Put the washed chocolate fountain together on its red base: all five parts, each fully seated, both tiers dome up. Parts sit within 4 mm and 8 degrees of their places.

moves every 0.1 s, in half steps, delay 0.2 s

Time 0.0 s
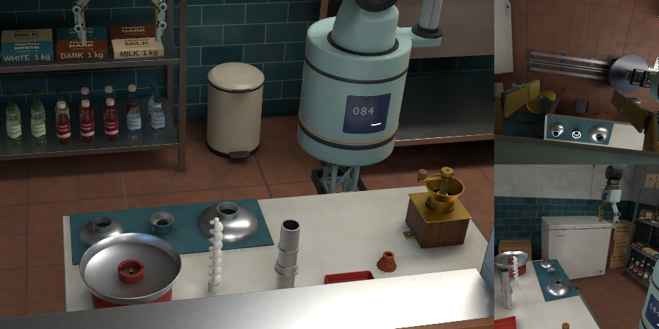C533 R423722733500600500598500520176e497546746

hold
R506500490
R513498470500500500488
R526496445
R535496425500500500481
R542496411
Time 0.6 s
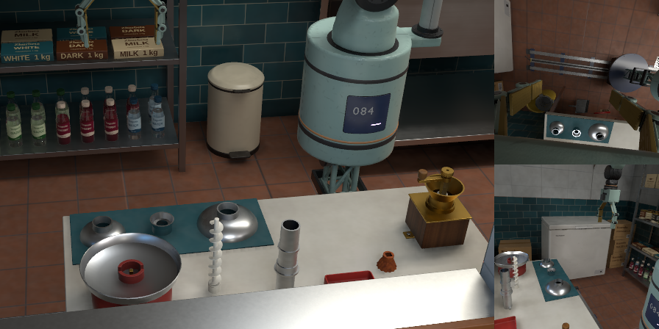C533 R426722727500600500598500520164e499546743

R545496401500500500475
R548496396
R550496392498500499472
R547496393
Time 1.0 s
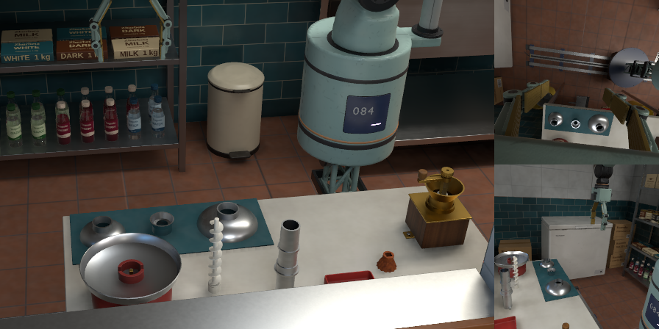C533 R435721708499600502598501520130e505544732

R549496394497498498470
R549496394
R549496394495500497468
R547498393
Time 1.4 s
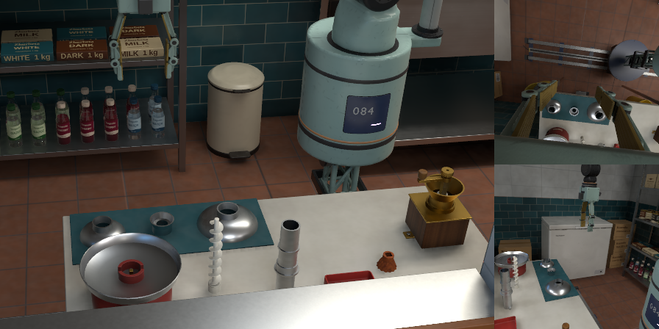C533 R445720686499600502598501520092e511543720

R547498393495500497478
R549500394497500498500
R549500394
R549500394
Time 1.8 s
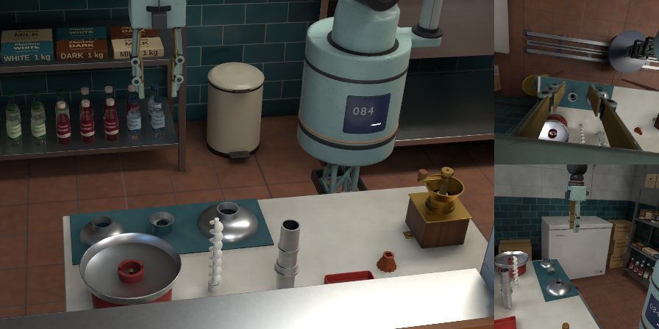C533 R455720664499600502598500520061e516545709

R548500391
R547502393
R547506393
R549508394
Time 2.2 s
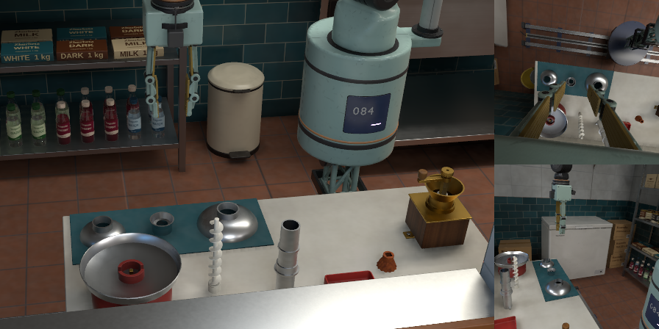C533 R465720642499600502598500520061e521547697

R549508394
R549510394
R547514393
R547520393
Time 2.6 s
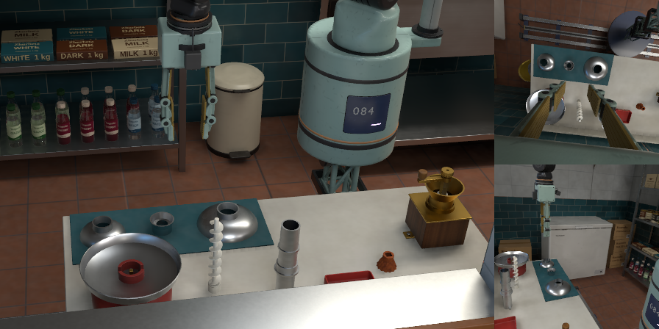C533 R475721621499600502598500520061e526552684

R545528397
R542540402
R541552408
R534560427
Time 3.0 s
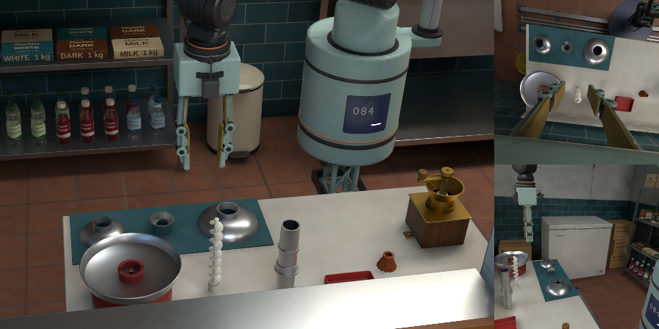C533 R485727599499600502598500520061e529560670

R522564451
R511556474
R503542488
R499524497
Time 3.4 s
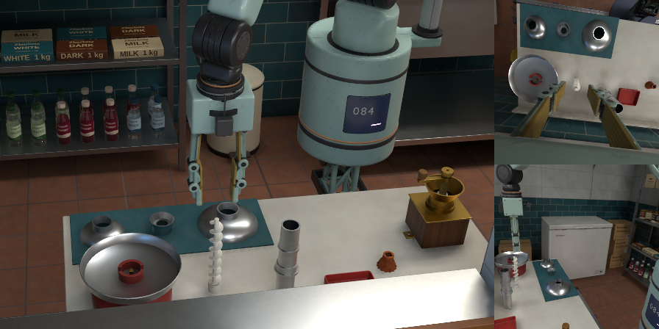C533 R490739588500600502598500520061e529569658

hold
hold
hold
R499512495
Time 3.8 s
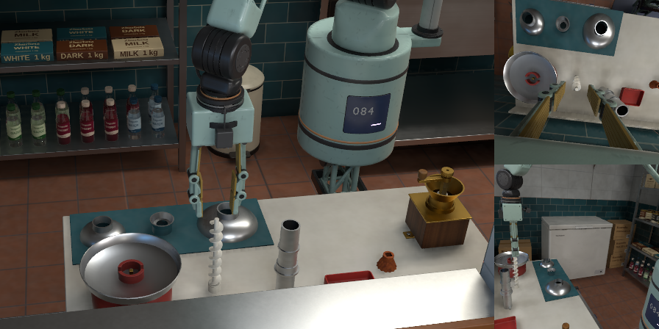C533 R490742588500600501598500520061e528570657

R496530491500500500494
R497548493
R499556497500500500488
R500560500
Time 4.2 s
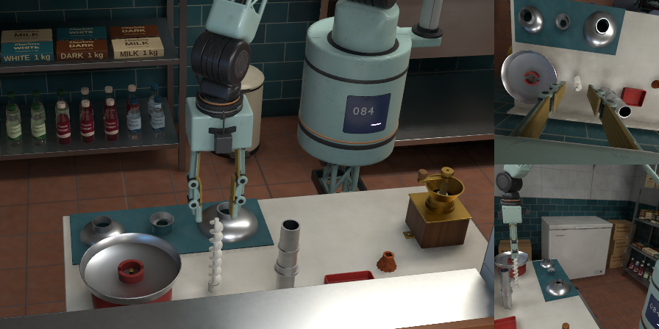C533 R490747586500600501598500520061e527574655

R500558500497500501486
R500544500
R500528500497500501472
R500514500500500500500
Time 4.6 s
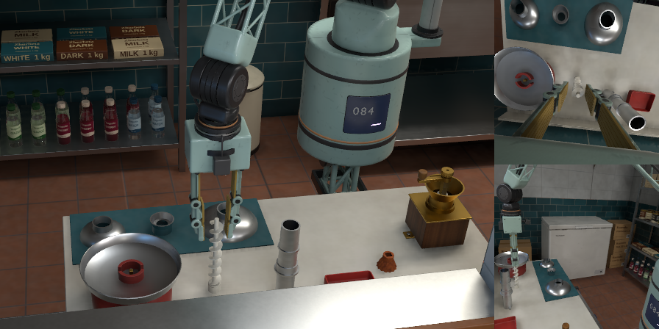C533 R490759586500600500598500520047e524581650

R499508502
hold
hold
R500486500
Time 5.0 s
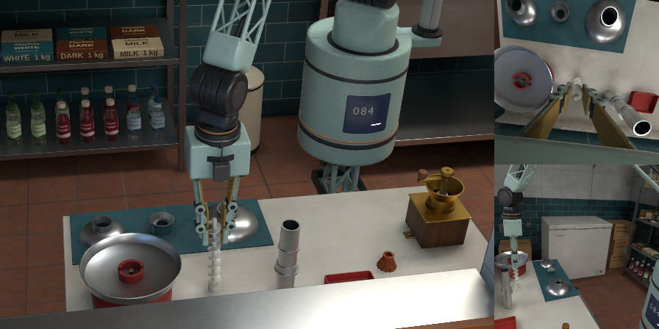C533 R490760586500600500598500520028e523582649

R500468500500504500500
R496440500500508500500
R490424497500514500500
R482408494500518500500
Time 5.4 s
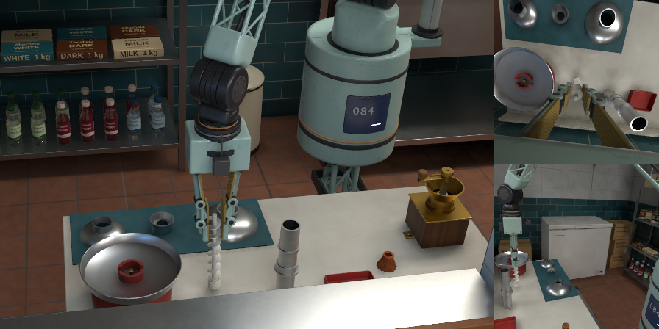C533 R489754586500600500598500517028e525578652

R472400493503522499500
R456402488503524499500
R442410484501526498500
R428426480500526500500
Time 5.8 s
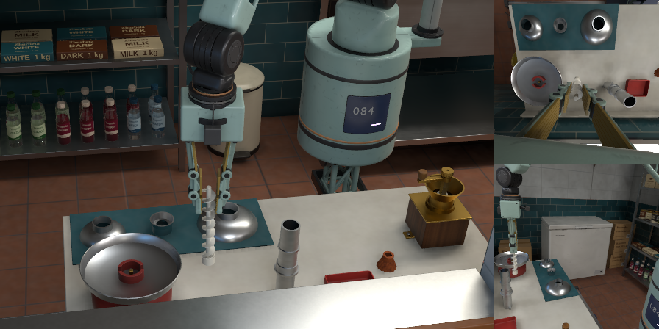C533 R484734585500600500600500502028e527569660

R417438476500528500500
R405454471500526500500
R399470470499526502500
R399494470499522502500
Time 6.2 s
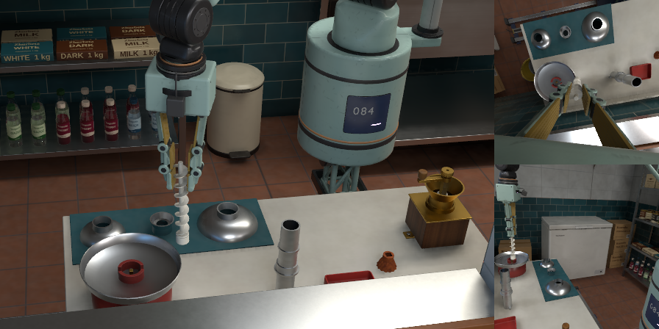C533 R468721580501600501599499483028e520570662

R409514474498520503500
R430538481500514504500
R453554486498508503500
R475562492498504503500
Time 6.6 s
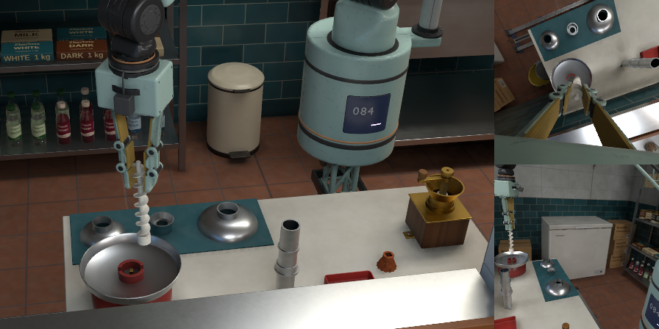C533 R450722575502600501595498470028e509581658

R489562498
R499544502498500503500
R502528501
R502510501
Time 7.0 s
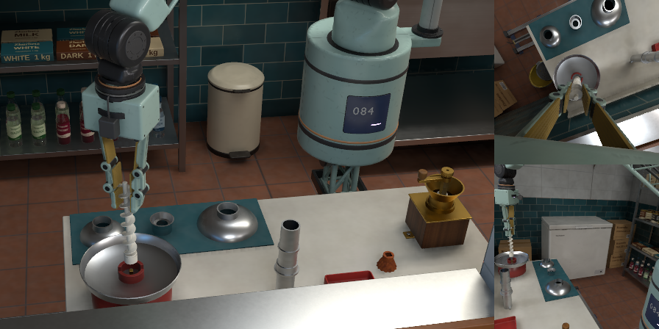C533 R446734574501600500595499468028e506588655

hold
hold
hold
R500506500
R501512503
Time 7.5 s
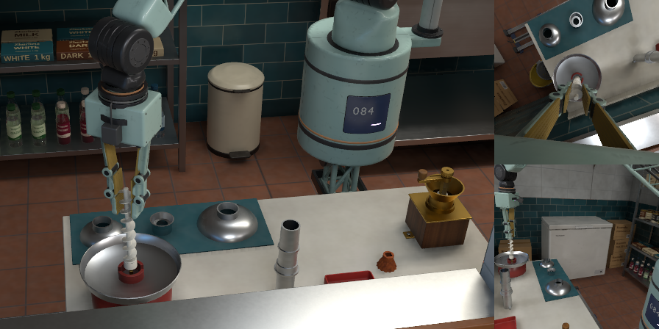C533 R447735574500600500595500468028e506588655

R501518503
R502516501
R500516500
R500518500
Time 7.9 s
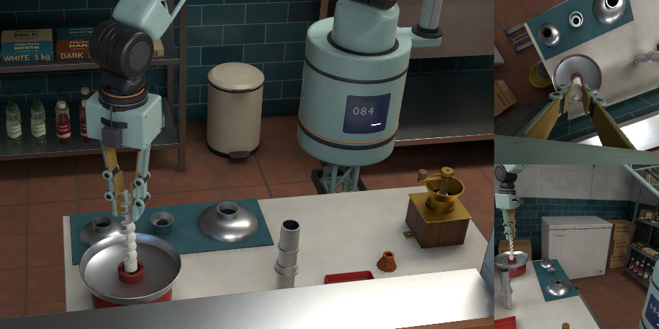C533 R447737575500600500595500468027e506589654

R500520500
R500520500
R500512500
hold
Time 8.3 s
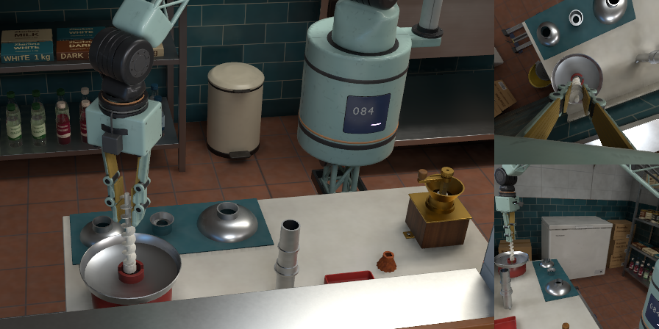C533 R447741574500600500595500468027e505591653

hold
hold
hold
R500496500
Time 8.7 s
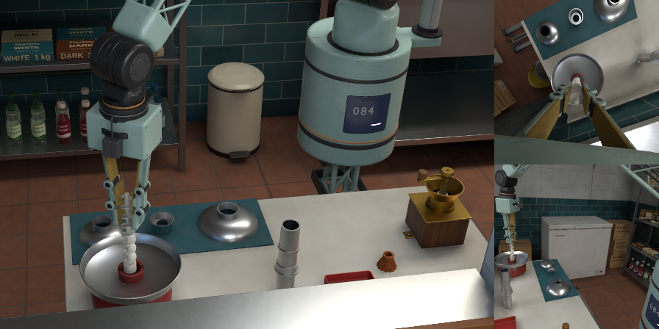C533 R447742574500600500595500468027e505591653

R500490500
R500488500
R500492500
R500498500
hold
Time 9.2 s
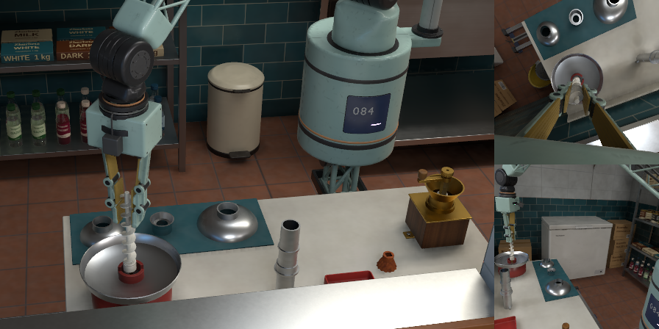C533 R447740574500600500595500468027e505590654

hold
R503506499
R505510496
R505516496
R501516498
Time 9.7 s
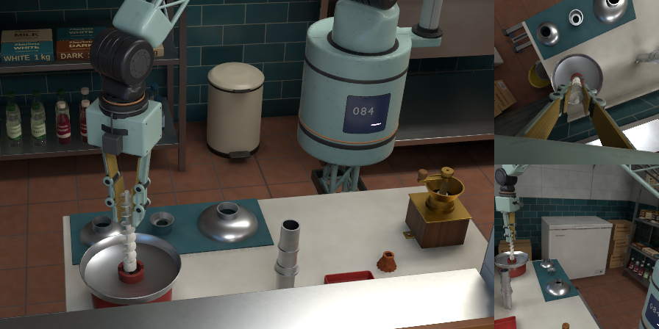C533 R447741574500600500595500468027e505590653

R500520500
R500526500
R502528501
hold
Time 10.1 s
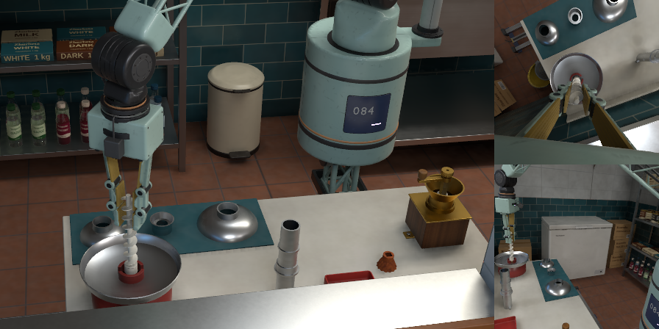C533 R447742574500600500595500468027e505591652

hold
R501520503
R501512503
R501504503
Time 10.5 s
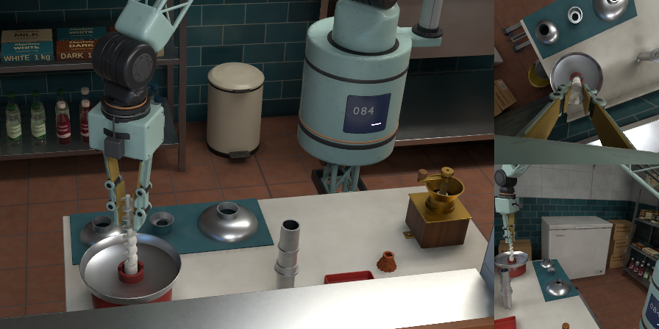C533 R447742574500600499595500468027e505591653

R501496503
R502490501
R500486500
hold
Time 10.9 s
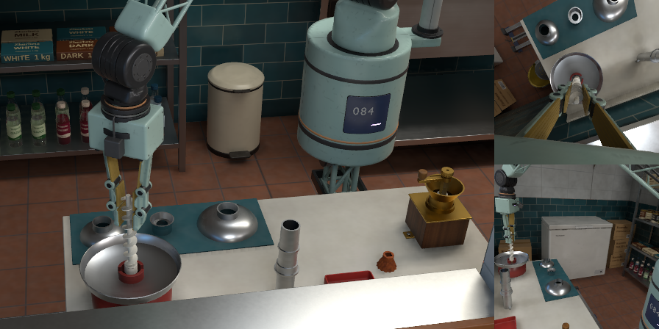C533 R447742574500600500595500468027e505590653

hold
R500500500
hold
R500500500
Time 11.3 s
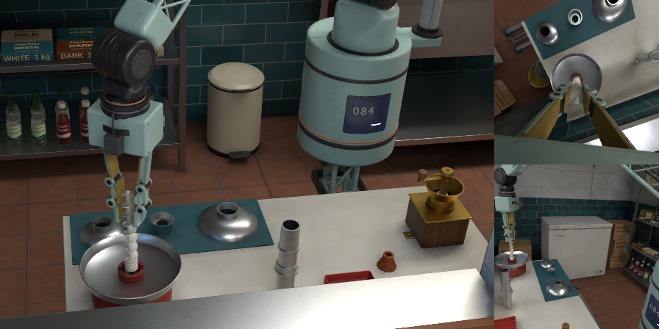C533 R447740574500600500595500468027e505590653

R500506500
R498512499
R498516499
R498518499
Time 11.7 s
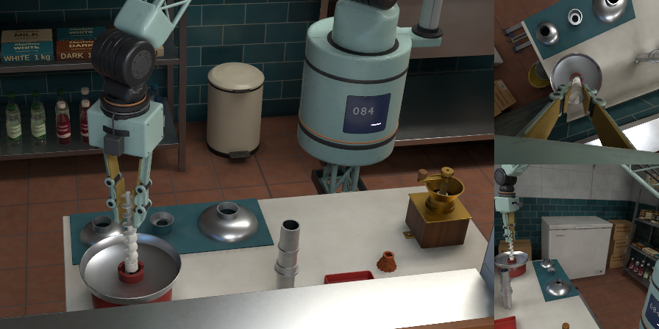C533 R447741574500600500595500468027e505591653

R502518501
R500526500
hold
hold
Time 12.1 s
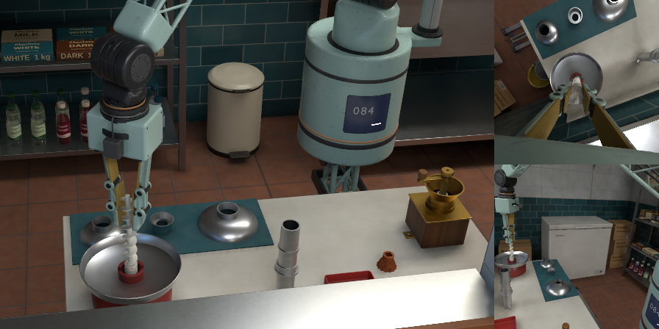C533 R447742573500600500595500468027e505591652

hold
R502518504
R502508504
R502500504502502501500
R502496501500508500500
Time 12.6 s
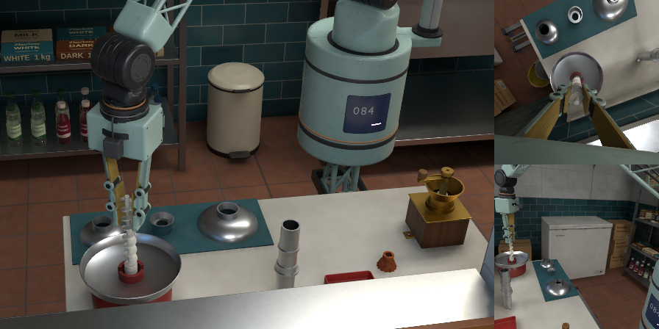C533 R447742573500600499595500468027e505591653

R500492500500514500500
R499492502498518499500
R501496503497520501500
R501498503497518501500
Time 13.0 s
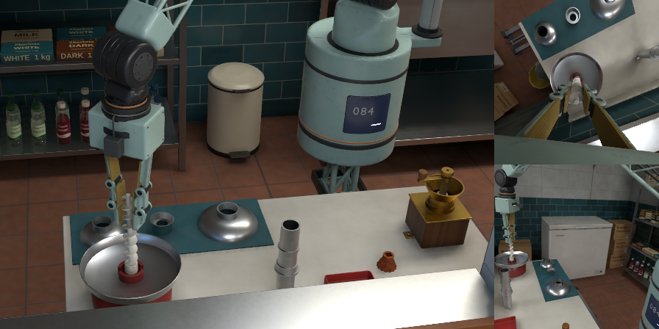C533 R447741574500600499592500460027e505590653

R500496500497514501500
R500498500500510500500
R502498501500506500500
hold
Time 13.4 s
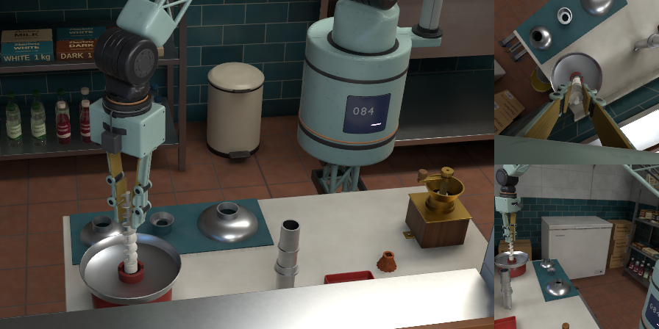C533 R447740574499600497587500450027e506588654

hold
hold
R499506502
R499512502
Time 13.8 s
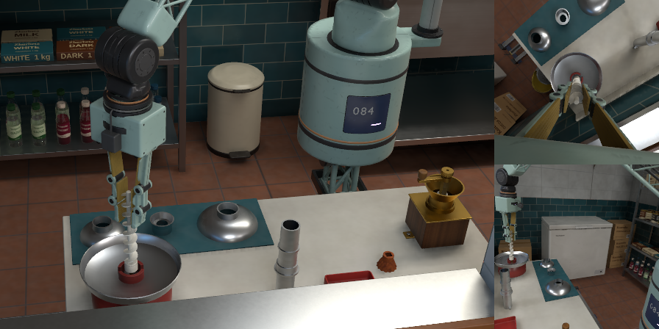C533 R448740574499600497586500449027e506588654

R499516502
R500518500
R500518500
R500518500
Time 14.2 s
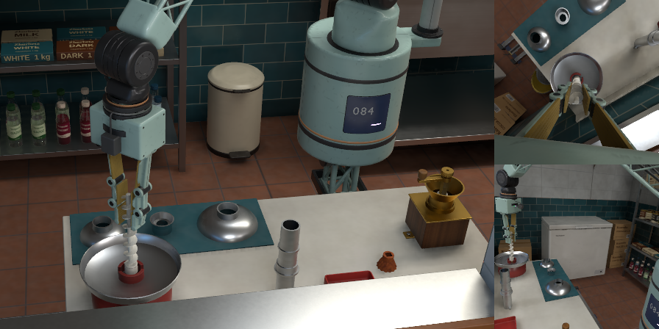C533 R447743574499600498586500449027e505590654

R500510500
hold
hold
R500500500
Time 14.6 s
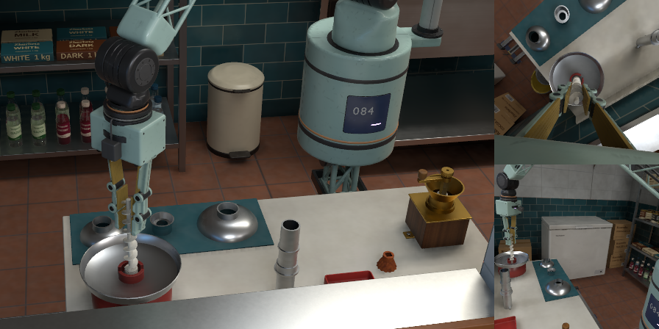C533 R447745574499600497586500449027e505591653

hold
hold
hold
R500500500500500500525
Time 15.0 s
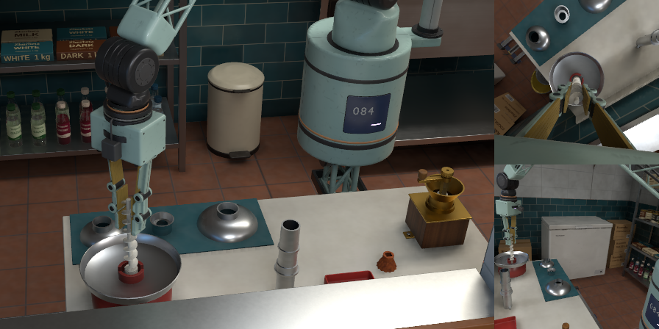C533 R447745574499600497586500449027e505590653

hold
hold
hold
hold
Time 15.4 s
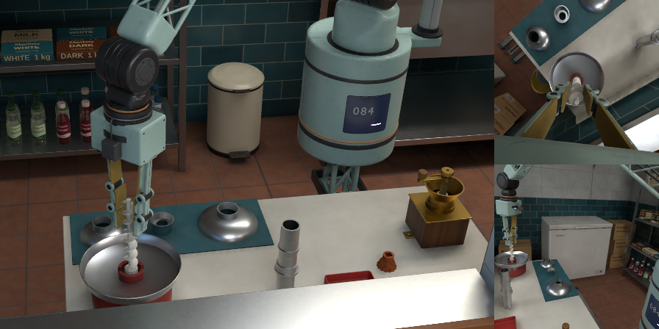C533 R447745574499600497586500449050e505590653

hold
R500494500
R500476500
R500452500
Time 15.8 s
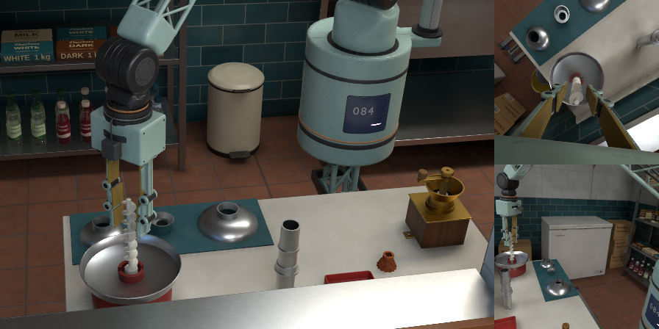C533 R447745574499600497586500449052e505590653

R500428500
R502416501
R506416501
R518428501501500498504
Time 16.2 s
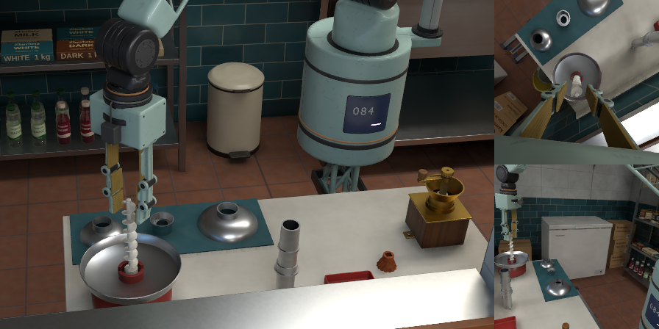C533 R448732574498600497586500449052e508583657

R540446503
R566462507503500499507
R593476509
R609488509503500499506
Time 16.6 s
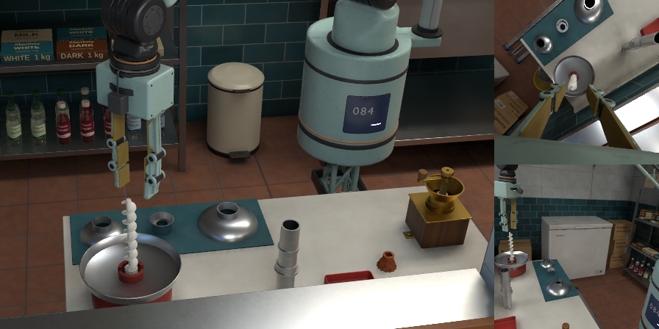C533 R455719575499600497586500449061e515575661

R617498511
R617504511502500497505
R615510510
R615514510
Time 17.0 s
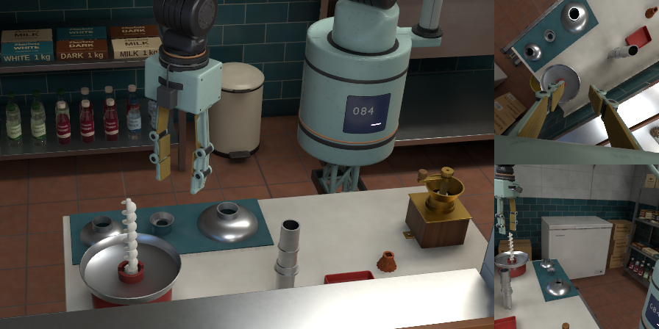C533 R478718577498600497586500449072e528565663

R615520510505500496500
R615524510
R610532510
R608536511
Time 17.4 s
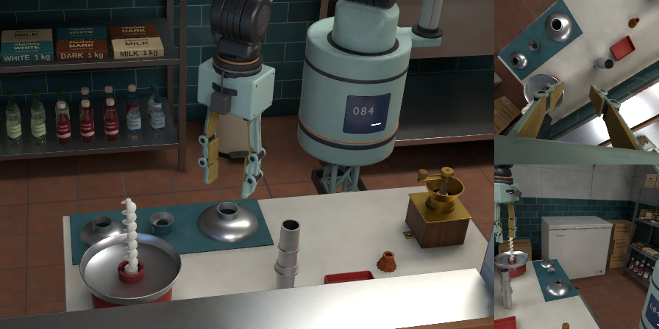C533 R502722579498600499586501449072e540561662

R603548510
R588556508502500497500
R566562507
R540556503
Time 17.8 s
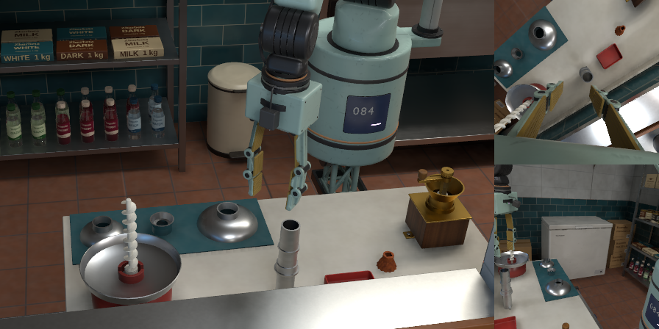C533 R523732582498600499586501449072e550561659

R520544502
R506528501
hold
hold
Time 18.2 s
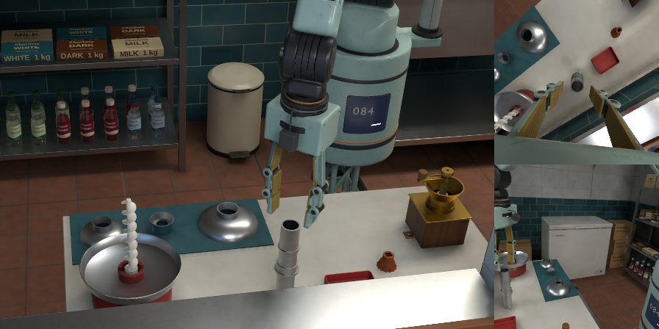C533 R529741582499600500586501449072e552565654

R500500500
hold
hold
R500518500
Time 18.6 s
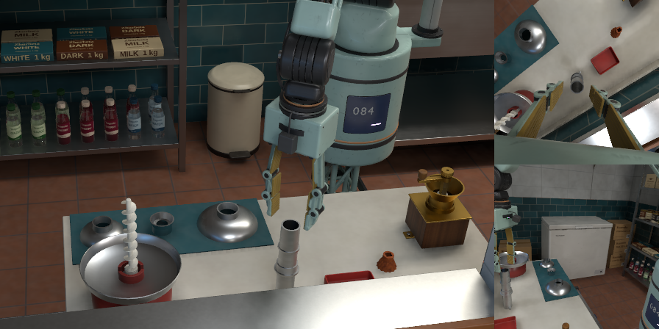C533 R529741582500600500586500449072e551565653

R500538500500500500490
R500558500
R500562500500500500486
R500552500
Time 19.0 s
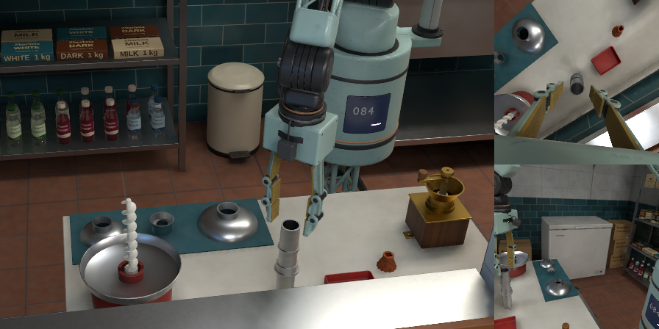C533 R529748582500600500586500449067e550569650

R500540500500500500471
R500520500
R500510500
R500504500
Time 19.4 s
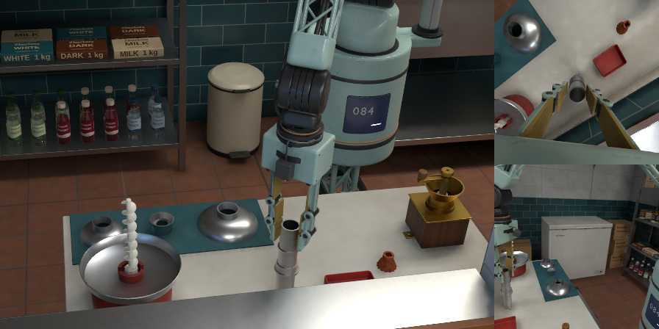C533 R529757582500600501586500449039e548574645

hold
hold
R498486499
R496466500
R487436499498502499500
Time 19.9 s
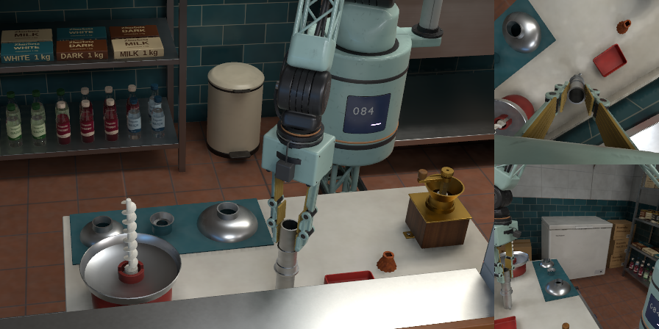C533 R529757582500600501586500449039e549574645

R476416497498506499500
R458404496500508500500
R445404495502510501500
R432406492502510501500
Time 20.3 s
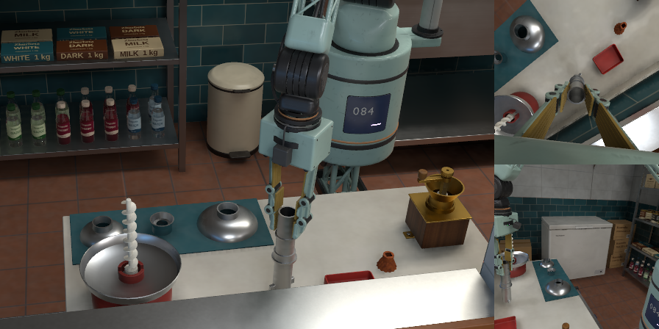C533 R525743582500600500585500447039e548566654

R426410491500510500500
R421416492500512500500
R419420491499512502500
R417420490499512502500
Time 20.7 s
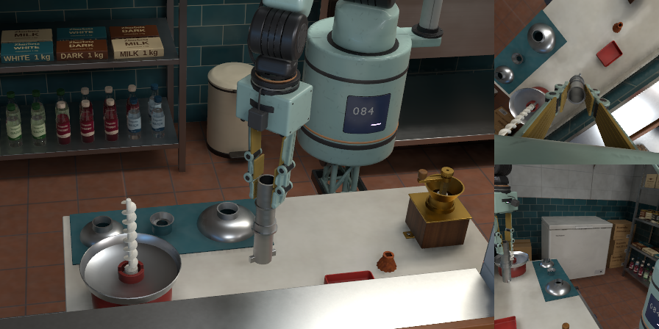C533 R511724580501600501581500441039e543560662

R415422491498512503500
R414424493499512502500
R414426493499512502500
R413426490501512503500
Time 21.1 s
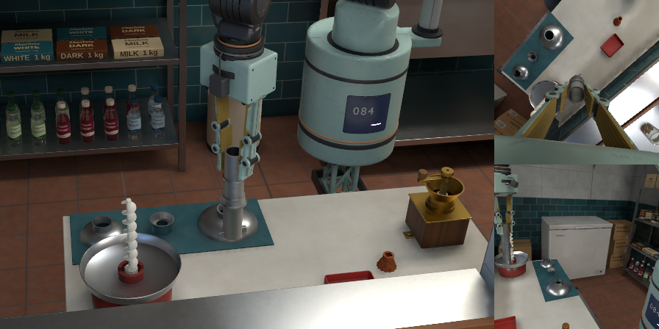C533 R494708579501600500575499434039e536559667

R411430489500512504500
R408430490500512504500
R407432491499512502500
R408438490497510501500
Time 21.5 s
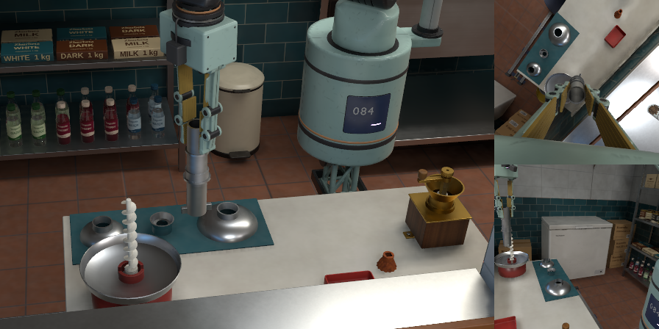C533 R476693577501600501569500428039e529560669

R410446491499508502500
R419466491498506503500
R431488491498504503500
R452516495
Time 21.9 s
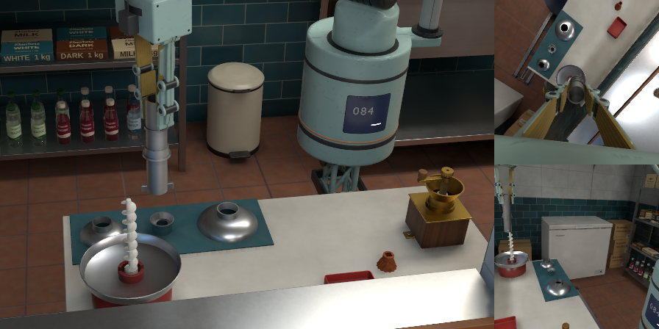C533 R457680575502600501564500423039e519566668

R470532496
R487534499
R496524500
R500512500
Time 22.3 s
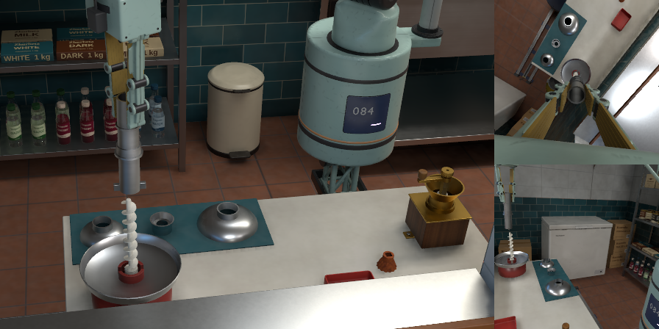C533 R448684574501600500563500422039e515571666

hold
hold
R500496500500502500500
hold
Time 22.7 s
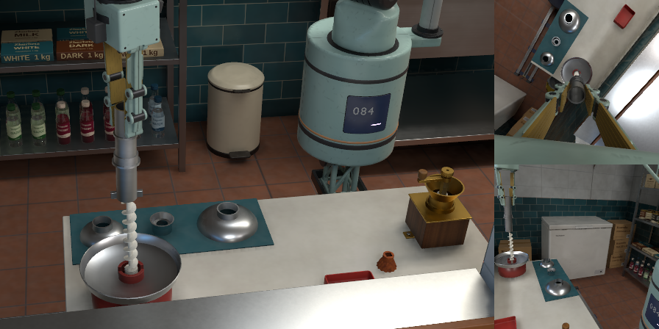C533 R447686574500600500563500422039e515571666

hold
R500504500501500498500
R500508500504502498500
R498514499
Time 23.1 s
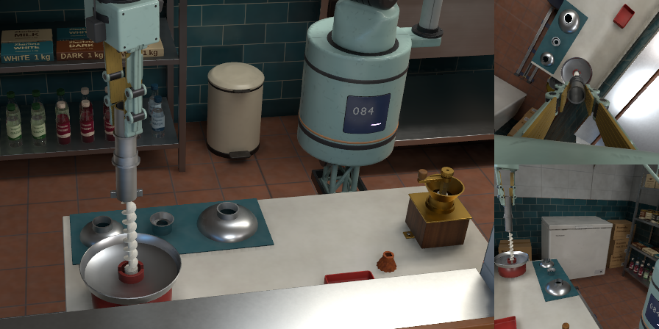C533 R447686574500600500562500422039e514571666

R498516499503502499500
R500520500
R500528500
R502538501
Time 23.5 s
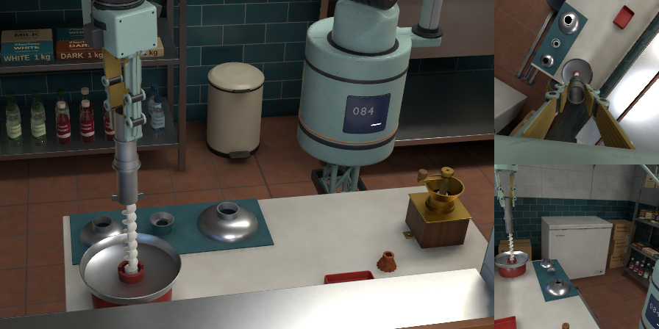C533 R447689574501600502561501421039e513574664

R500550500
R500566500
R500582500
R500590500
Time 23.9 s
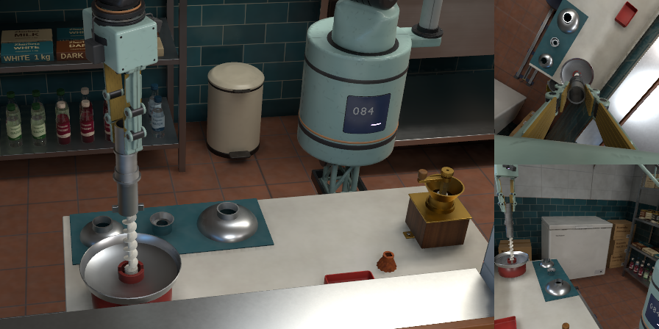C533 R447699574501600502561501421039e512577662

R500592500
R500588500
R502580501
R500564500
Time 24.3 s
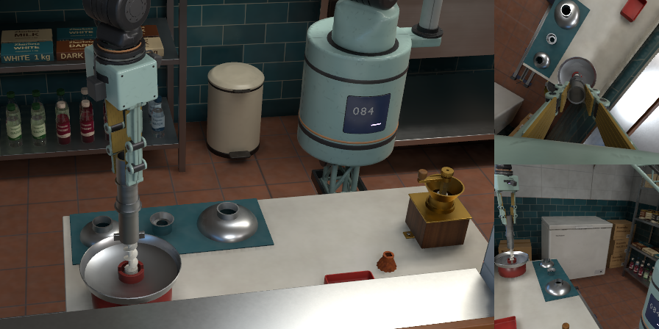C533 R447720574502600503561501421039e508583657

R502548501
R500534500
R500526500
R500520500
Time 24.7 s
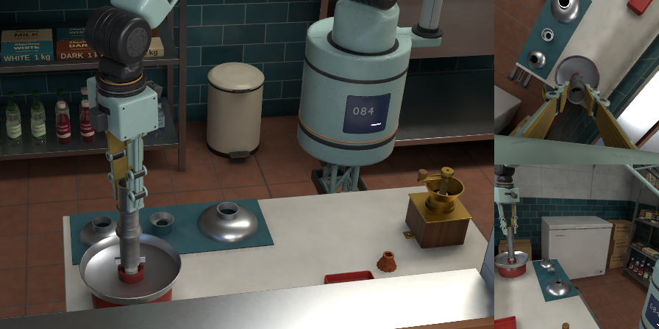C533 R447731574502600502561501421039e506588654

R500522500
R500520500
R500518500
R500510500
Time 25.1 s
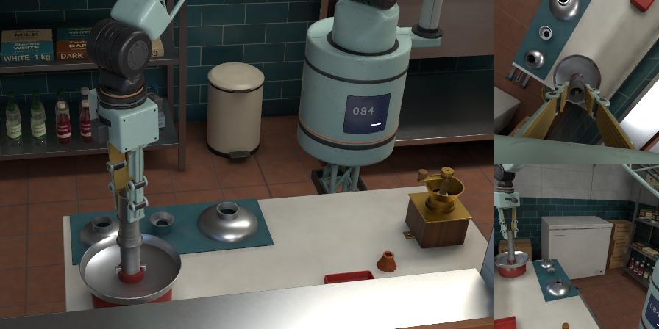C533 R447736574501600502561501421039e505590653

hold
hold
R500502500500500500525
hold
hold
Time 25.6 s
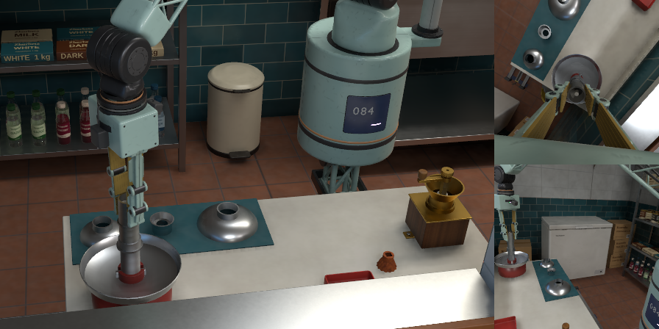C533 R447738574501600502561501421039e505591653

hold
hold
hold
R500490500
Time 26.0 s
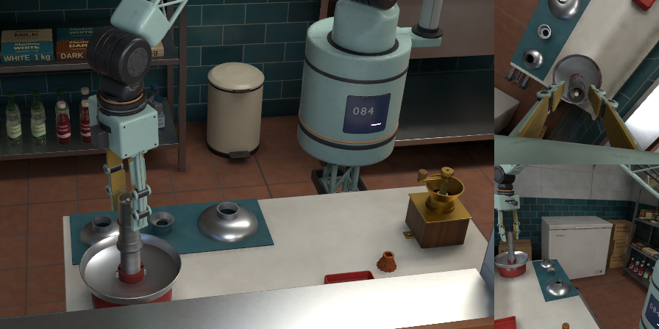C533 R447738574501600502561501421064e505591653

R502470501
R501442503
R499424502
R505424508
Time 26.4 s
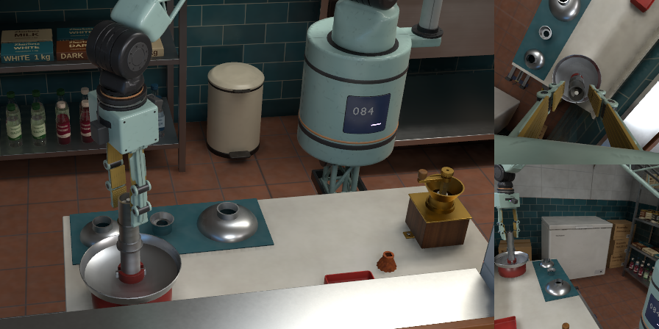C533 R447730574501600502561501421064e506588654

R513438517
R527464537501500498505
R540490559
R551516575501500498510
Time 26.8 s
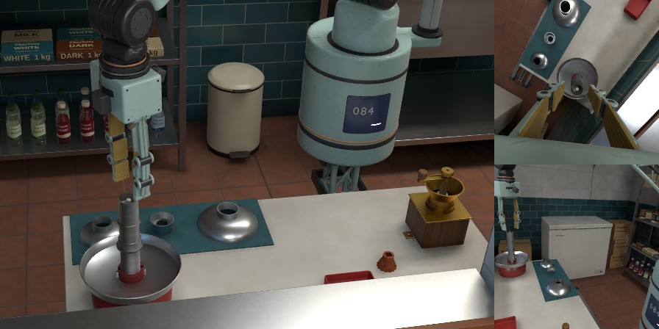C533 R451719579501600502561501421064e510579660

R559532584
R562544588502500501506
R561550590
R562552588503500499506
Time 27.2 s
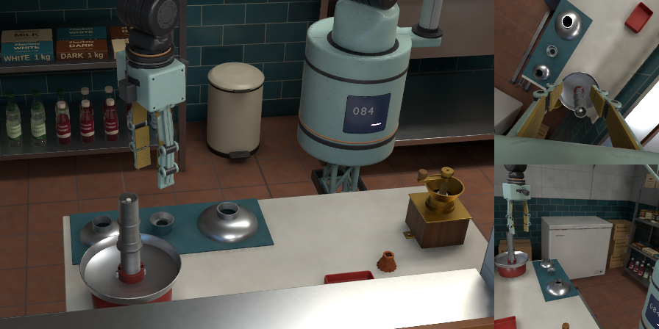C533 R461725594500600501561500421080e516568668

R558556586
R559558584501500498500
R558562583
R558564583
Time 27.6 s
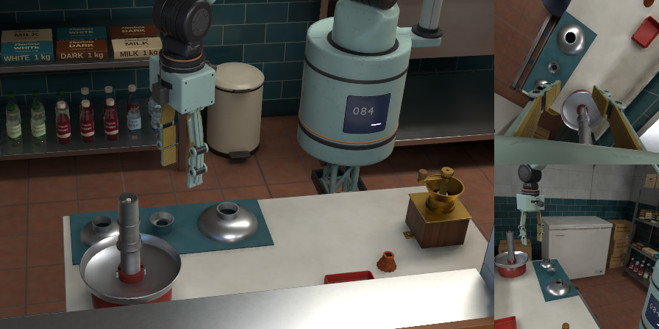C533 R474737612500600500561500421086e519562673

R556566582
R555568579
R553572576501500498500
R550580569
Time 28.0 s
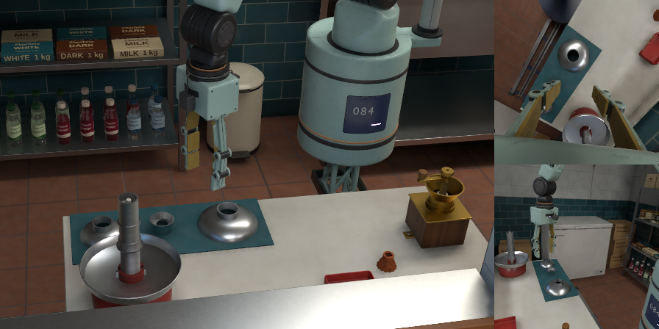C533 R486751629500600500561500421086e519562674

R545586564
R535586551
R523580535
R512564519
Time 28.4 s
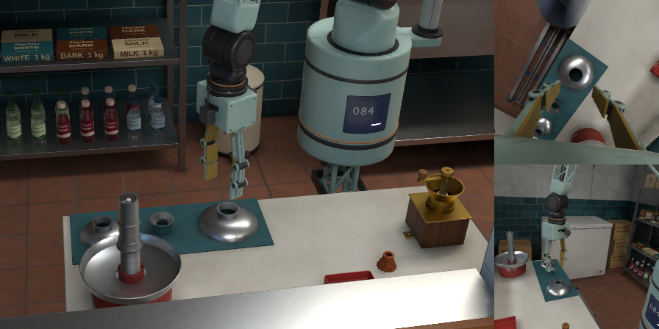C533 R495768642500600499561500421086e514570668

R505546508
R503526502
hold
R500502500
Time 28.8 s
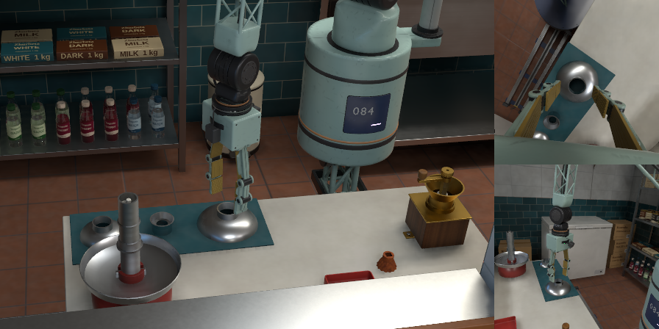C533 R497779645500600500561500421086e509578662

hold
hold
R503512499500500500497
R503526499500500500486
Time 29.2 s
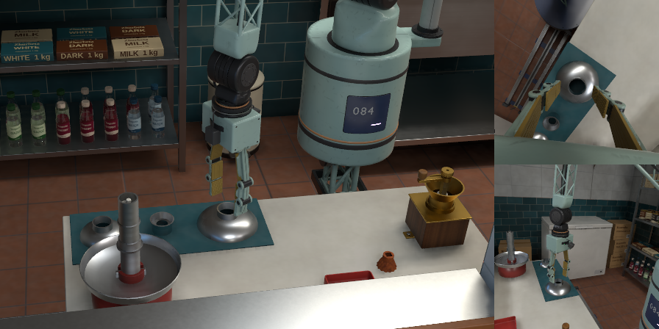C533 R497779645500600500561500421086e509578662

R503532499
R500524500499500502466
R499514502
R500508500
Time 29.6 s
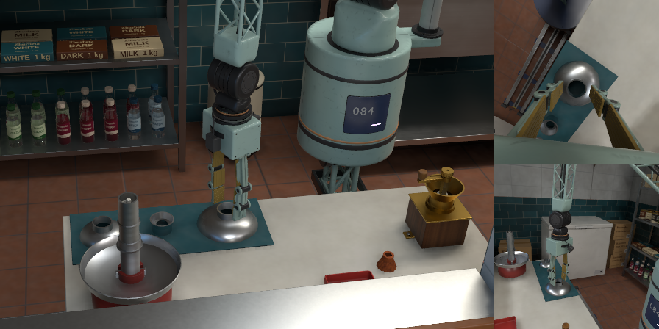C533 R497784645500600500561500421063e507583658

hold
hold
R498486499
R498466496
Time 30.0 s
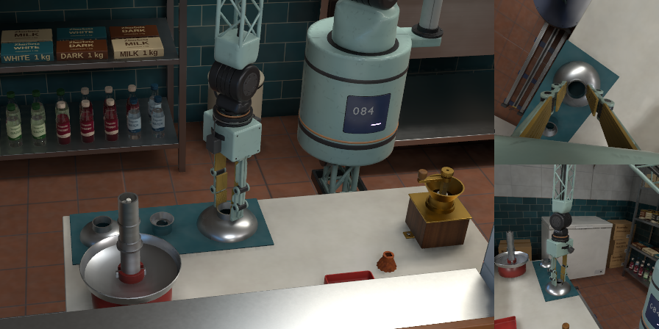C533 R497785645500600500561500421053e507583658

R493440491
R489422484
R480408472
R473402463
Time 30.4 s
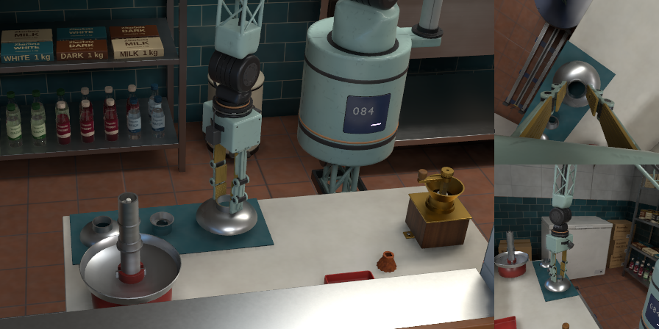C533 R495772642500600500561500421053e511574664

R469402454
R467406450
R463410445
R459414443
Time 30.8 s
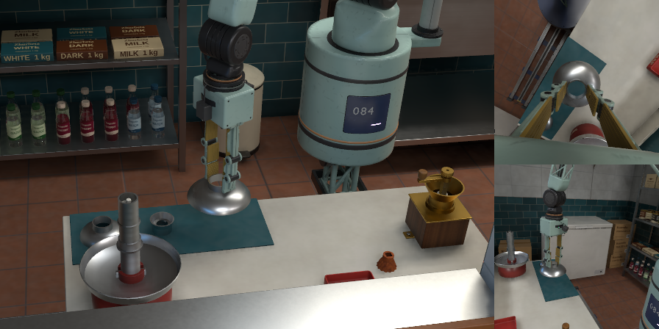C533 R490754634500600500561500421053e519562673

R457416439
R456420437
R455422436
R454422433
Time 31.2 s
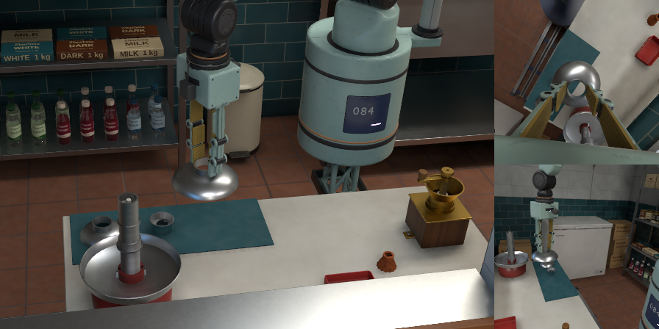C533 R481736622500600501561500421053e523557678

R452426432
R451430429
R450432428
R446434426
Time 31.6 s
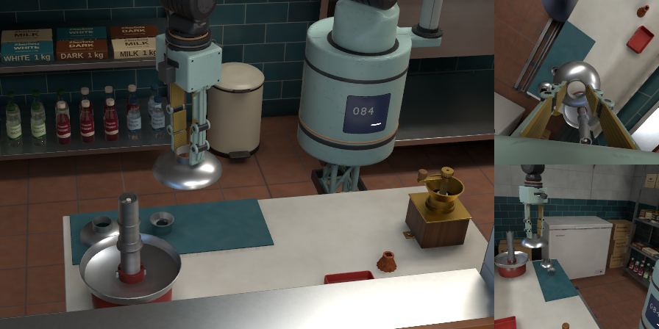C533 R471720608500600501561500421053e523557678

R446440423
R445446421
R443456420
R443468420
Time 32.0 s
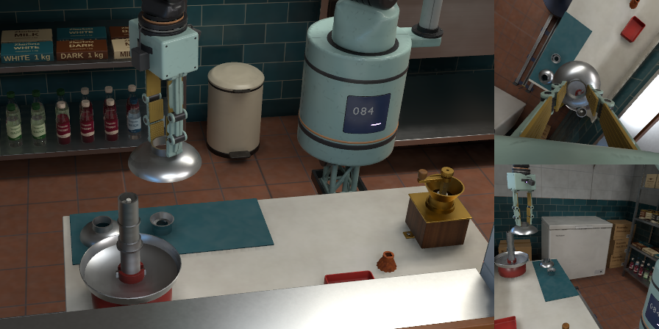C533 R461707593501600501561501421053e520562673

R450492428
R459516440
R469544458
R480564472
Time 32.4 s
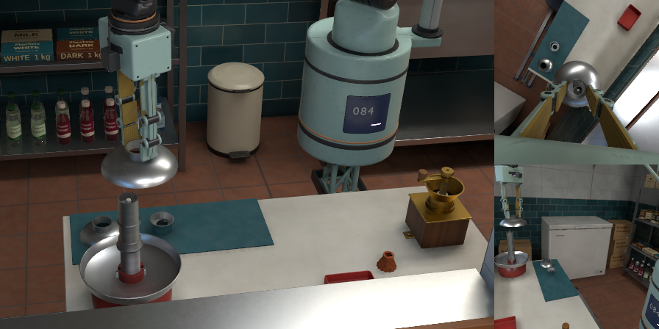C533 R450704578501600502561501421053e514572664

R490572485
R496566495
R500548500
R499528502
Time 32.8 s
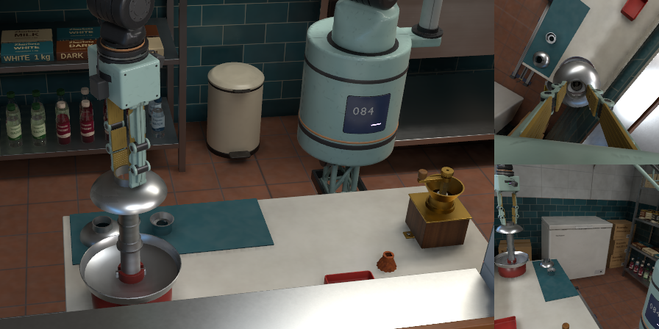C533 R448717574500600501561500421053e510580659

R500510500
hold
hold
hold
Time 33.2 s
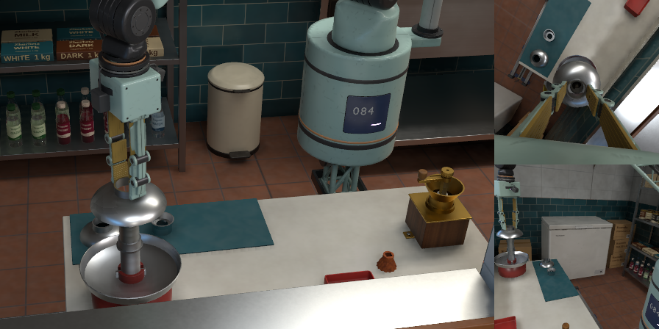C533 R447721574500600500561500421053e509581659

R498506499
R498514499
R499526497
R501536498
R500546500
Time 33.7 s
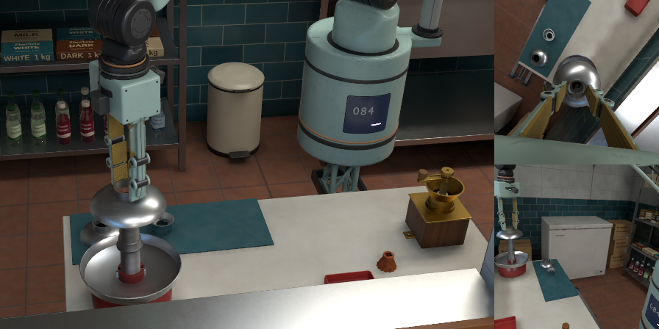C533 R447723574500600500561500421053e509583658

R499552502
R500548500
R500540500
R500530500
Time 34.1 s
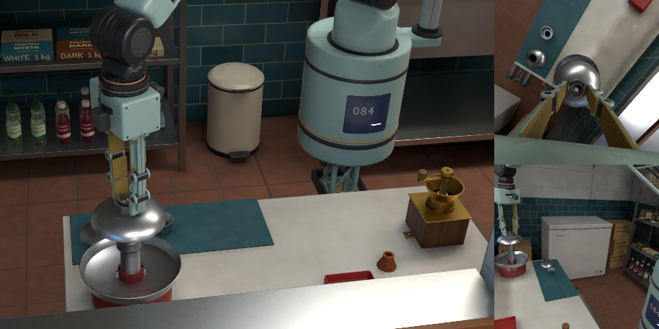C533 R447732574500600500561500421053e507587655

R500526500
R500534500
R500542500
R500542500
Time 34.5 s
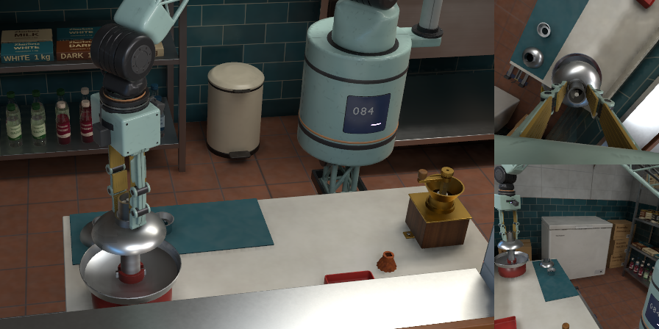C533 R447739574500600500561500421053e505590653

R500534500
R500528500
R500526500
R502524501
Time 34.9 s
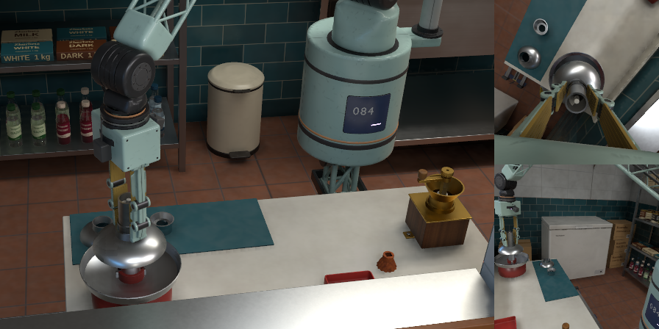C533 R447748574500600500561500421053e504594651

R500518500
R500512500
hold
hold
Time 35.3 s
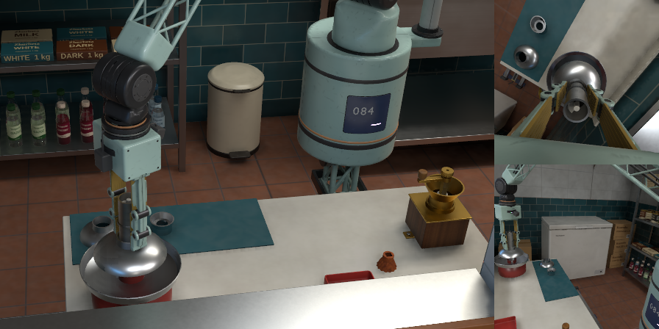C533 R447752574500600500561500421053e503596650

R500500500
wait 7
R500500500500500500525
hold
hold
hold
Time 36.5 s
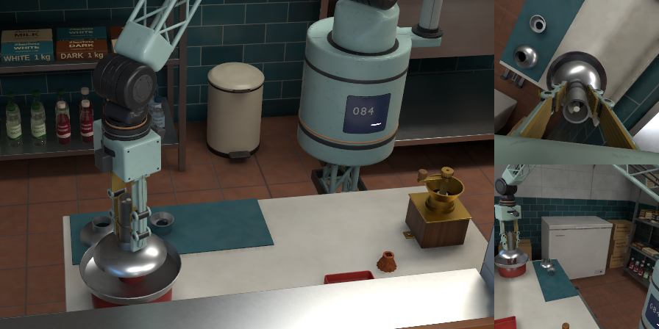C533 R447752574500600500561500421056e503596650

hold
hold
R500496500
R500480500
R500460500
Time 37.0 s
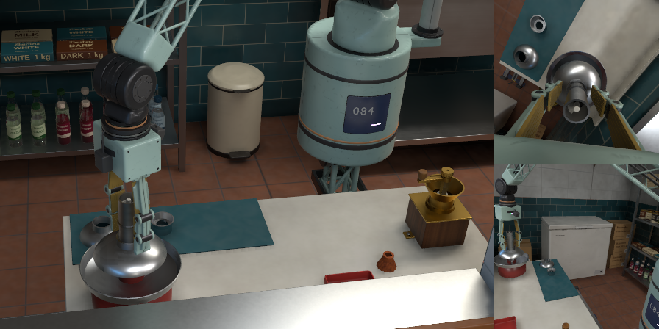C533 R447752574500600500561500421079e503596650

R500434500
R500416500
R500400500
R499394502
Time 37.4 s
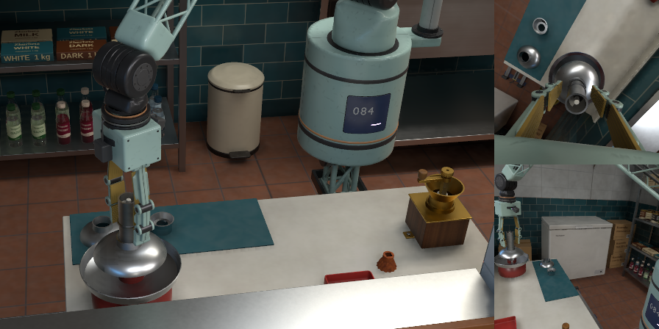C533 R447742574499600500561500421079e506589653

R496404507
R491424518
R484448535
R477472554
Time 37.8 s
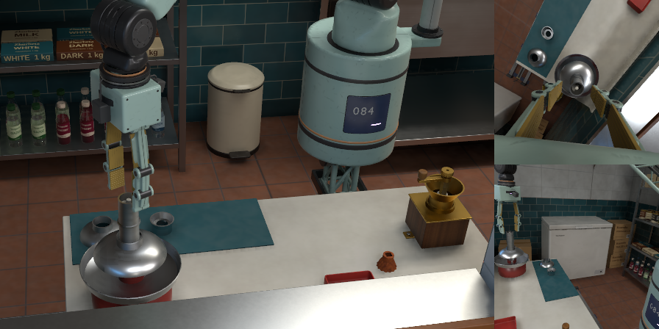C533 R447720575499600499561500421079e509580660

R468496574
R462518587
R458536594
R459546592
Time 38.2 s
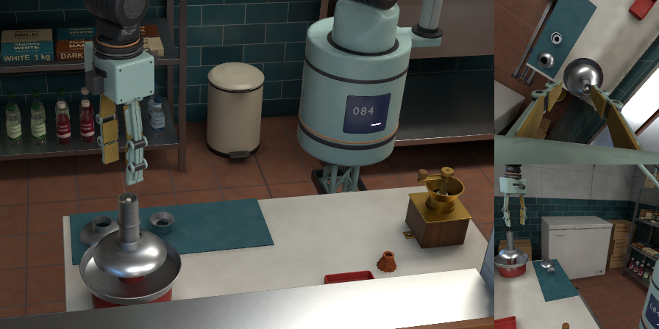C533 R440718589499600499561500421079e507574668

R461558589
R463564585
R467572578
R469578572
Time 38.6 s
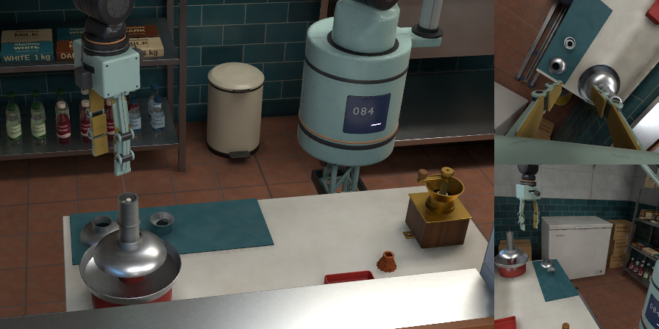C533 R433727606500600499561499421079e499574676

R471586564
R475592557
R480600546
R483602536
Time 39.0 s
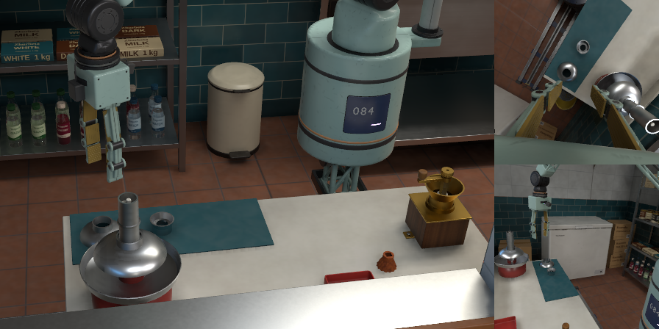C533 R427744620500600499561499421079e490580678

R488602528
R493600519
R497588512
R499572506
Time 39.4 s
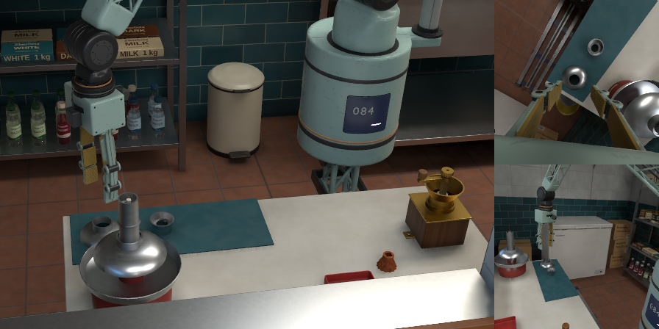C533 R424766628501600500561499421079e480592675

R499550502
R500530500
R500514500
hold
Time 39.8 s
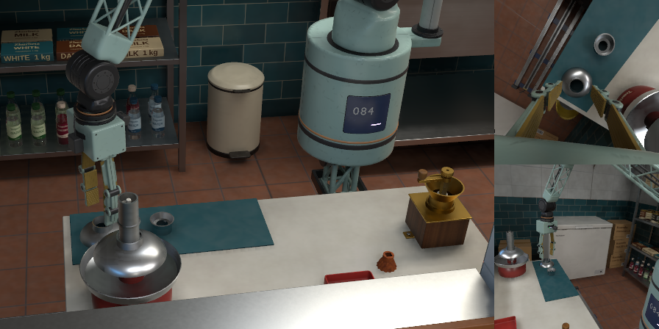C533 R423779629500600500561500421079e476599672

hold
R500500500500500500497
R500514500
R501528503500500500487
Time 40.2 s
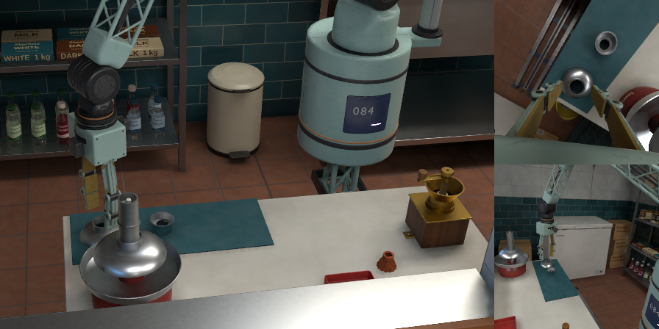C533 R423781629500600500561500421079e476600672

R501532503
R500526500500500500472
R500516500
R500510500
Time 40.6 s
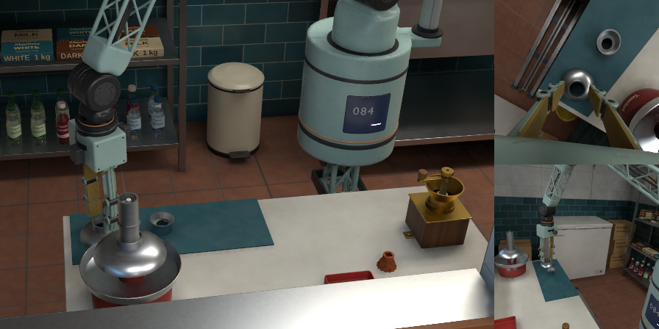C533 R423786629500600500561500421057e475604671

hold
hold
R502486501
R502464501
R502436497
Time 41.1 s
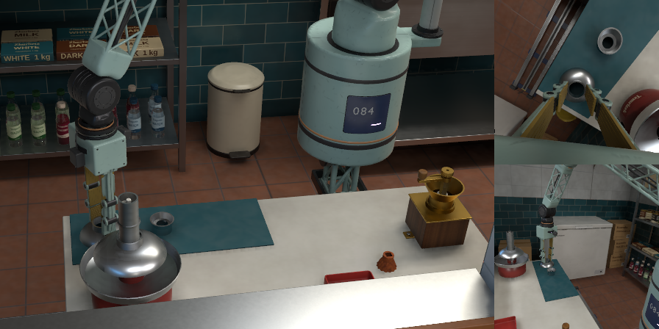C533 R424786629500600500561500421047e475604671

R502416492
R504400486
R509392482
R512392472
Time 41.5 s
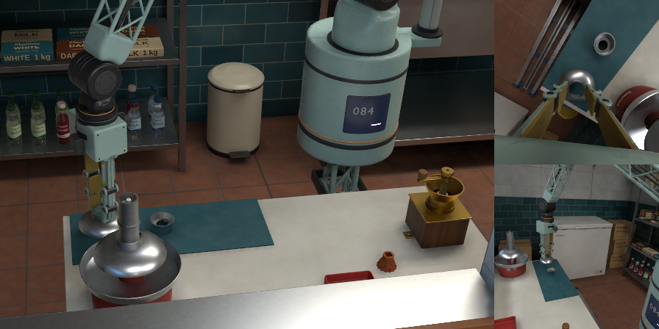C533 R424773628500600500561500421047e480592674

R514392464
R516396458
R520398454
R523404446
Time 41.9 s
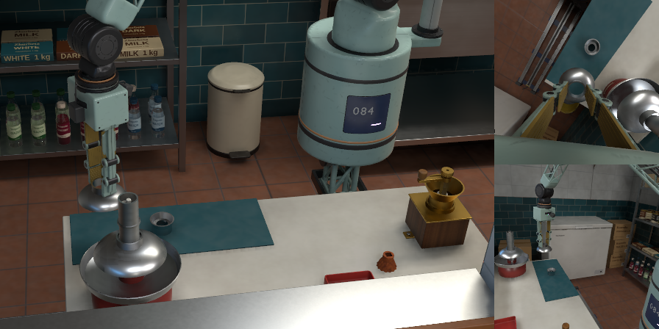C533 R427748621499600500561500421047e490580677

R526406441
R527412435
R530418430
R532424423
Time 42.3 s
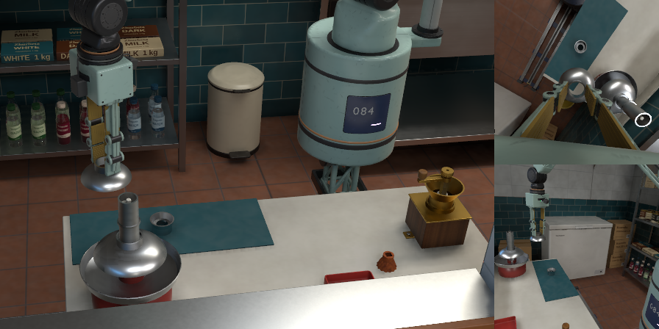C533 R431730611500600500561501421047e499573676

R532428419
R535434414
R538444413
R537466415
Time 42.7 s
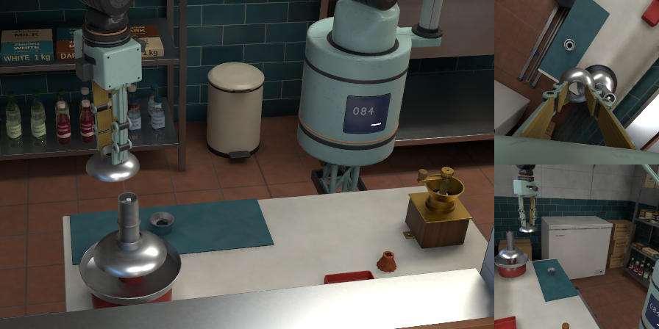C533 R438714595500600501561501421047e507572671

R533488422
R525516438
R518540455
R510554476
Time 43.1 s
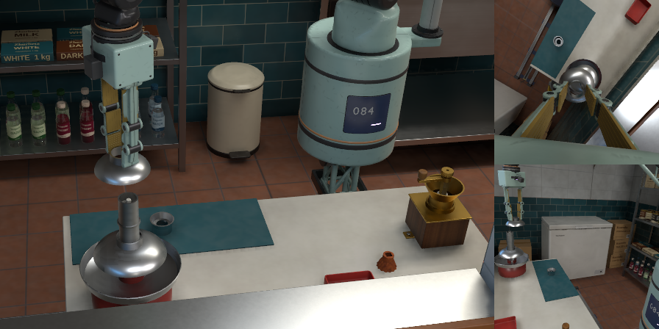C533 R445708578500600501561501421047e511577662

R504560489
R501546498
R499528502
R499512502
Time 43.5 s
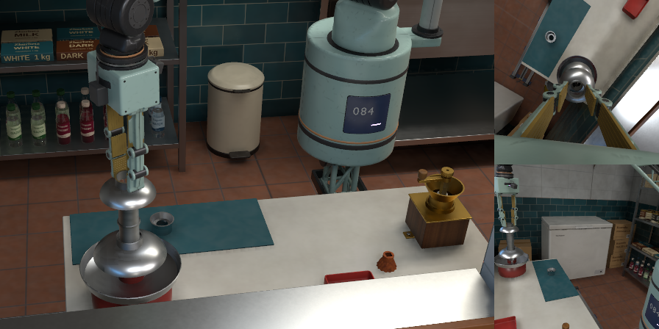C533 R447719574500600501561501421047e509582658

hold
hold
hold
R500506500
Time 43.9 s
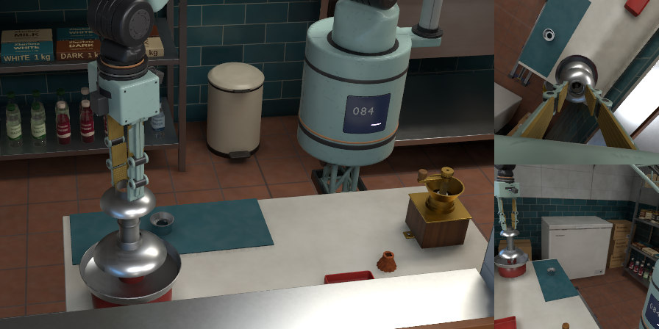C533 R447721574500600500561500421047e509582658

R500512500
R500516500
R500514500
R500518500
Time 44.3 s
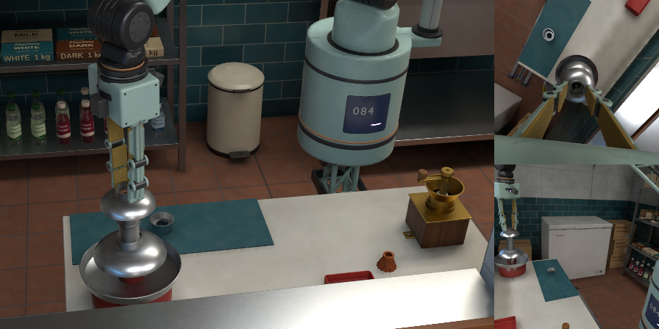C533 R447723574500600500561500421047e508583657

R500522500
R500530500
R500536500
R500542500
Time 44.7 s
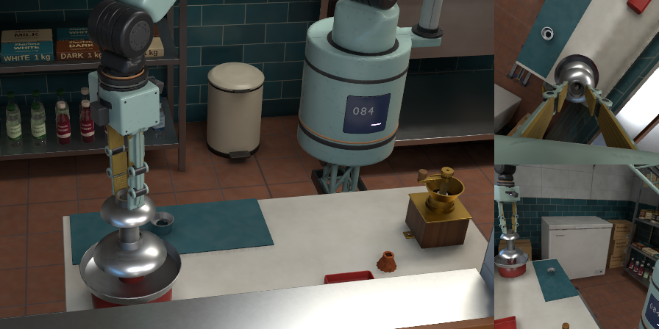C533 R447728574500600500561500421047e508585656

R500540500
R500532500
R500522500
R500512500
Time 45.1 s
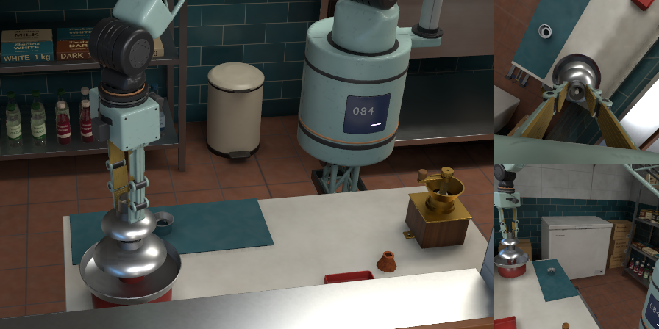C533 R447737574500600500561500421047e506589654

hold
hold
hold
R500502500500500500525
hold
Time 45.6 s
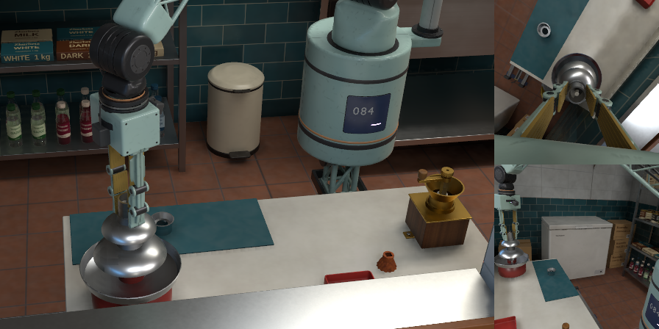C533 R447738574500600500561500421047e506589654

hold
hold
hold
hold
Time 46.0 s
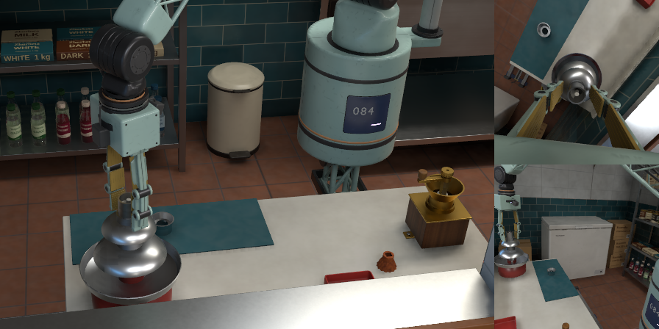C533 R447738574500600500561500421072e506589654

R500496500
R500480500
R500460500
R500436500
R501422503
R502424513
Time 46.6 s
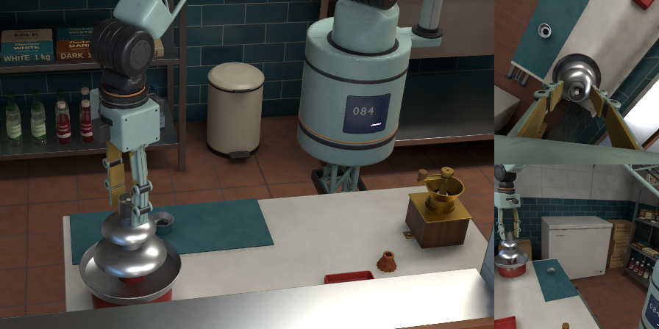C533 R447732574500600500561500421072e507586656

R504438525500500500504
R508462545
R512484563501500498508
R514510583
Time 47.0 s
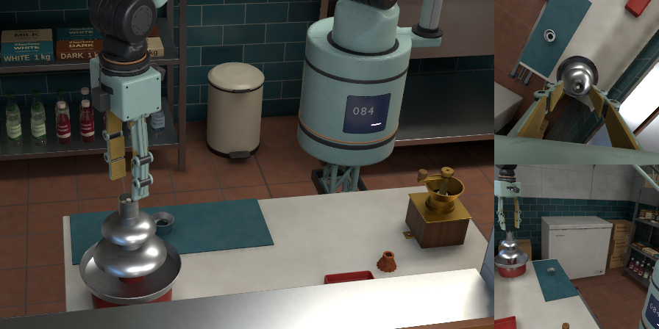C533 R448718577499600499561500421072e511576662

R513530592501500498504
R515544595
R516554594503500499505
R516564591
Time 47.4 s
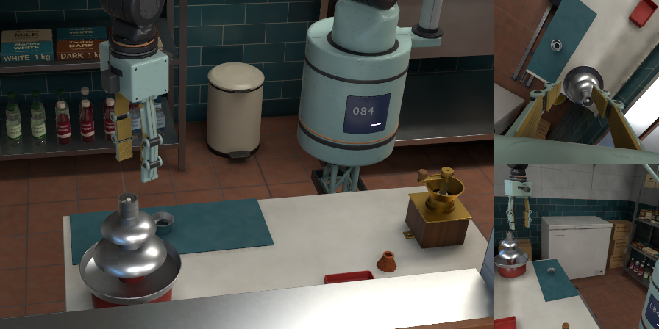C533 R450721594500600499561499421084e511568672

R513568587
R514574583
R513578575
R514582571
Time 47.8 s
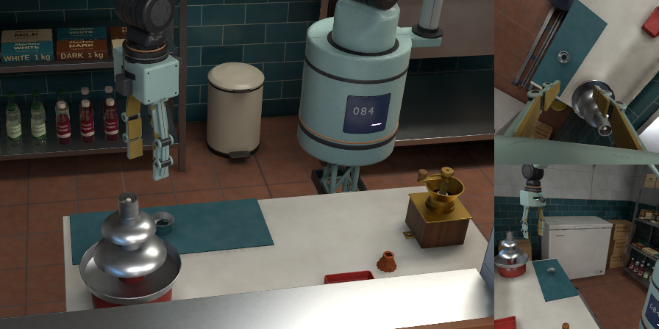C533 R453734613500600499561499421089e508566676

R512586565
R510592557
R507596551
R506600541
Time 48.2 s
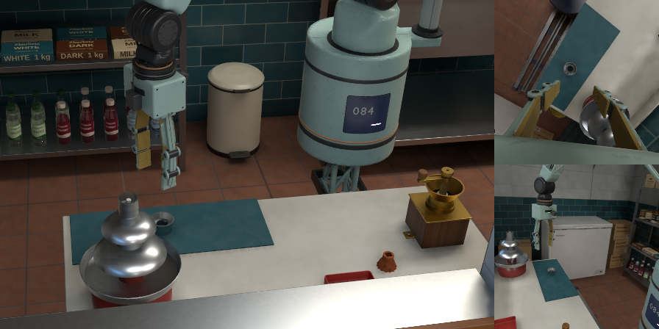C533 R456752627500600499561499421089e502572676

R507598532
R504586521
R502570513
R501548505
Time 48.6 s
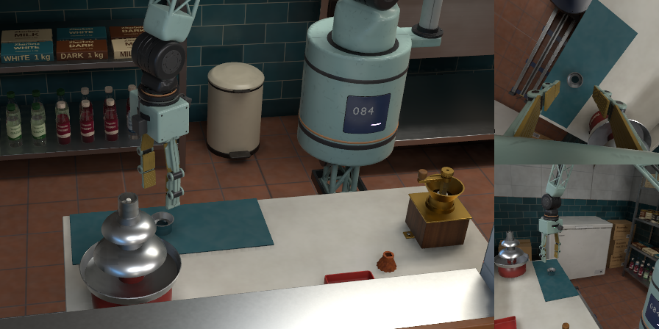C533 R458775635501600500561500421089e493583671

R500532500
R500516500
hold
hold
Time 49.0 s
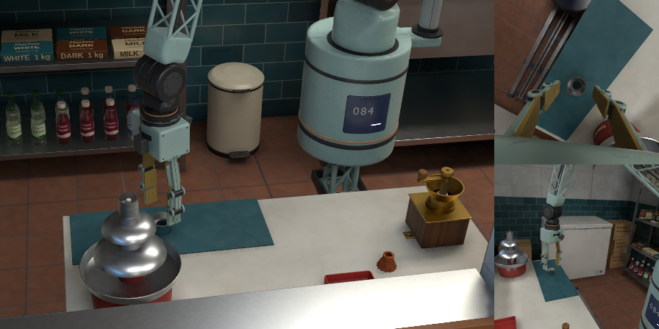C533 R458782636500600500561500421089e490589668

hold
R500518500500500500496
R502536501500500500486
R502544501
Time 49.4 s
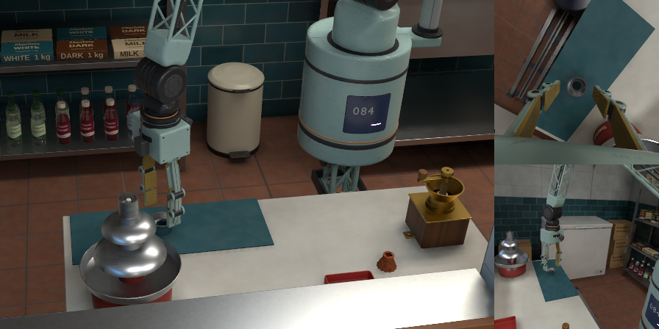C533 R458783636500600500561500421089e489590667

R502534501500500500472
R500518500
R500510500
hold
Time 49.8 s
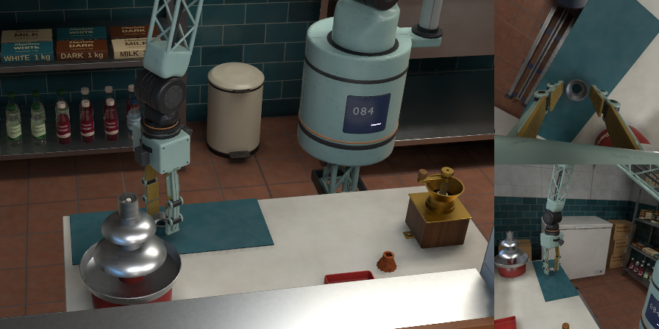C533 R458790636501600500561500421059e487595665

hold
R500486500
R498466499
R499436495
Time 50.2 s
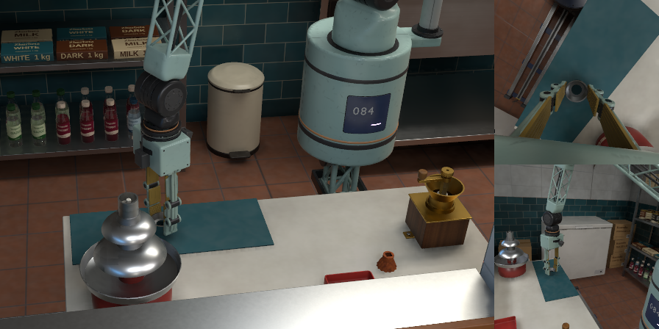C533 R458791636500600500561500421056e487595665

R497418489
R496402479
R495396469
R494394459
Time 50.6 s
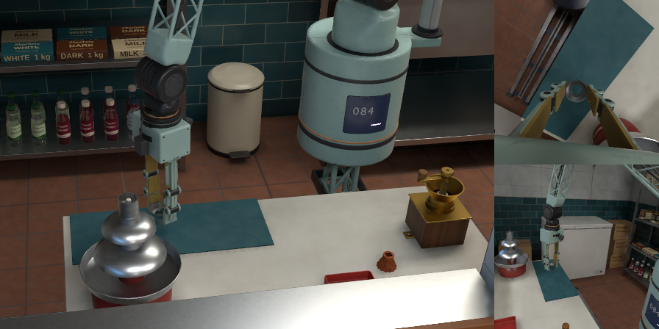C533 R457774634500600500561500421056e493583670

R494396452
R492402444
R488406437
R487410432
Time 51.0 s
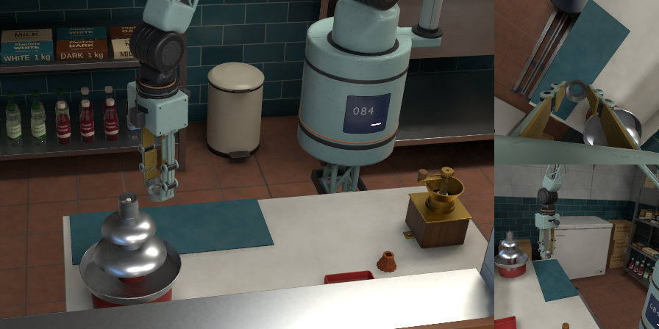C533 R456753625500600500561500421056e503572674

R487412427
R487418420
R486420417
R485424412
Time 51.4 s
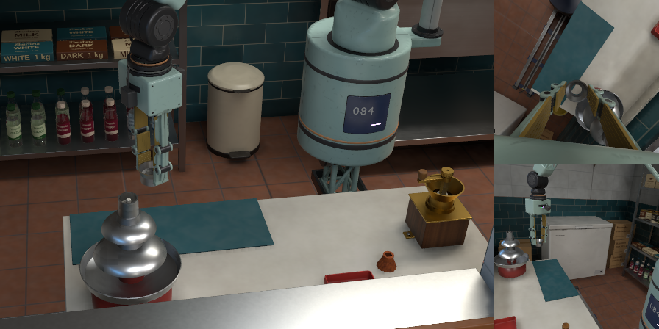C533 R454736613500600501561501421056e509568674

R486430410
R484438406
R485448405
R484464409
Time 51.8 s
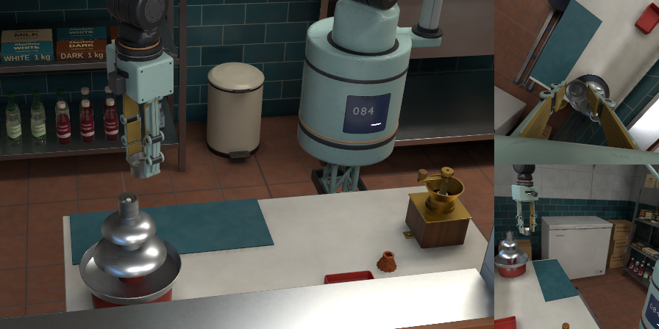C533 R451721595500600501561501421056e511570669

R487486420
R489514440
R494532459
R496534479
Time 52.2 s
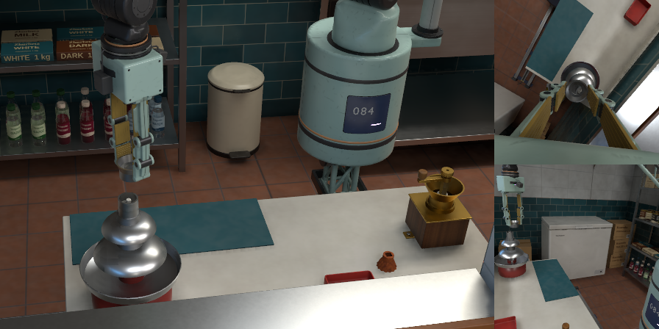C533 R448714578501600502561501421056e510579660

R498524492
R500514500
R500506500
hold
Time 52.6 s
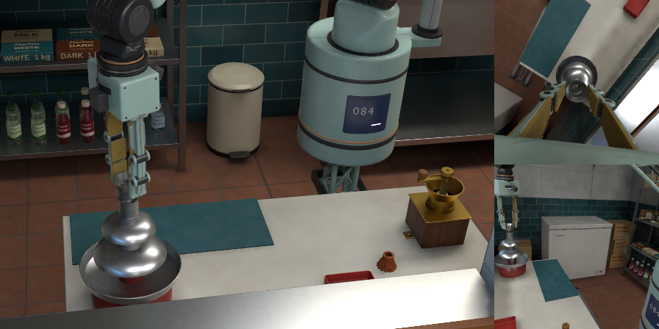C533 R447720574500600501561500421056e509582658

hold
R500506500
R500512500
R500514500
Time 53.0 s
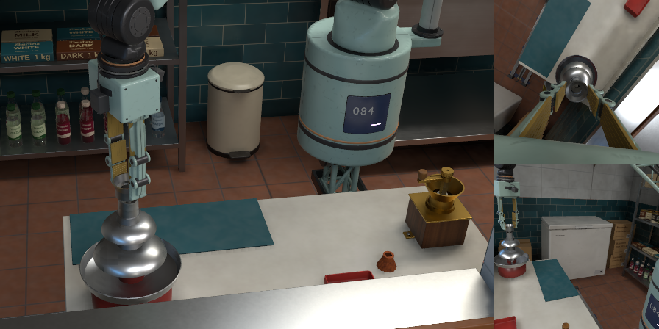C533 R447721574500600500561500421056e509582658

R500514500
R500512500
R500514500
R500514500
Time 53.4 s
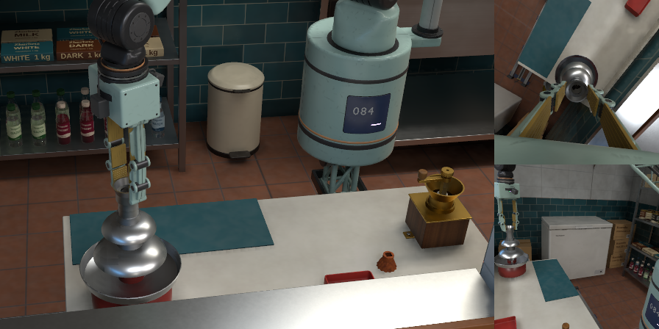C533 R447723574500600500561500421056e508583657

R500514500
hold
hold
R500504500500500500526
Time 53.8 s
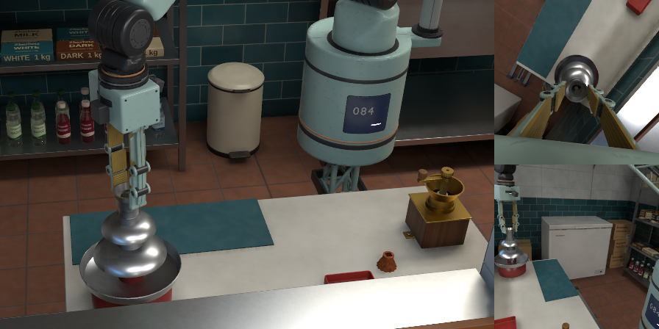C533 R447726574500600500561500421056e508584657

hold
hold
hold
R500496500
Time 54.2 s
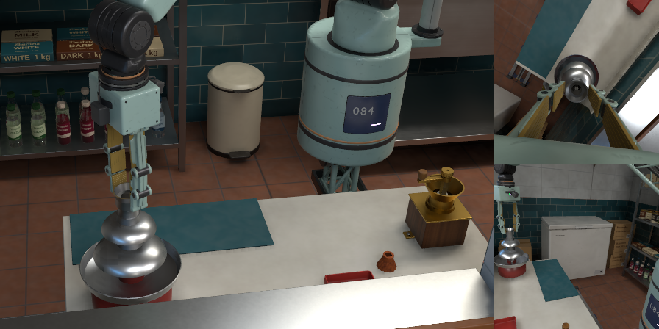C533 R447727574500600500561500421082e508584657

R500480500
R501458503500500500503
R507436509
R512430519500500500514
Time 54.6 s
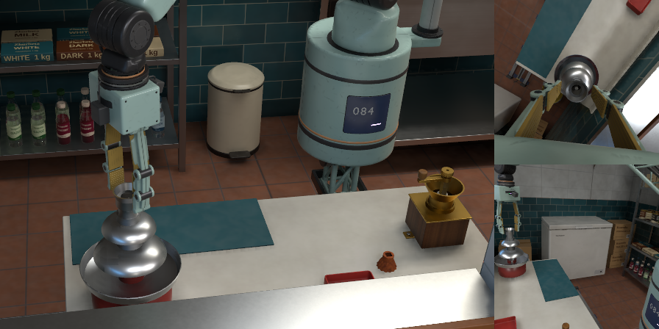C533 R447724574500600500561500421082e509582658

R528438540
R540452559500500500512
R545466564
R543474561501500498506
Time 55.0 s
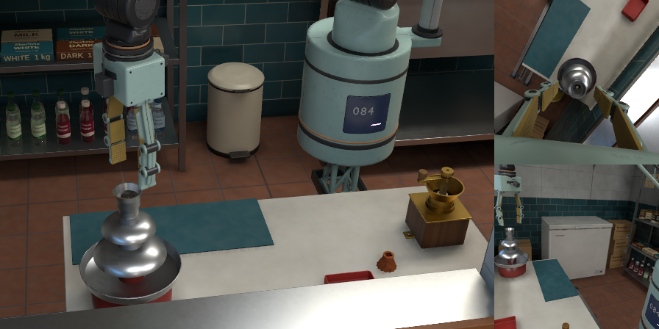C533 R451711580500600500561500421099e515570666

R534482548
R523488535504500498500
R511496516
hold
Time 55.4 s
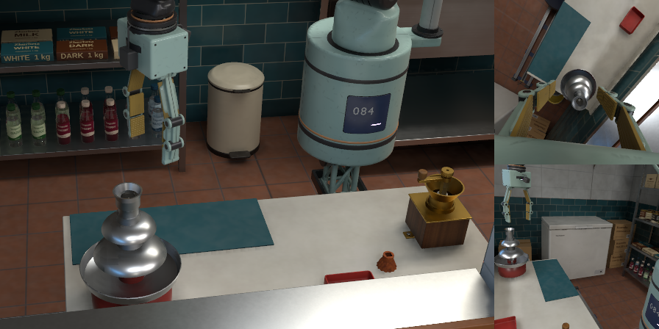C533 R459706591499600498561499421111e521561674

hold
hold
hold
hold
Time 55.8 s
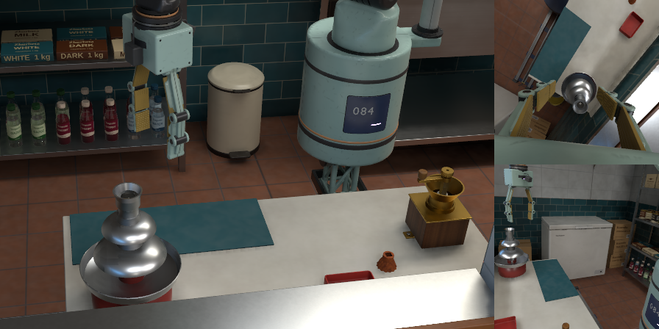C533 R460706592500600500561500421111e520561674

hold
hold
hold
hold
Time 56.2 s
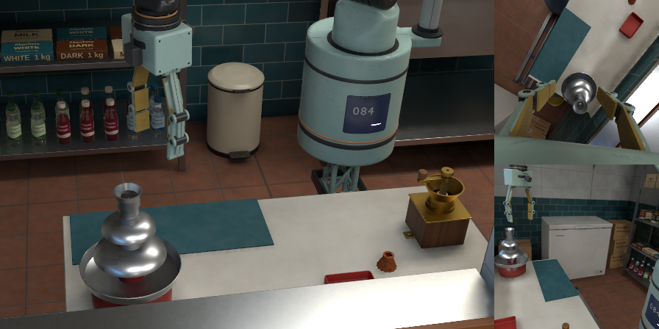C533 R460706592500600500561500421111e520561674

hold
hold
hold
hold
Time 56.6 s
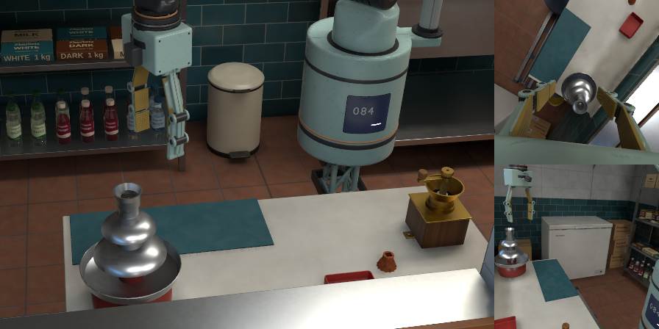C533 R460706592500600500561500421111e520561674

done
